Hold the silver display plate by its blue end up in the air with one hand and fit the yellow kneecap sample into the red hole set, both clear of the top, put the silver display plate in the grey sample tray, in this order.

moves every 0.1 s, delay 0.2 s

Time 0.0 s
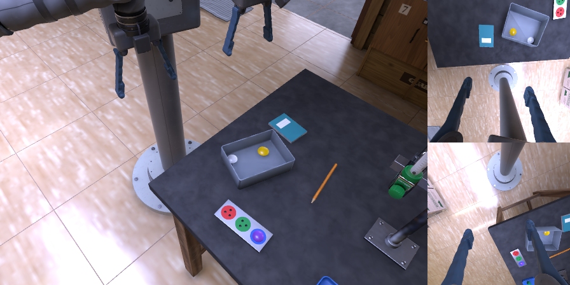C551 R459624397500600500587500550124e378572378 L525620435500600500414500450124e588583482

hold
R501500499500501500500
R502500498500503500460
R507501492499509499460
R514502485499518498460
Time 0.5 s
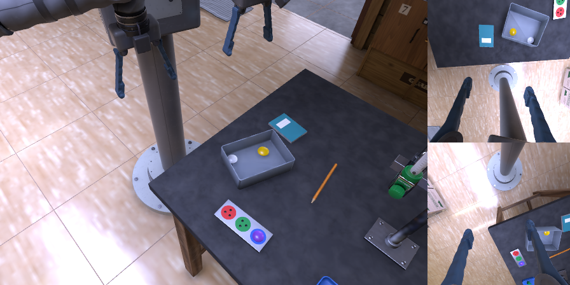C551 R459624397500600500587500549123e378572378 L525620435500600500414500450124e588583482

R523506475499529497484
R530511467498539497500
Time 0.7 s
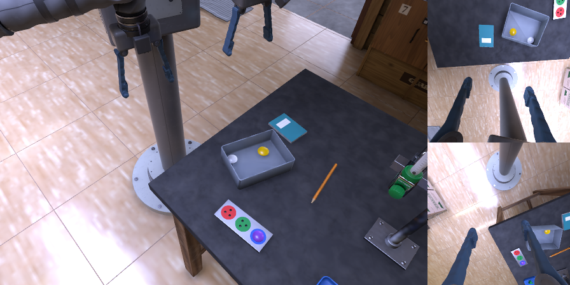C551 R460624395501600500590500544084e379572378 L525620435500600500414500450124e588583482

R535518461498546496500
R538524459498550495500 L500500499500500500460
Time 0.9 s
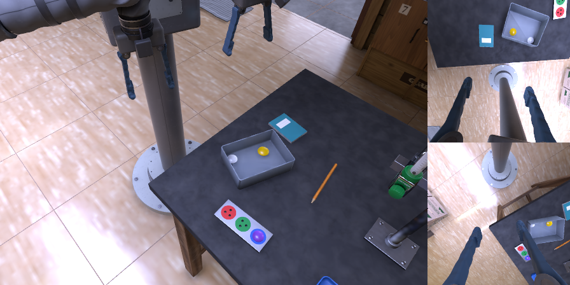C551 R464625391502600499596498527084e383574377 L525620435500600500414500450124e588583482

R539529457499551494500e527532493 L502500495500500500460
R539531457499551493500 L504501488500501500460
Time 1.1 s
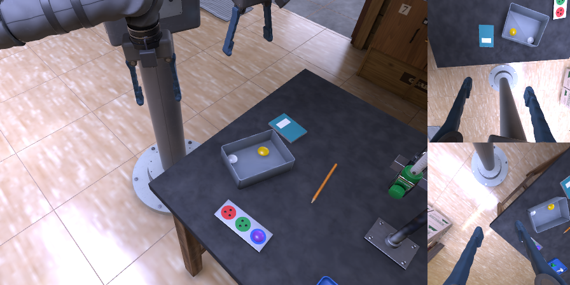C551 R469627386503600498600497507076e385575377 L525620435500600500414500450124e588583482

R540532456499551492500 L507506479500502500500
R539532457499551492500 L509512469500503500460
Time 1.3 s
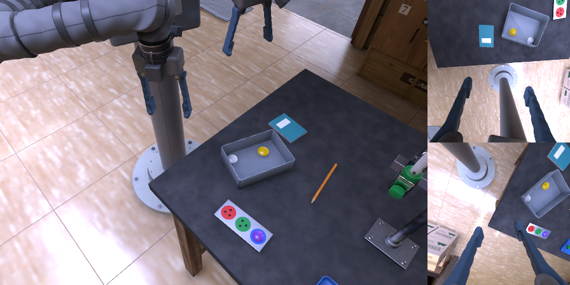C551 R477634377505600496595494468076e393583375 L526620434500600500414500450117e588583481

R539533457500551491500 L512521462500503500460
R540532457501551491500 L514530457499503500500
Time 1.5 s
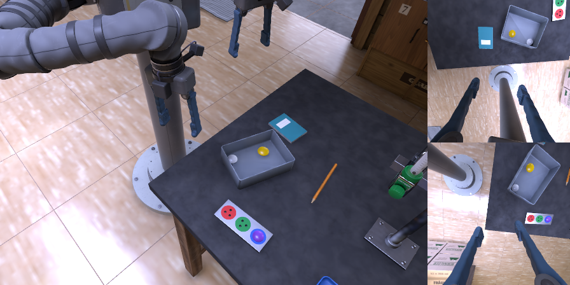C551 R484639369508599494580490441076e398588375 L527621430500600500413500451078e588583480

R540532457502551490500e534537505 L515538455499503500500
R540532457502551490500 L515543454499504500500
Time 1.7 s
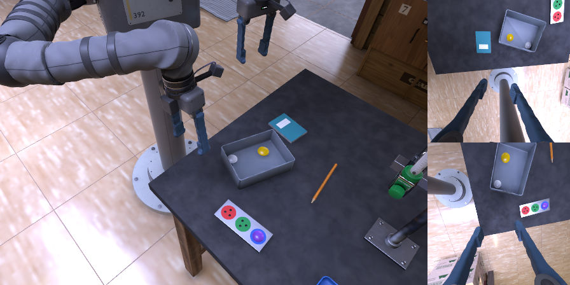C551 R491645362510599492558487420076e403594375 L529625423500600501412500453044e587585477

R539533457502551489500 L515545454499504500500e492524482
R539532456503551489500e539524512 L514545455499504500500e491525481
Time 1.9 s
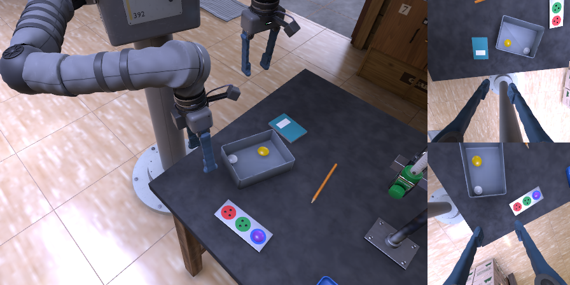C551 R498650354512599490530487406076e410600376 L532632415500600501411500454044e585588474

R539532457503549488500e541517514 L514545456498503500500e489525481
R538531458503547488500e544510517 L514545457498503499500e488523481
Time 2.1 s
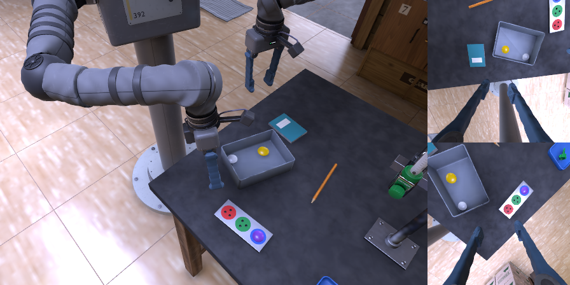C551 R505656347515598488499488401076e418605378 L534640407499600501410500457044e584592471

R533531464503541489500 L512545462499503499500e489518483
R527529471502534491500 L510543469e490514486
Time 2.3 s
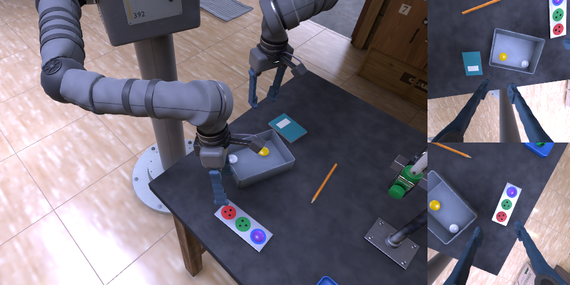C551 R511661339517598486469492405076e426606381 L537647400499600501409500458044e582596467

R518526481501523494500 L507538480499502500500e494512492
R510521489500513496500 L504530489
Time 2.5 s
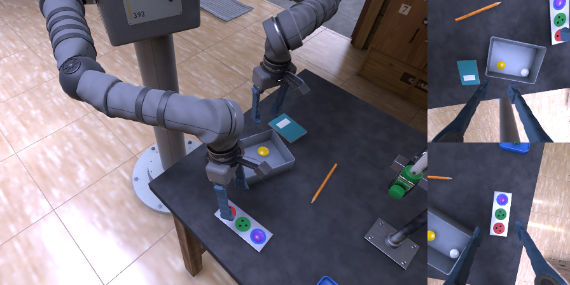C551 R516665334519597485451496413076e430607383 L538653394500600501409500460044e580597465

R505514495 L501520495
R502508497 L500512498
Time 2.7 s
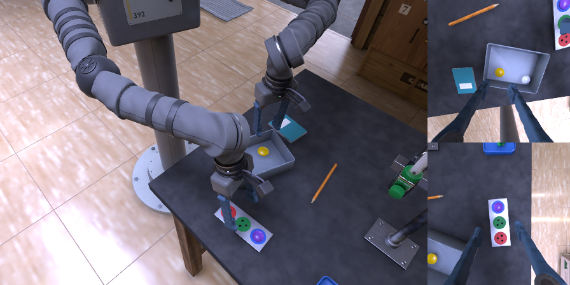C551 R520671330520597483436500424076e438609388 L540662390500600501408500461044e579600463

hold
hold
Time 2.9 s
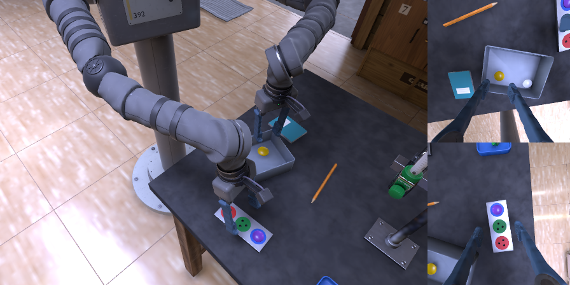C551 R520673329520596482434500425076e438610388 L540665389500600501408500461044e578601463

hold
hold
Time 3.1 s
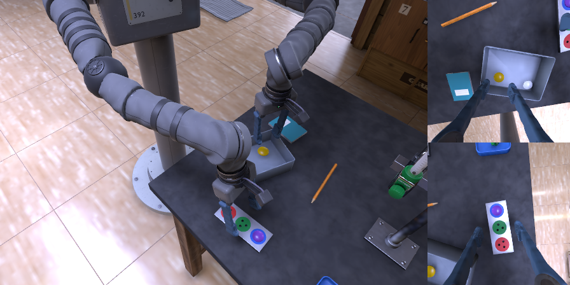C551 R521674329521596482434500425076e438611388 L540666389500600500408500461044e578602463

R500501500
R500503500
R500508500
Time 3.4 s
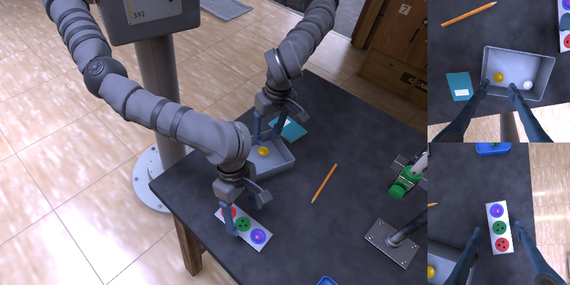C551 R521674329521596482434500425076e438611388 L540666389500600500408500461044e579602463

R500513500
R500517500
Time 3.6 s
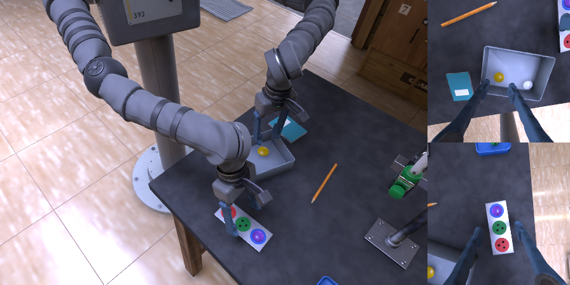C551 R521675329521596482434500425076e438611388 L540666389500600500408500461044e579602463

R500518500
R501516500
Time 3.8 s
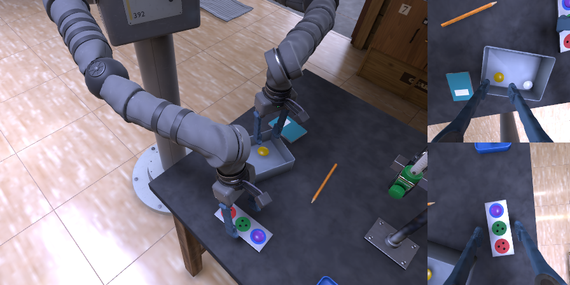C551 R520678329521596482434500425076e439612389 L540666389500600500408500461044e579602463

R501512500
R500507500
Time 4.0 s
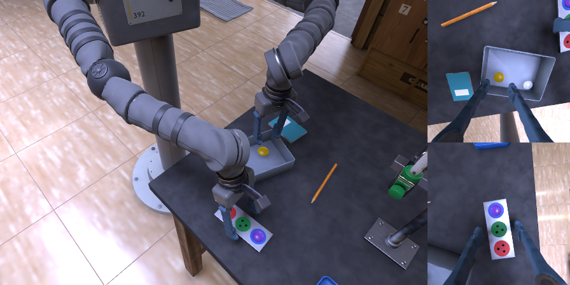C551 R521680329521596482434500425076e439613389 L540666389500600500408500461044e579602463

R500503500499500500476
hold
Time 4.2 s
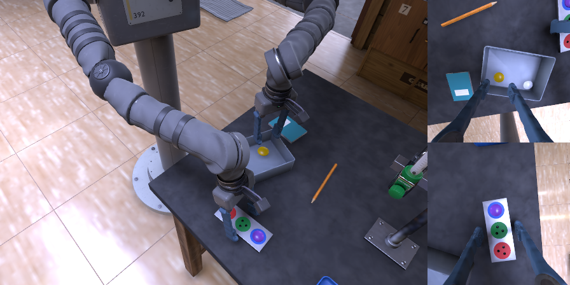C551 R521683329521596482434500425076e440614390 L540666389500600500408500461044e579602463

hold
hold
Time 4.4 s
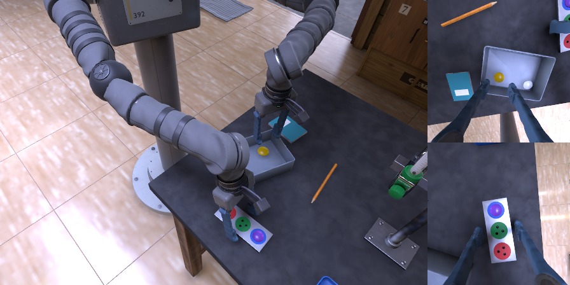C551 R521683329521596481434500425075e439615390 L540666389500600500408500461044e579602463

hold
hold
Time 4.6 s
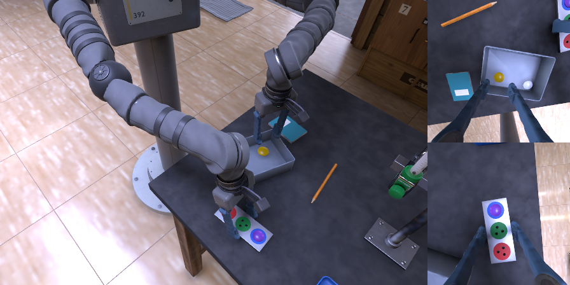C551 R521683329521596481434500425059e439615390 L540666389500600500408500461044e579602463

R500499500501501500492
R499499501
R497499503500503500500
R492499508500507500500e481501490
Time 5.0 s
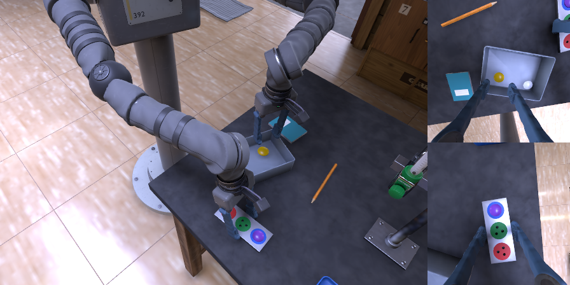C551 R521683329521596481434500425059e439615390 L540666389500600500408500461044e579602463

R486499514501511500500
R479499521501517501500
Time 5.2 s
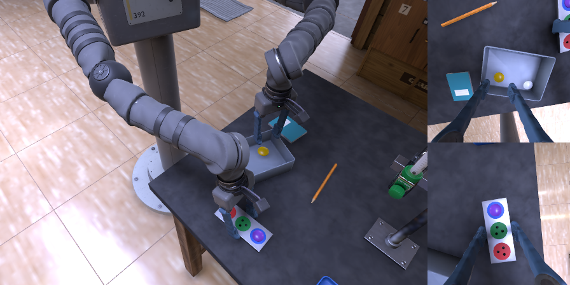C551 R520683329520596481432500427059e437615389 L540666389500600500408500461044e579602463

R473500528502521501500e460501483
R469500532501524501500e461497483
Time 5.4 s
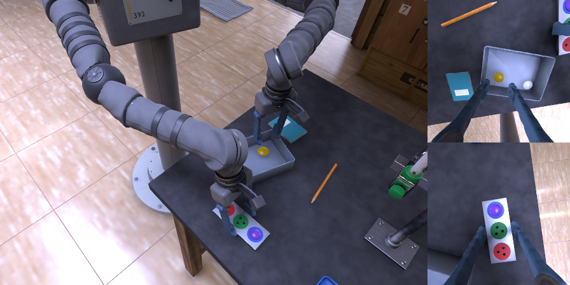C551 R518683332519596480427500432059e431616386 L540666389500600500408500461044e579602463

R468500533501525500500e464491485
R468499533501526500500e469490488
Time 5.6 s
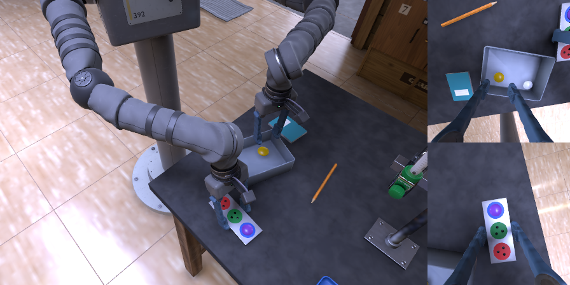C551 R514683336516596478420500439059e427616384 L540666389500600500408500461044e579602463

R469499532501526500500e474487490
R472500528500523500500e480489492
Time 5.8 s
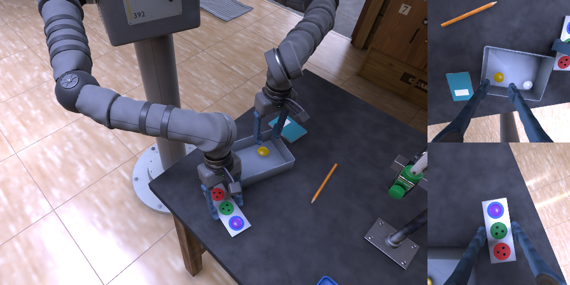C551 R507683343512596475411500455059e417614380 L540666389500600500408500461044e579602463

R476499523500519500500e485488494
R484500516500513500500e492490496
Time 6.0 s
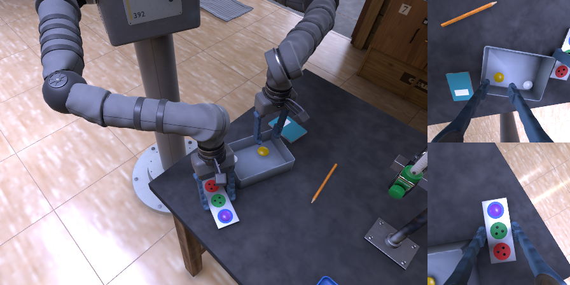C551 R502683348509596474405500470059e413613379 L540666389500600500408500461044e579602463

R491500510500508500500e496491497
R496500505
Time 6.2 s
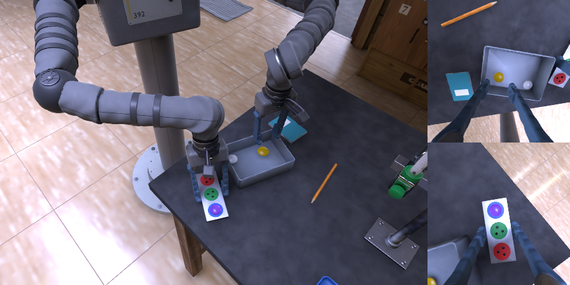C551 R499683351507596473402500478059e412612378 L540666389500600500408500461044e579602463

R498500502500501501517
hold
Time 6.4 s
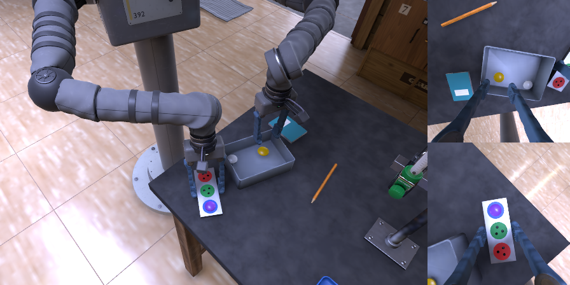C551 R497683354505596472401501484059e411610378 L540666389500600500408500461044e579602463

hold
hold
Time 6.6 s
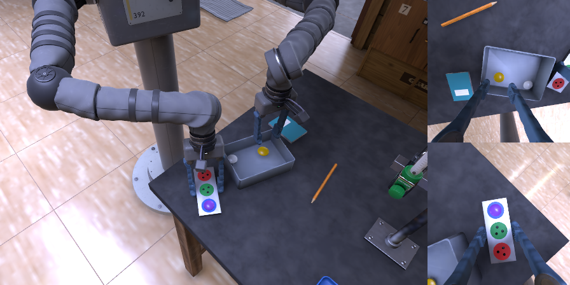C551 R496683354504596472401500485060e411609377 L540666389500600500408500461044e579602463

hold
hold
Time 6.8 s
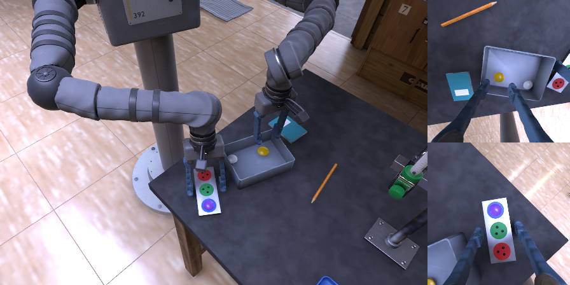C551 R496683354504596472401500485076e411609377 L540666389500600500408500461044e579602463

R500498499 L499502499
R500497498501500500500 L498506498
R501496494505500500500 L498515498
R502498488509501501500 L499523499
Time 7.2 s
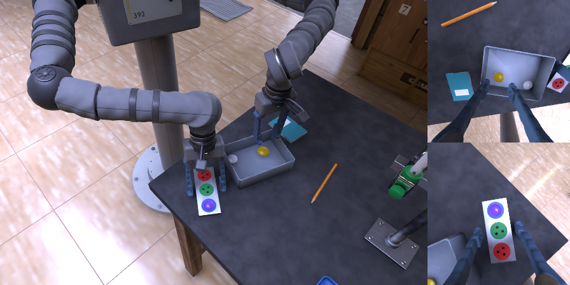C551 R496683354504596472401500485076e411609377 L540666389500600500408500461044e578602463

R504499479516500502500 L500531500
R504501473520500503500 L501533500
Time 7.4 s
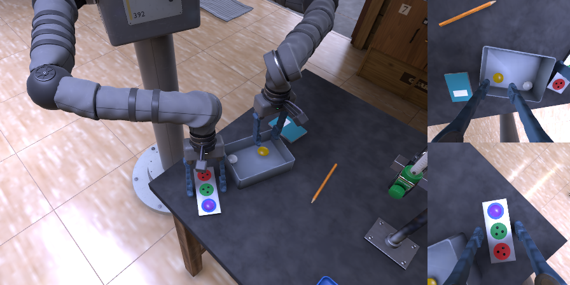C551 R496682353504597475401500485076e412609378 L539669388500600500408500461044e578604462

R505500471521500503500 L500530500
R504501476519500503500 L500523500
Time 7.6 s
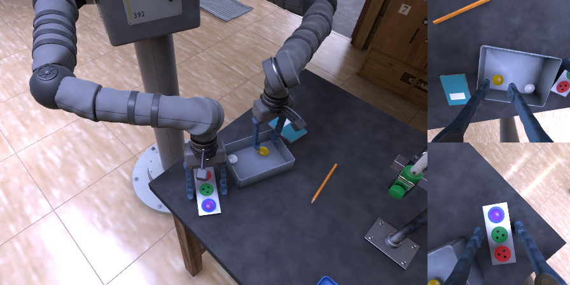C551 R497682349502599485401500485076e417608379 L539674388500600501408500461044e577607462

R503502484512500501500 L500515500
R501504491506500500500 L500510500
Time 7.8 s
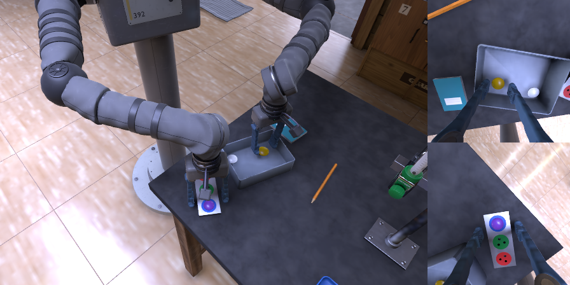C551 R498682345500600495401500485076e420608380 L540679388500600501408500461044e577609463

R499505495
R500505498 L500503500
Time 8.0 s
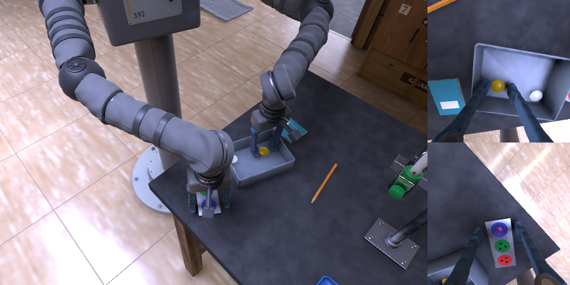C551 R498682342499600505401500485076e429607383 L540682388500600500408500461044e577610463

R500504499 L500501500
hold
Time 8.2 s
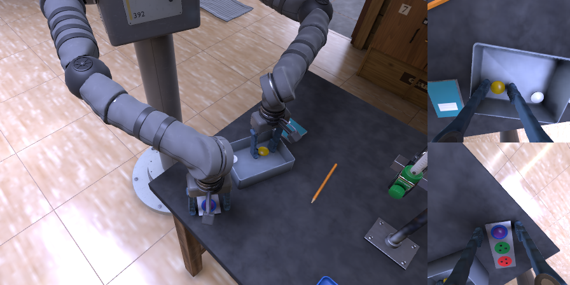C551 R498683341500600507401501485076e431607383 L539683388500600500408500461044e577611463

hold
R500501499500500500460 L500500500500499500485
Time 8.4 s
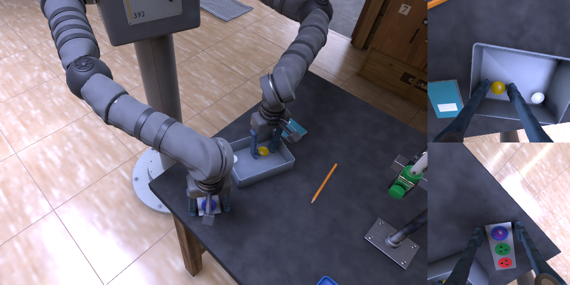C551 R498684341500600507401501485076e431608384 L540683388500600500408500461044e577611463

R500501499500500500460
R500501499500500500460
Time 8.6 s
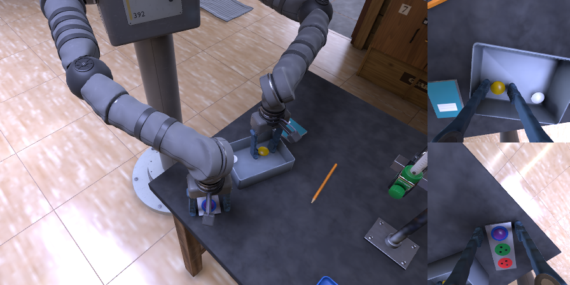C551 R498684341499600506401500485076e431608384 L540683388500600500408500461044e577611463

hold
R500501500501500500460
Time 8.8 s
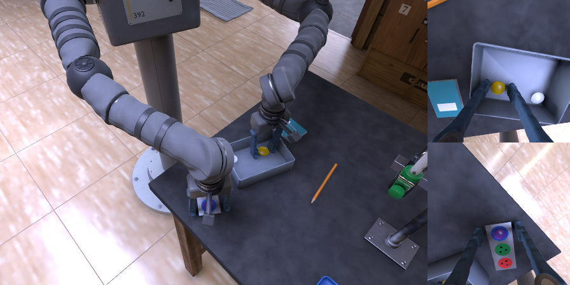C551 R498684341499600507401500485076e431608384 L540683388500600500408500460044e577611463

R500501501501500500490
R500501501501500500490
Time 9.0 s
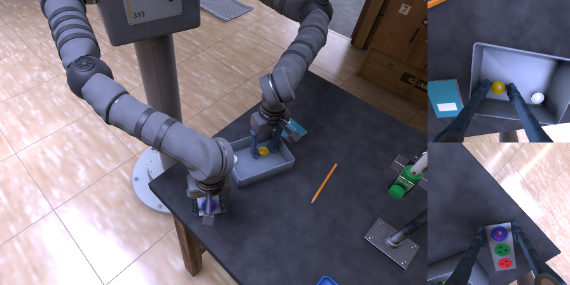C551 R498684340499600506401500485059e431608384 L540683388500600500408500460032e577611463

R500499501500500500490 L500501501
R500496501 L500498501
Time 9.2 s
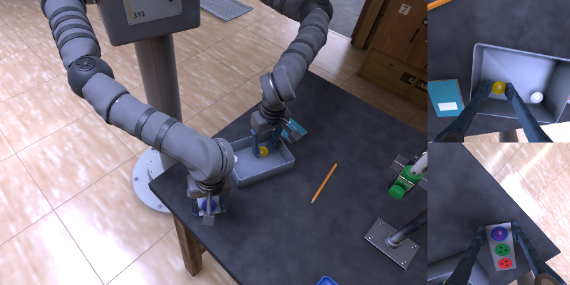C551 R498684340499600507401500485059e431608384 L540682388500600500408500460031e577611463

R500487501 L500489501e501497500
R500475500 L500479501
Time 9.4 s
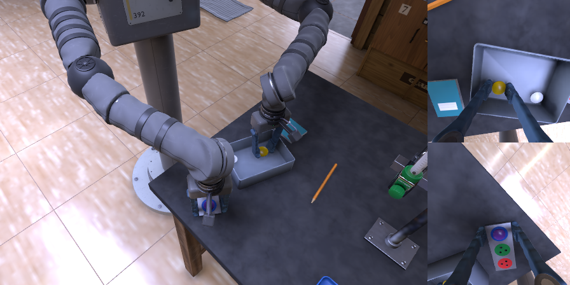C551 R498684341499600506401500485059e431608384 L540682388500600500408500460031e577610463

R500462500 L500465500
R500453501501500500500 L499455500500499500500
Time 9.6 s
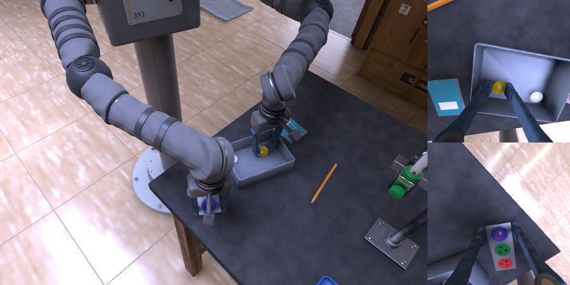C551 R498682341499600506401500485059e430606383 L540681388500600500408500460029e577610463

R502457503 L497457500499496500500
R502473503 L496472500
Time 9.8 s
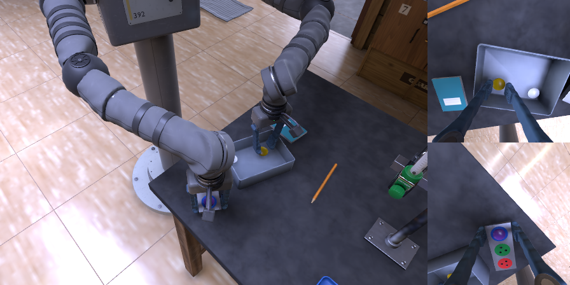C551 R498677341499600506401500485059e430604383 L540676388500600500408500460029e578608463

R501489502
hold
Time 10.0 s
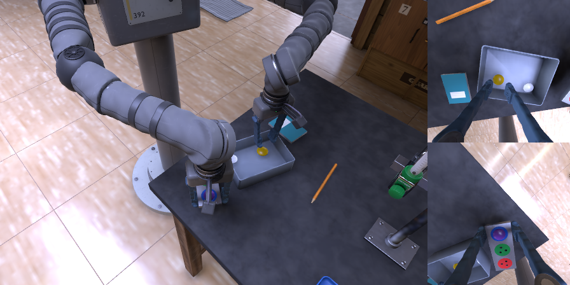C551 R499669341499600506401500485059e429599382 L539668388500600499409500459029e578603463

hold
L501500500
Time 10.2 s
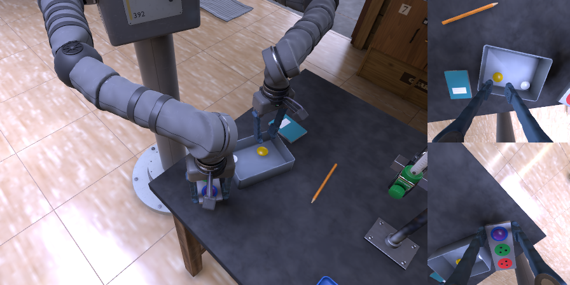C551 R499666341499600507401500485059e429598382 L539665388500600499410499457029e578602463

L503500500501499500500
hold
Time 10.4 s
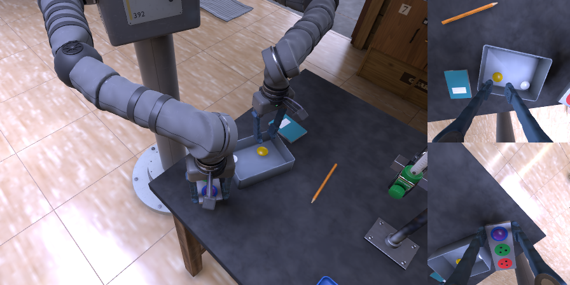C551 R499666341499600507401500485059e429597382 L539665388500600499410499457029e578602462

L502500501501499500515
hold
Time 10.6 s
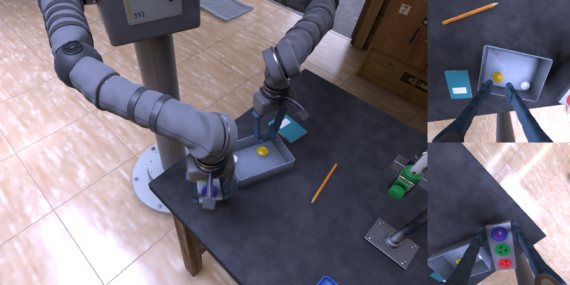C551 R499666341499600507401500485059e429597382 L539665388500600500410500457029e578601462

hold
hold
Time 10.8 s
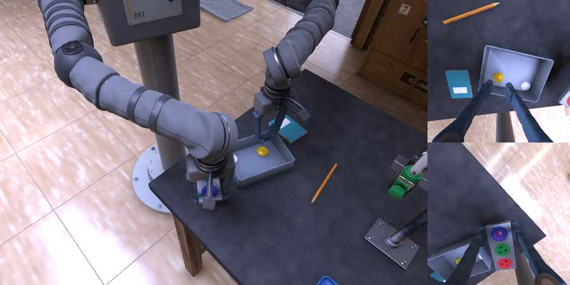C551 R499666341499600507401500485059e429597382 L539665388500600500410500456031e578601462

hold
L500502500
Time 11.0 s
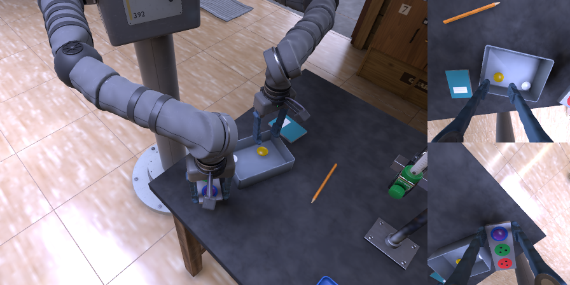C551 R499666341499600507401500485059e429597382 L539665388500600500410500456044e578601462

L500505500
L500514500
L500523500
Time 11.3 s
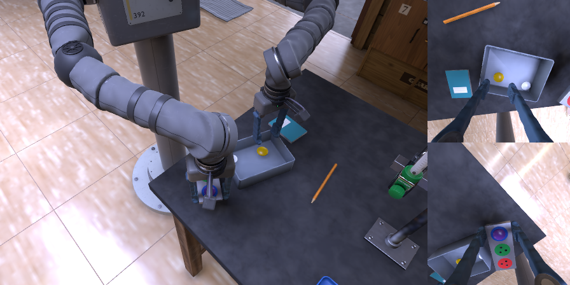C551 R499666341499600507401500485059e429597382 L539665388500600500410500456044e578602462

L500532500
L500536500
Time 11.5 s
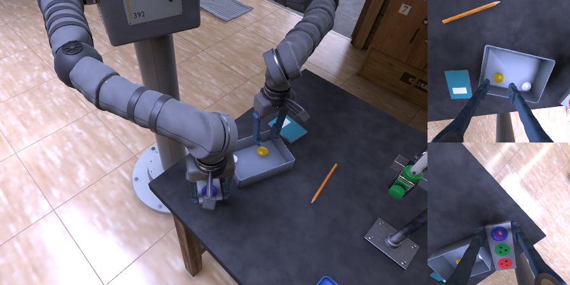C551 R499666341499600507401500485059e429597382 L539667388500600500410500456044e578602462

L500533500
L500526500
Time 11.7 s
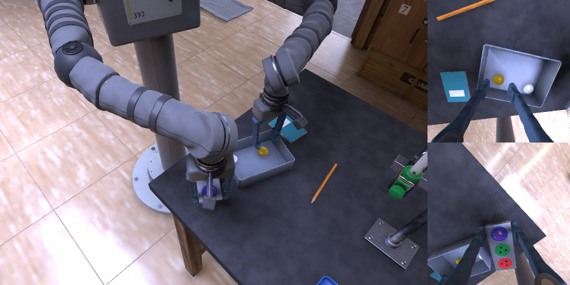C551 R499666341499600507401500485059e429597382 L539673388500600501410500456044e578607462

L500518500
L500511500
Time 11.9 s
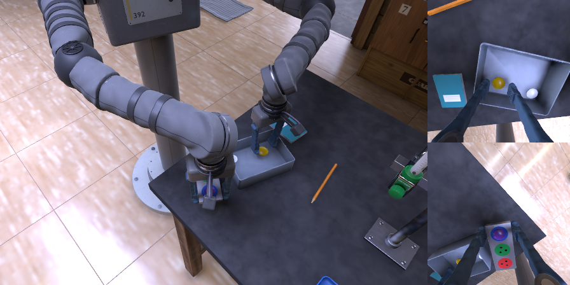C551 R499666341499600507401500485059e429597382 L539679388500600501410500456044e577609463

L500507500
hold
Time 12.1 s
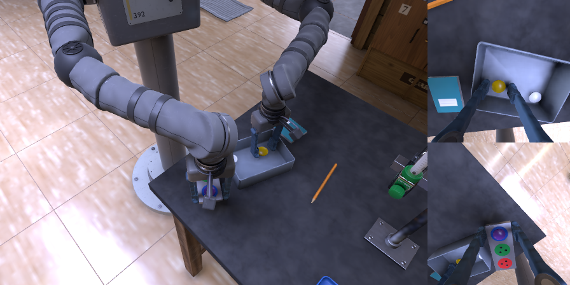C551 R499666341499600507401500485059e429597382 L539682388500600500410500456044e577610463

hold
L500502500500500500490
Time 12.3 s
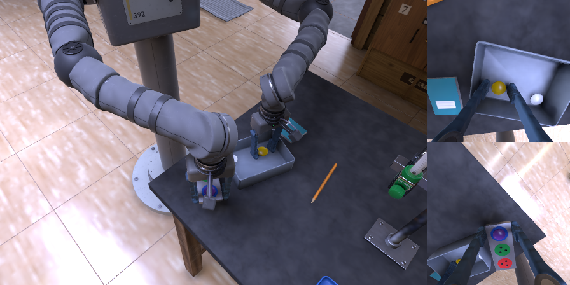C551 R499666341499600507401500485059e429597382 L539683388500600500410500456044e577611463

L500502500500500500490
L500502500500500500490
hold
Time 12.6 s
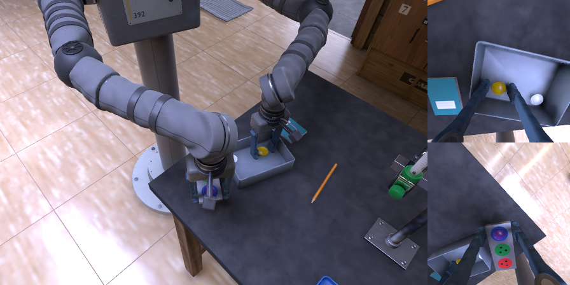C551 R499666341499600507401500485059e429597382 L539683388500600500410500456044e577611463

L499501500500500500490
hold
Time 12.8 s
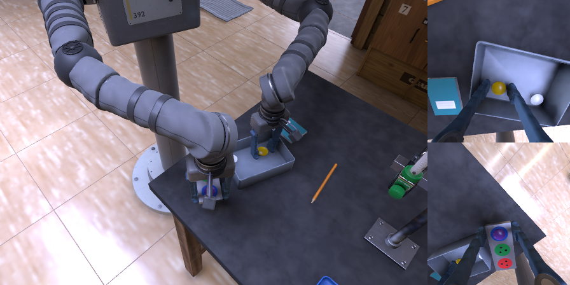C551 R499666341499600507401500485059e429597382 L539683388500600500410500456034e577611463

hold
hold
hold
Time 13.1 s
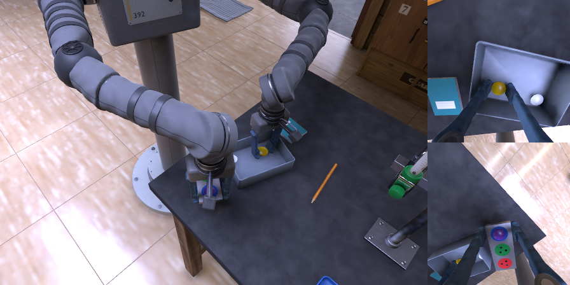C551 R499666341499600507401500485059e429597382 L539683388500600500410500456034e577611463

L500501501500500500490
hold
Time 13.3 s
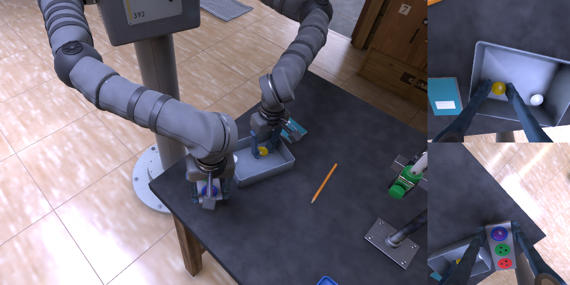C551 R499666341499600507401500485059e429597382 L539683388500600500410500456033e577611463

L500499501
L500496500
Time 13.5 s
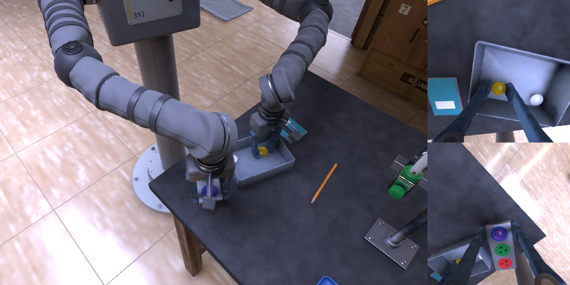C551 R499666341499600507401500485059e429597382 L539683388500600500410500456033e577611463

L500487500
L500476500e502490500
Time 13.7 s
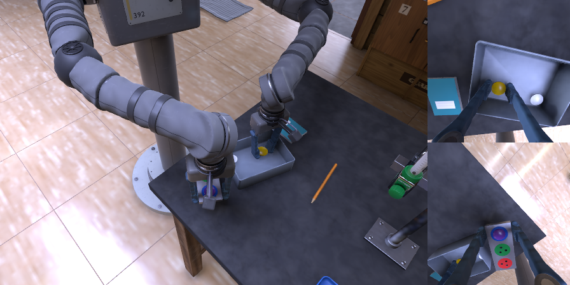C551 R499666341499600507401500485059e429597382 L539683388500600500410500456033e577611463

L500464500
L499455500500498500500
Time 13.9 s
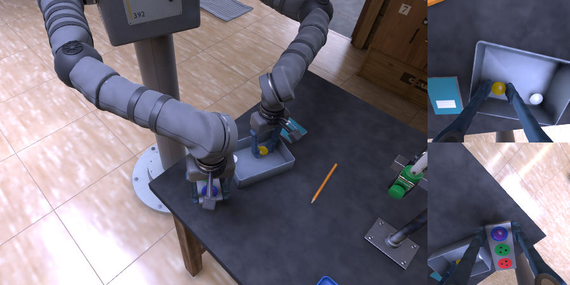C551 R499666341499600507401500485059e429597382 L539681388500600500410500456033e577609463

R501498501 L494448499499494500500
R502497504 L487447500498489500500
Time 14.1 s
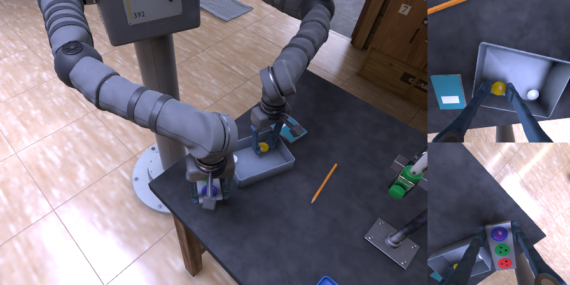C551 R499666341499600507401500485059e429597382 L539677388500600500410500456033e578608463

R507492511501501500500 L476447500496489500500
R511487518501503500500 L465449501495492500500e494481490
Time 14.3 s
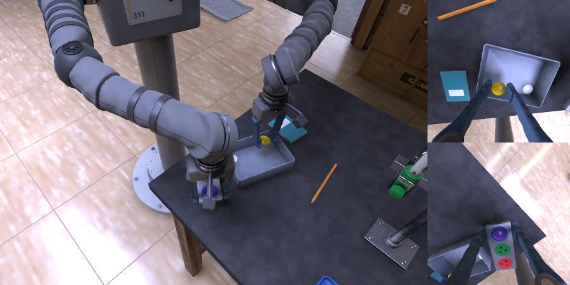C551 R499666341499600507401500485059e429597382 L538665388500600499412500452033e578601462

R516481526501504500500 L455454501493496500500
R519478530502504500500 L450463500492498500500
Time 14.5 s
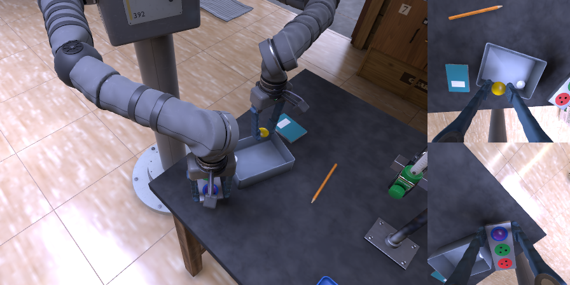C551 R500665343499600507401500486059e429596382 L534656388500600496416498446033e578597461

R519479530502504501500 L449475500492499500500
R517482526 L452486500492500500500
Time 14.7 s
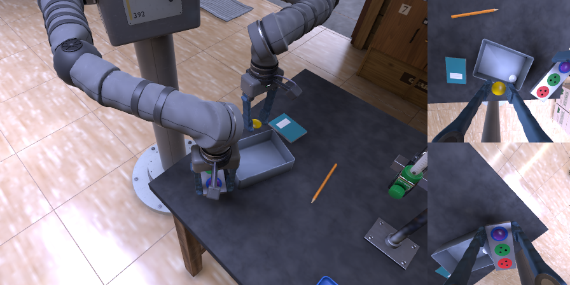C551 R503662348499600507401500489059e430595382 L526648388501600492417496445033e576595458

R512488518501502500500 L461494500494500500500
R506492510 L470498500495500500500
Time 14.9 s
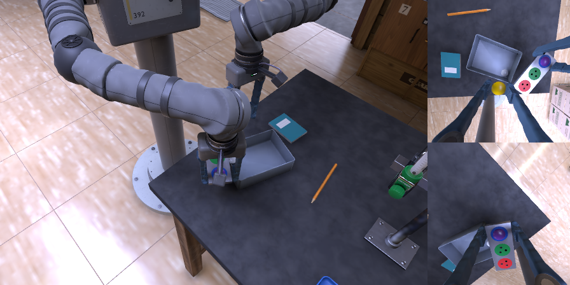C551 R507658353499600508400500491059e432593383 L517644388501599487417494444033e573593455

R502496504501501500500 L482499500
L491500500
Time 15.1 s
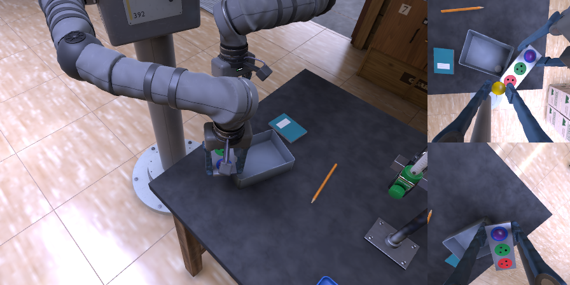C551 R509656356499600508400500492059e432592383 L510643388502599483417492445033e571594453

hold
hold
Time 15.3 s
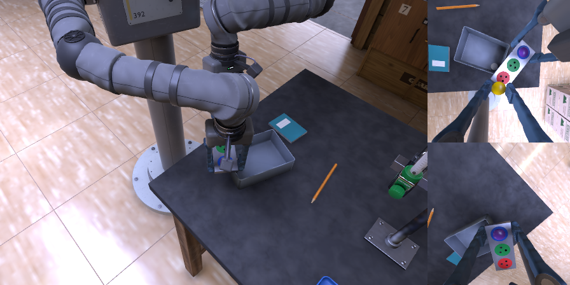C551 R509655357499600508400500493059e432592383 L507643388502598481417491445033e570594452

hold
hold
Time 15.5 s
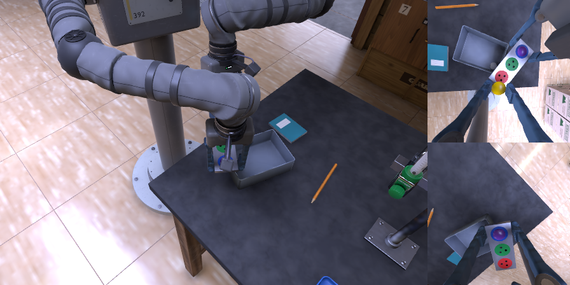C551 R509655357499600509400500493059e432592383 L507643388502598481417491445033e570594452

L500500500500499500500
L500501500500497501500e499506499
L500503498502490502500
L501505496504482504500
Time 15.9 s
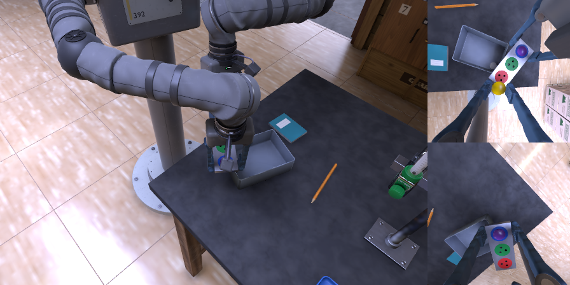C551 R509655357499600509400500493059e432592383 L507643388502598481418491444033e570594452

L501506494506473505500
L501507493507466505500
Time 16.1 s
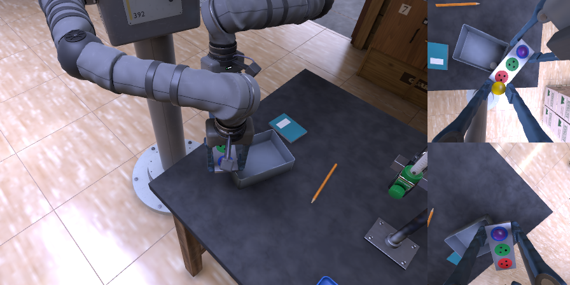C551 R509655357499600509400500493059e432592383 L507643388501598482420490441033e570595452

L501508492508462505500
L501509492509460504500e486512488
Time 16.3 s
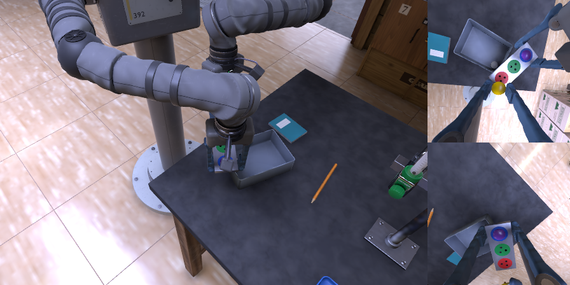C551 R509655357499600509400500493059e432592383 L507644387500599487433490426033e567597449

L501509492508462503500
L500509493507466502500
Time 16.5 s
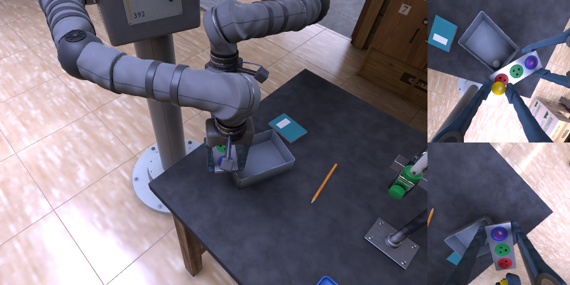C551 R509655357499600509400500493059e432592383 L507646386500600492453493412033e565599447

L500509495505474501500
L500508497504482501500
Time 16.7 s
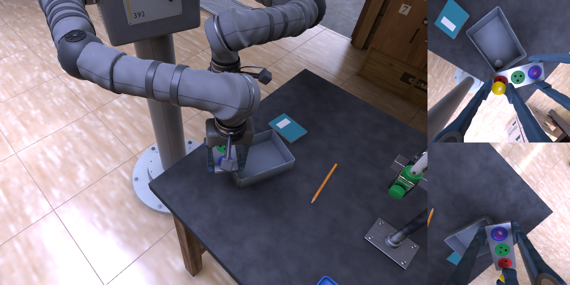C551 R509655357499600509400500493059e432592383 L507647384499600496469496405033e564600446

L501506498502490500500e498500498
L500504499e500496499
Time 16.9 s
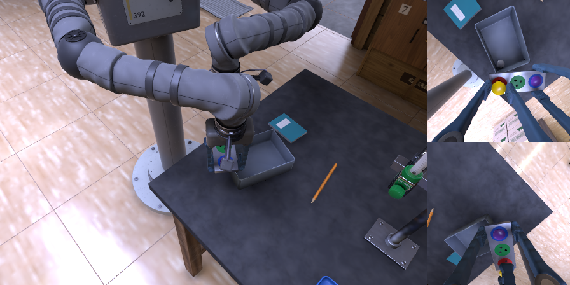C551 R509655357499600509400500493059e432592383 L507649383499600501490500401033e561602444

L500502499500499500500
hold
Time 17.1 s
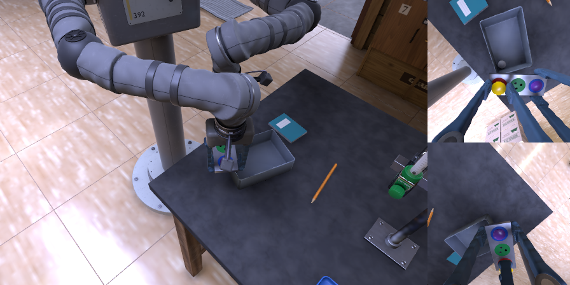C551 R509655357499600509400500493059e432592383 L507650383499600502495502400033e561602444

hold
hold
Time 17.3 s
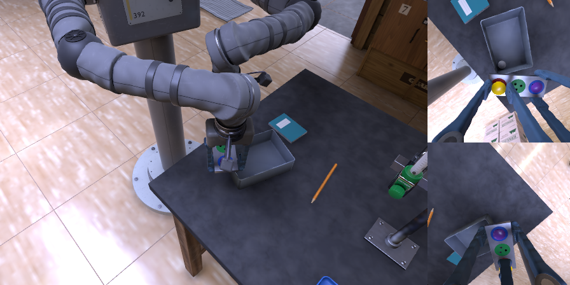C551 R509655357499600509400500493059e432592383 L507651383499600502496502400033e561601444

hold
hold
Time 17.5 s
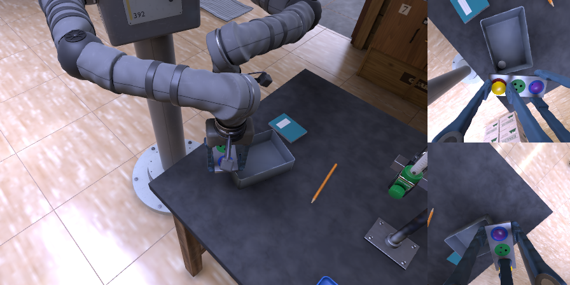C551 R509655357499600509400500493059e432592383 L507651383499600502496502400033e561601444

L500501501
L500503501
L500504500
L500504500
L500503500
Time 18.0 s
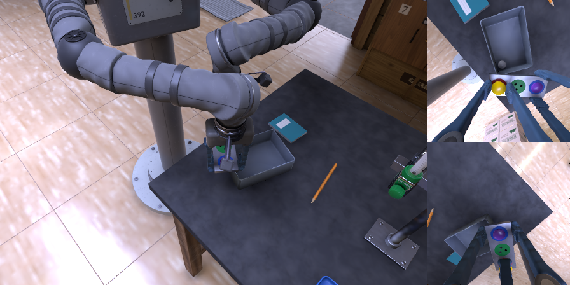C551 R509655357499600509400500493059e432592383 L507651383499600502496502400033e562601444

hold
L500501500501500500510
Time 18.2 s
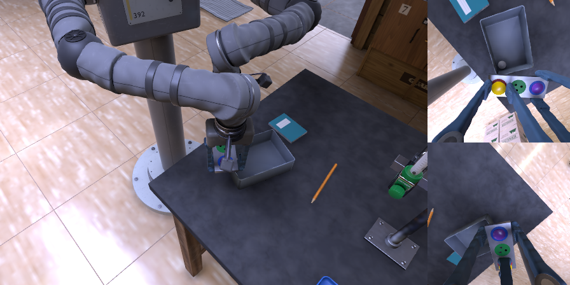C551 R509656357499600509400500493059e432592383 L507652383499600502496502400033e561602444

L500500500501500500508
L500500500
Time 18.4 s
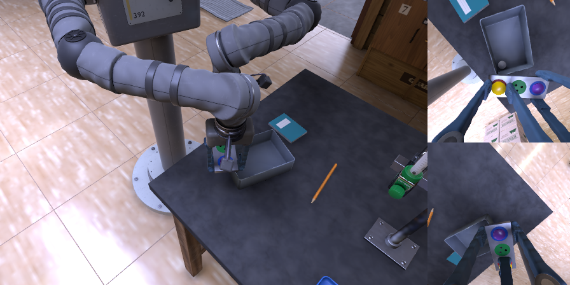C551 R509655357499600509400500493059e432592383 L507652383499600502496502400033e562602445

hold
hold
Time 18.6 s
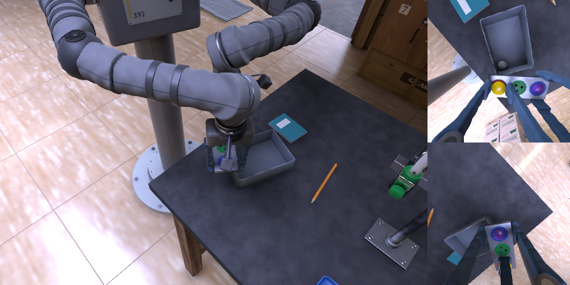C551 R509655357499600509400500493059e432592383 L507652383499600502496502400034e561602444

hold
hold
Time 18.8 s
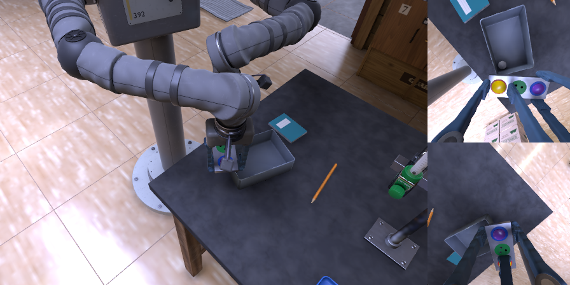C551 R509655357499600509400500493059e432592383 L507652383499600503496503400041e561602444

hold
L500497500
L500493500
L500483500
L501474501
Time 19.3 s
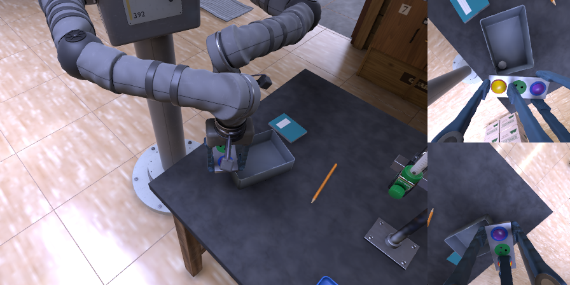C551 R509655357499600509400500493059e432592383 L507651383499600503496503400041e561601444

L506467504
R501499501501499499500 L513467508500500500540
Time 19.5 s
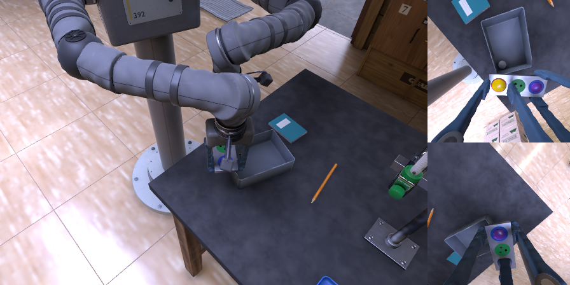C551 R509656357499600509400500493059e432592383 L507647383499600502496502400041e561598444

R504499503501495499500 L526475515500500500540
R507499506501489499500 L537484522500500500540e528492527
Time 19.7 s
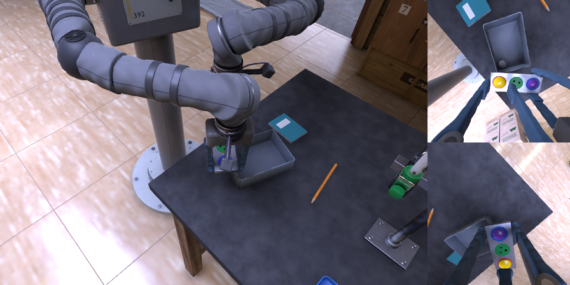C551 R509655357499600509400500493059e432592383 L509641384499600502496502400041e563594445

R513499510501479498500 L547493528500500500540e535499536
R519499514500469497500 L553497531500500500540e537501542
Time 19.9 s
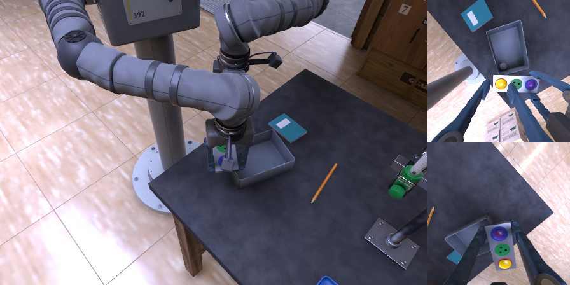C551 R510655358500600509401501488059e433592384 L515638387499600502496502400042e567592449

R524499517500461496500 L555499533500500500538e537500546
R528499521500456496500 L557500534e534499548
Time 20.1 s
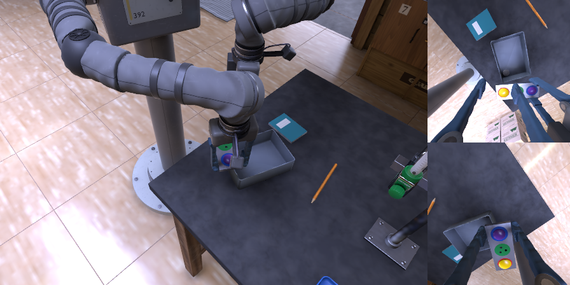C551 R512655359500600509403502476059e434592384 L521637391499600502496501400076e571592452

R529499522500454495500 L557500534500500499500
R529500522500454495500 L557500533
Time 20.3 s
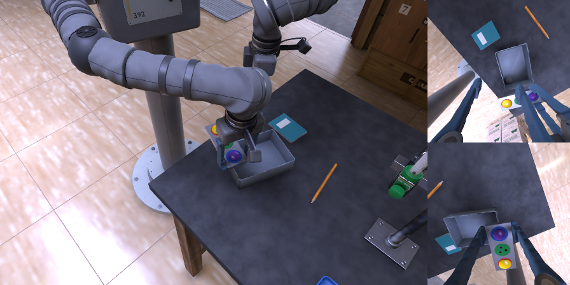C551 R516655362500600509412504453059e437591386 L531637397498600501495501400082e577592460

R529501521499454495500 L556500533
R529501521499453494500 L556500533
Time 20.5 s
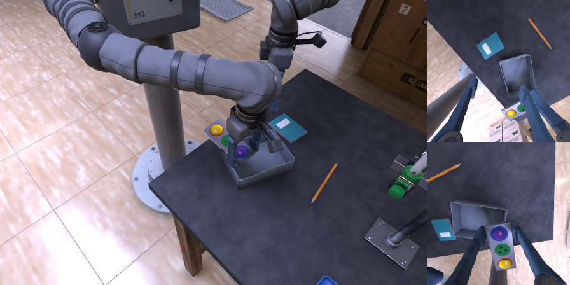C551 R523655367500600508433506426059e444590390 L544637404499600501496501400100e586592474

R530503522498453494500 L556500534500499499500
R529504522498453494500 L556500533
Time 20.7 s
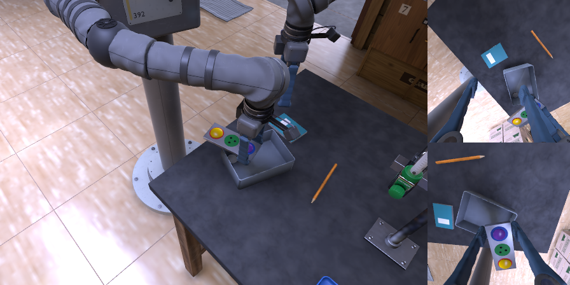C551 R528656371501600508457508410059e448590393 L554637410499600501496501400100e589591483

R529506522497454494500 L554500532e512500547
R529506521497454494500 L551500530e508501543
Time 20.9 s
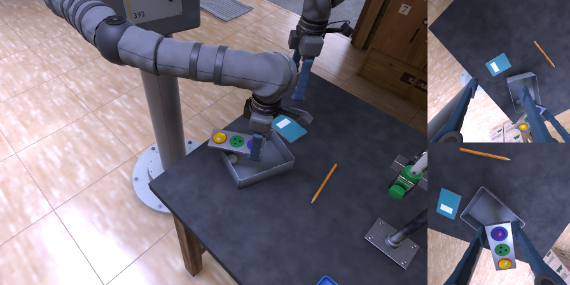C551 R533657374503600507485507401059e452590395 L563637416500600500496500400100e592590492

R526507519497458494500 L542500525
R523506517497463495500 L532500519500500499500
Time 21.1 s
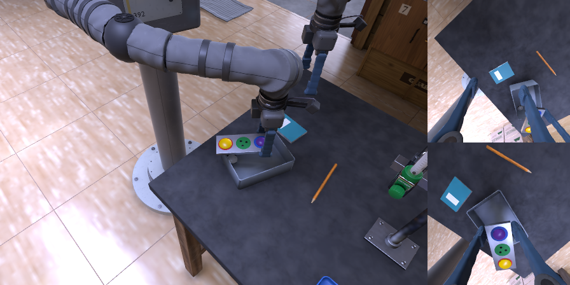C551 R538658378505600506513505401059e455591398 L573637421499600500496500400100e594591500

R517506512497473496500 L519500511
R511504508498483498500 L509500506
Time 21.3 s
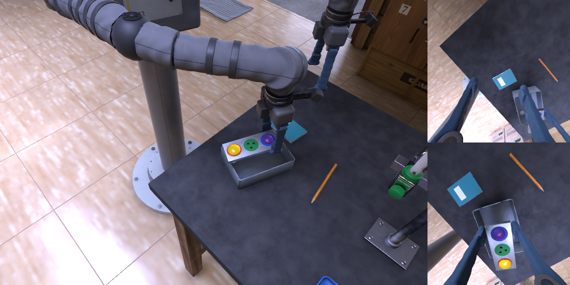C551 R543659381507600506537503407059e458592401 L579637425499600500496500400100e595590505

R505503504499492499500 L503500502
R501501501499497500500
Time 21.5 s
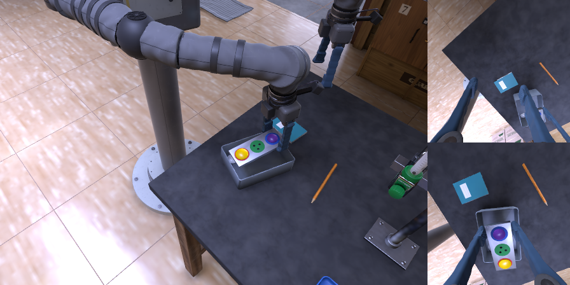C551 R545660383508600505547501412059e459592402 L581637426500600500496500400100e595590507

R500500500 L500500500500500500500
L500500500
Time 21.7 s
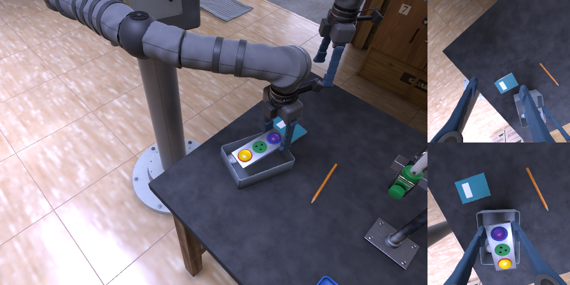C551 R545661383508599505551500414059e460592403 L582637427500600500496500400100e595590507

hold
hold
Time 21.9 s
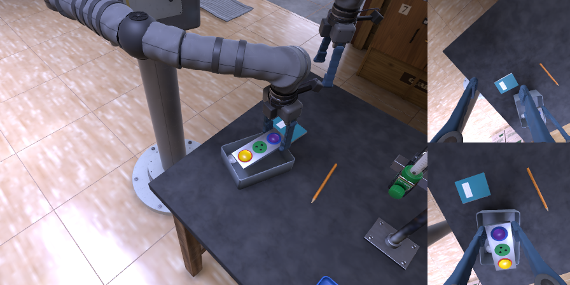C551 R545661383508600505551500414059e460592403 L582637427500600500496500400100e595590507

R500501500500499500500
R501504500
R501512500
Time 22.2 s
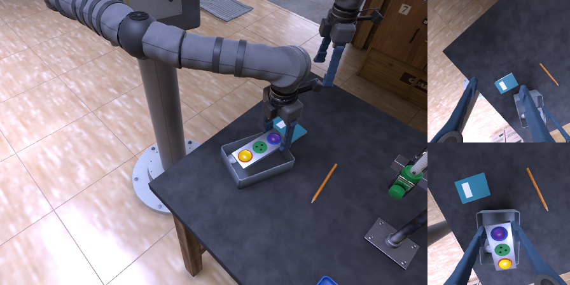C551 R546661383509600505551500414059e460592403 L582637427500600500496500400100e595590507

R501520500
R500528500
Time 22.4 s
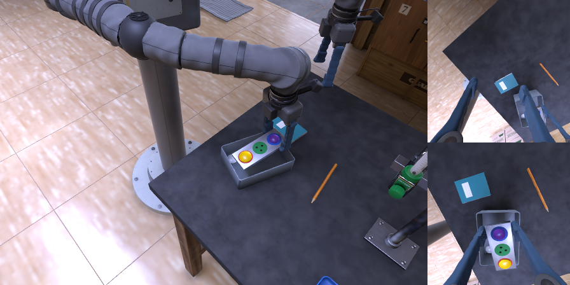C551 R546662383509599505552500414059e460593403 L582637427500600500496500400100e595590507

R500533500
R500531500
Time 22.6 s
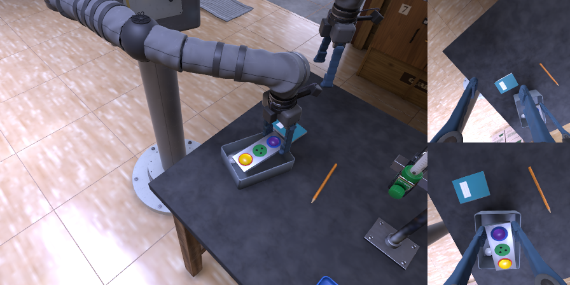C551 R546667383509599505552500414059e460596404 L582637427500600500496500400100e595590507

R500527501
R500520500
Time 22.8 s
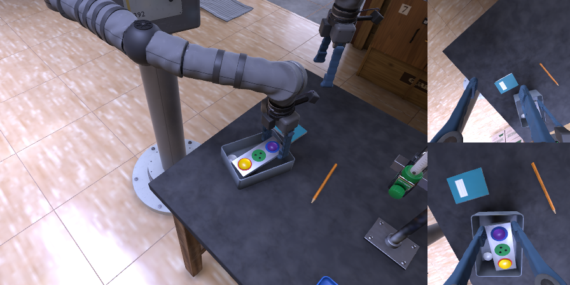C551 R546673383509599506552500414059e461600404 L582637427500600500496500400100e595590507

R500515501
R501512501
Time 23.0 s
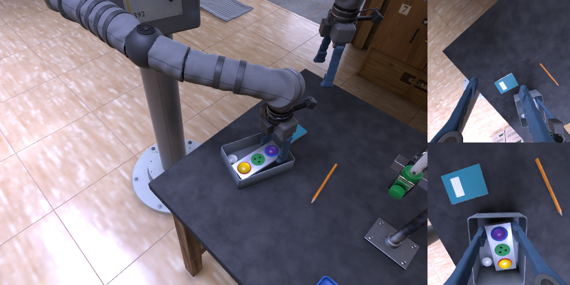C551 R546676383509599505552500414059e461601405 L582637427500600500496500400100e595590507

R501511501
R501511501
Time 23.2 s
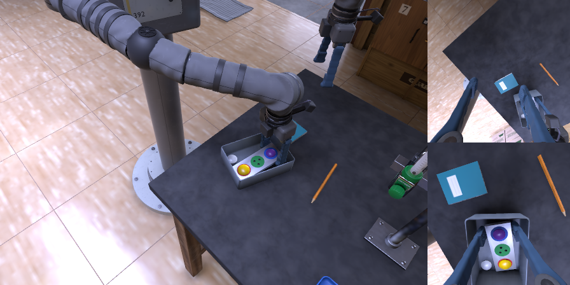C551 R546679384508600505552500415059e462603406 L582637427500600500496500400100e595590507

R501510500
R501507500
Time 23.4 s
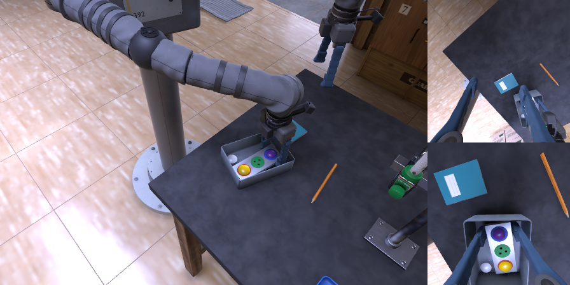C551 R546681384508600505552500415059e463604407 L582637427500600500496500400100e595590507

R501505500
hold
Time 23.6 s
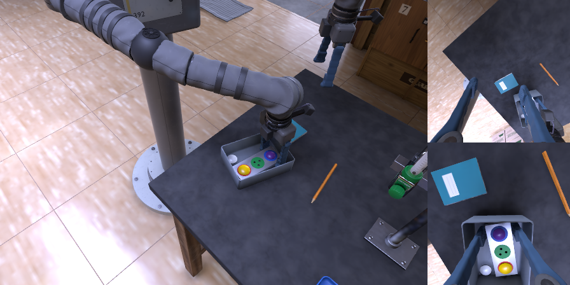C551 R546682384508600505552500414059e463605408 L582637427500600500496500400100e595590507

R500501500
hold
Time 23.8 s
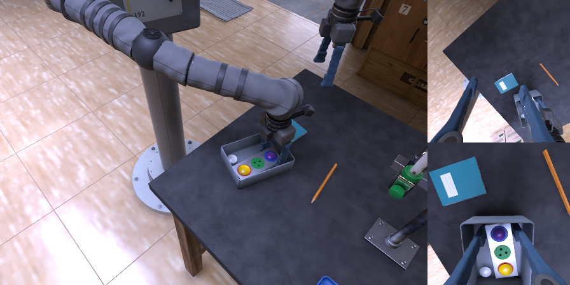C551 R546683384508600505552500414059e463605408 L582637427500600500496500400100e595590507

hold
R500500500
R500499500500500499510
R500499500500500499507
hold
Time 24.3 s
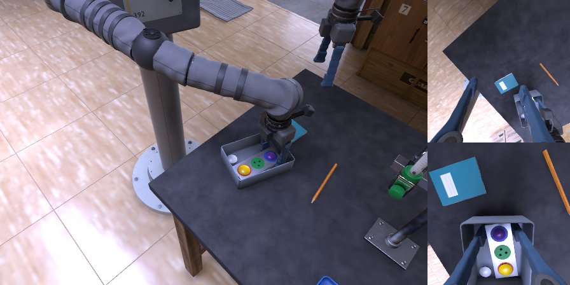C551 R546683384508600505552500414059e463605408 L582637427500600500496500400100e595590507

hold
hold
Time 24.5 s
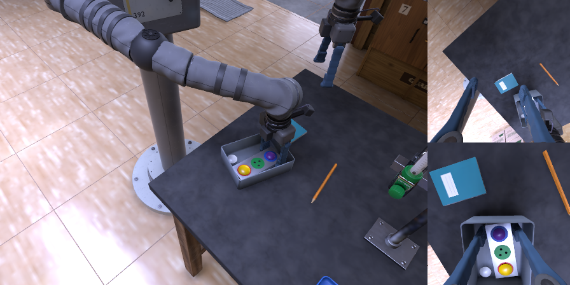C551 R546683384509600505552499414068e462605407 L582637427500600500496500400100e595590507

R500498500
R500495500
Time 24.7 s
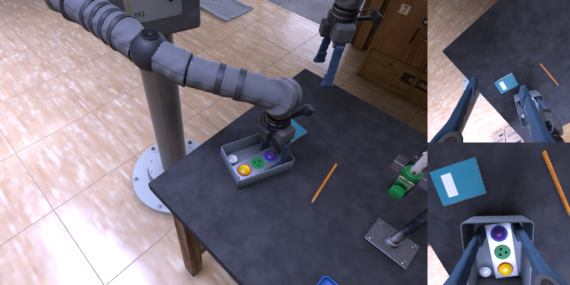C551 R546682384509600505552499414066e462605407 L582637427500600500496500400100e595590507

R500485500
R500475500
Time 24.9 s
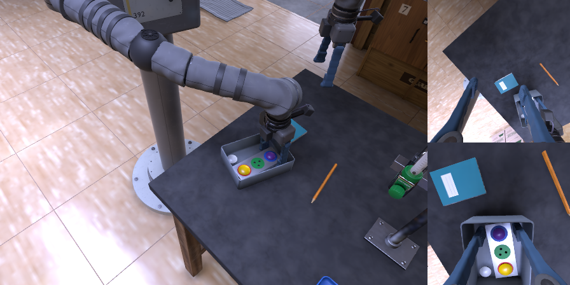C551 R546682384509599505552499414066e462605406 L582637427500600500496500400100e595590507

R500462500
R500453500
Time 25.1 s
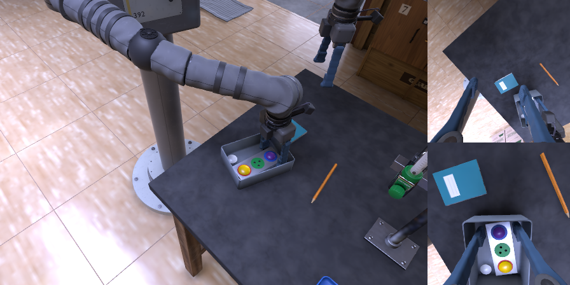C551 R546678384509599505552499414066e461603405 L582637427500600500496500400100e595590507

R500449500
R498449501501500501533e497474497
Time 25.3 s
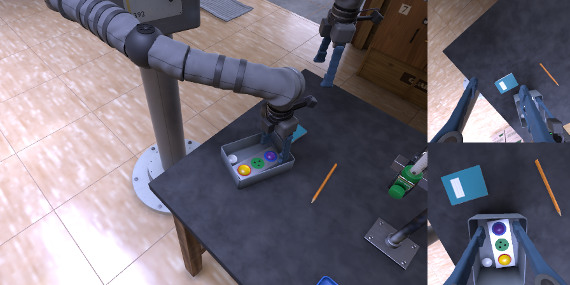C551 R546671384509599504552499414066e461598404 L582637427500600500496500400100e595590507

R491457504
R483465507
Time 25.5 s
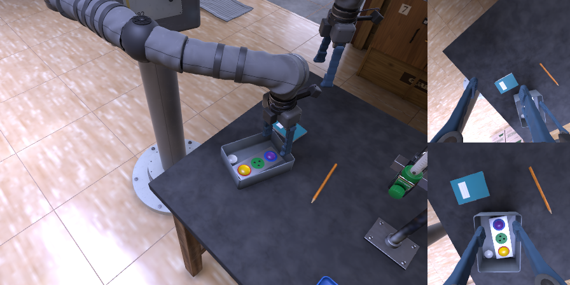C551 R546664384509599504552499414066e460595404 L582637427500600500496500400100e595590507

R472477510
R464484514
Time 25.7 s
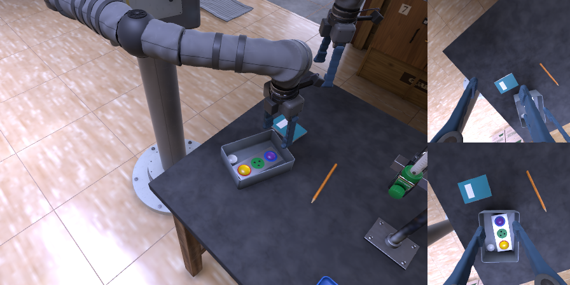C551 R544655385509600505552500414082e457589400 L582637427500600500496500400100e595590507

R463492514
R469495512
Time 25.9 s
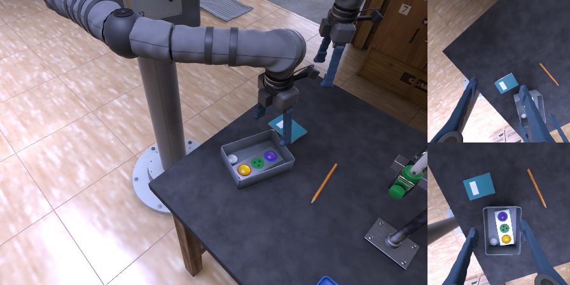C551 R540652386509600504552499414099e454588397 L582637427500600500496500400100e595590507

R481498507
R491499504
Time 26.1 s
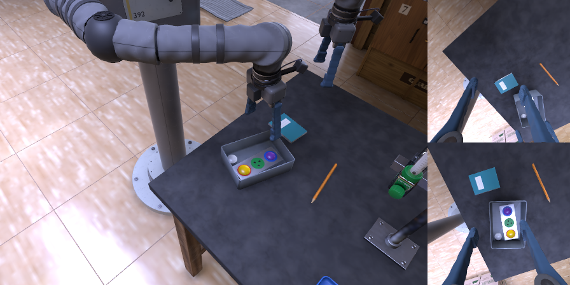C551 R534650389509600504552499414099e446586391 L581637427500600500496500400100e595590507

hold
hold
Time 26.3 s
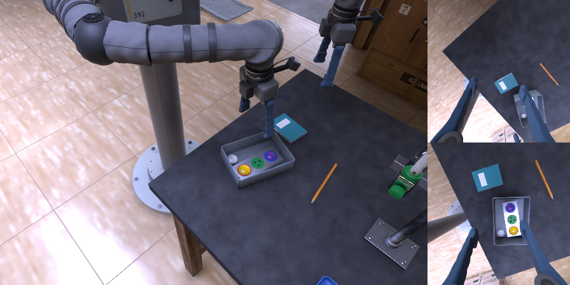C551 R530650390509600505552499414099e441586388 L582637427500600500496500400100e595590507

hold
R499500500500500500500
hold
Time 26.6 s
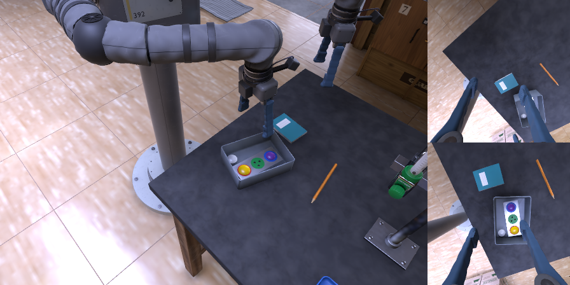C551 R530650390508600505552500414099e441586388 L582637427500600500496500400100e595590507

hold
hold
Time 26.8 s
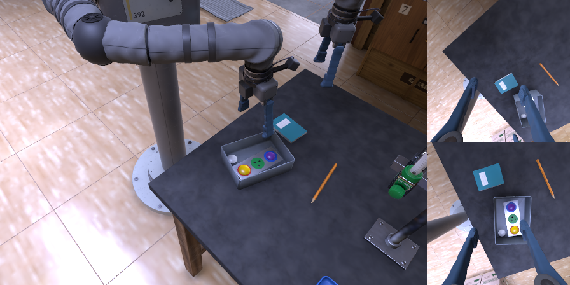C551 R530650390508600505552500414099e441586388 L582637427500600500496500400100e595590507

hold
hold
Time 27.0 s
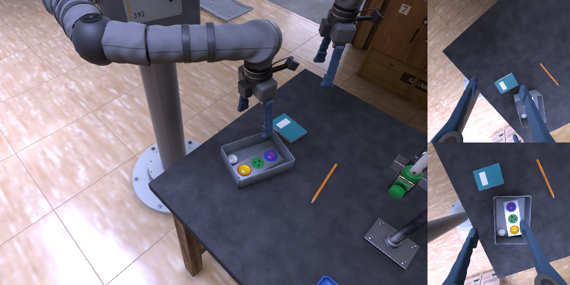C551 R530650390509600505552500414099e441586388 L582637427500600500496500400100e595590507

hold
hold
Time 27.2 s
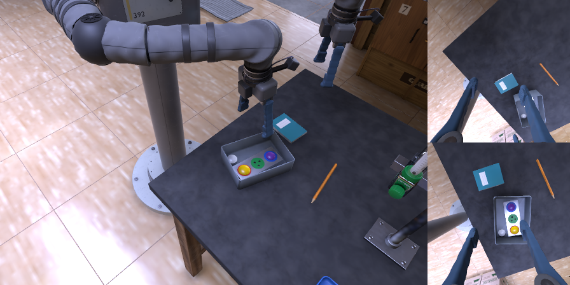C551 R530650390509600505552500414099e441586388 L582637427500600500496500400100e595590507

hold
hold
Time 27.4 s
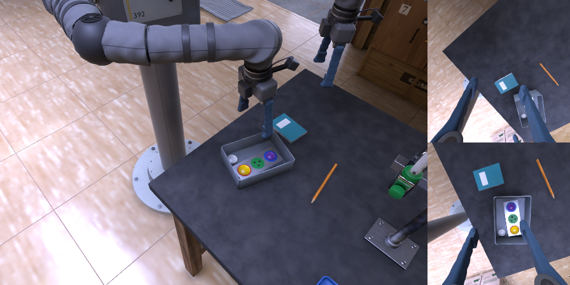C551 R530650390509600505552500414099e441586388 L582637427500600500496500400100e595590507

hold
hold
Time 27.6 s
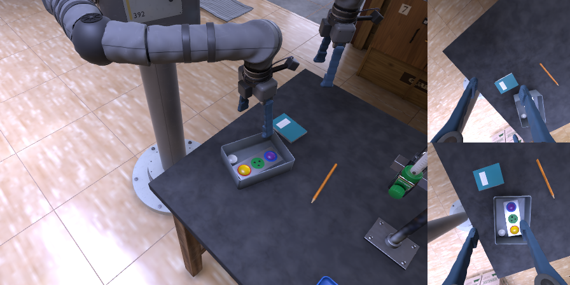C551 R530650390509600505552500414099e441586388 L582637427500600500496500400100e595590507

done
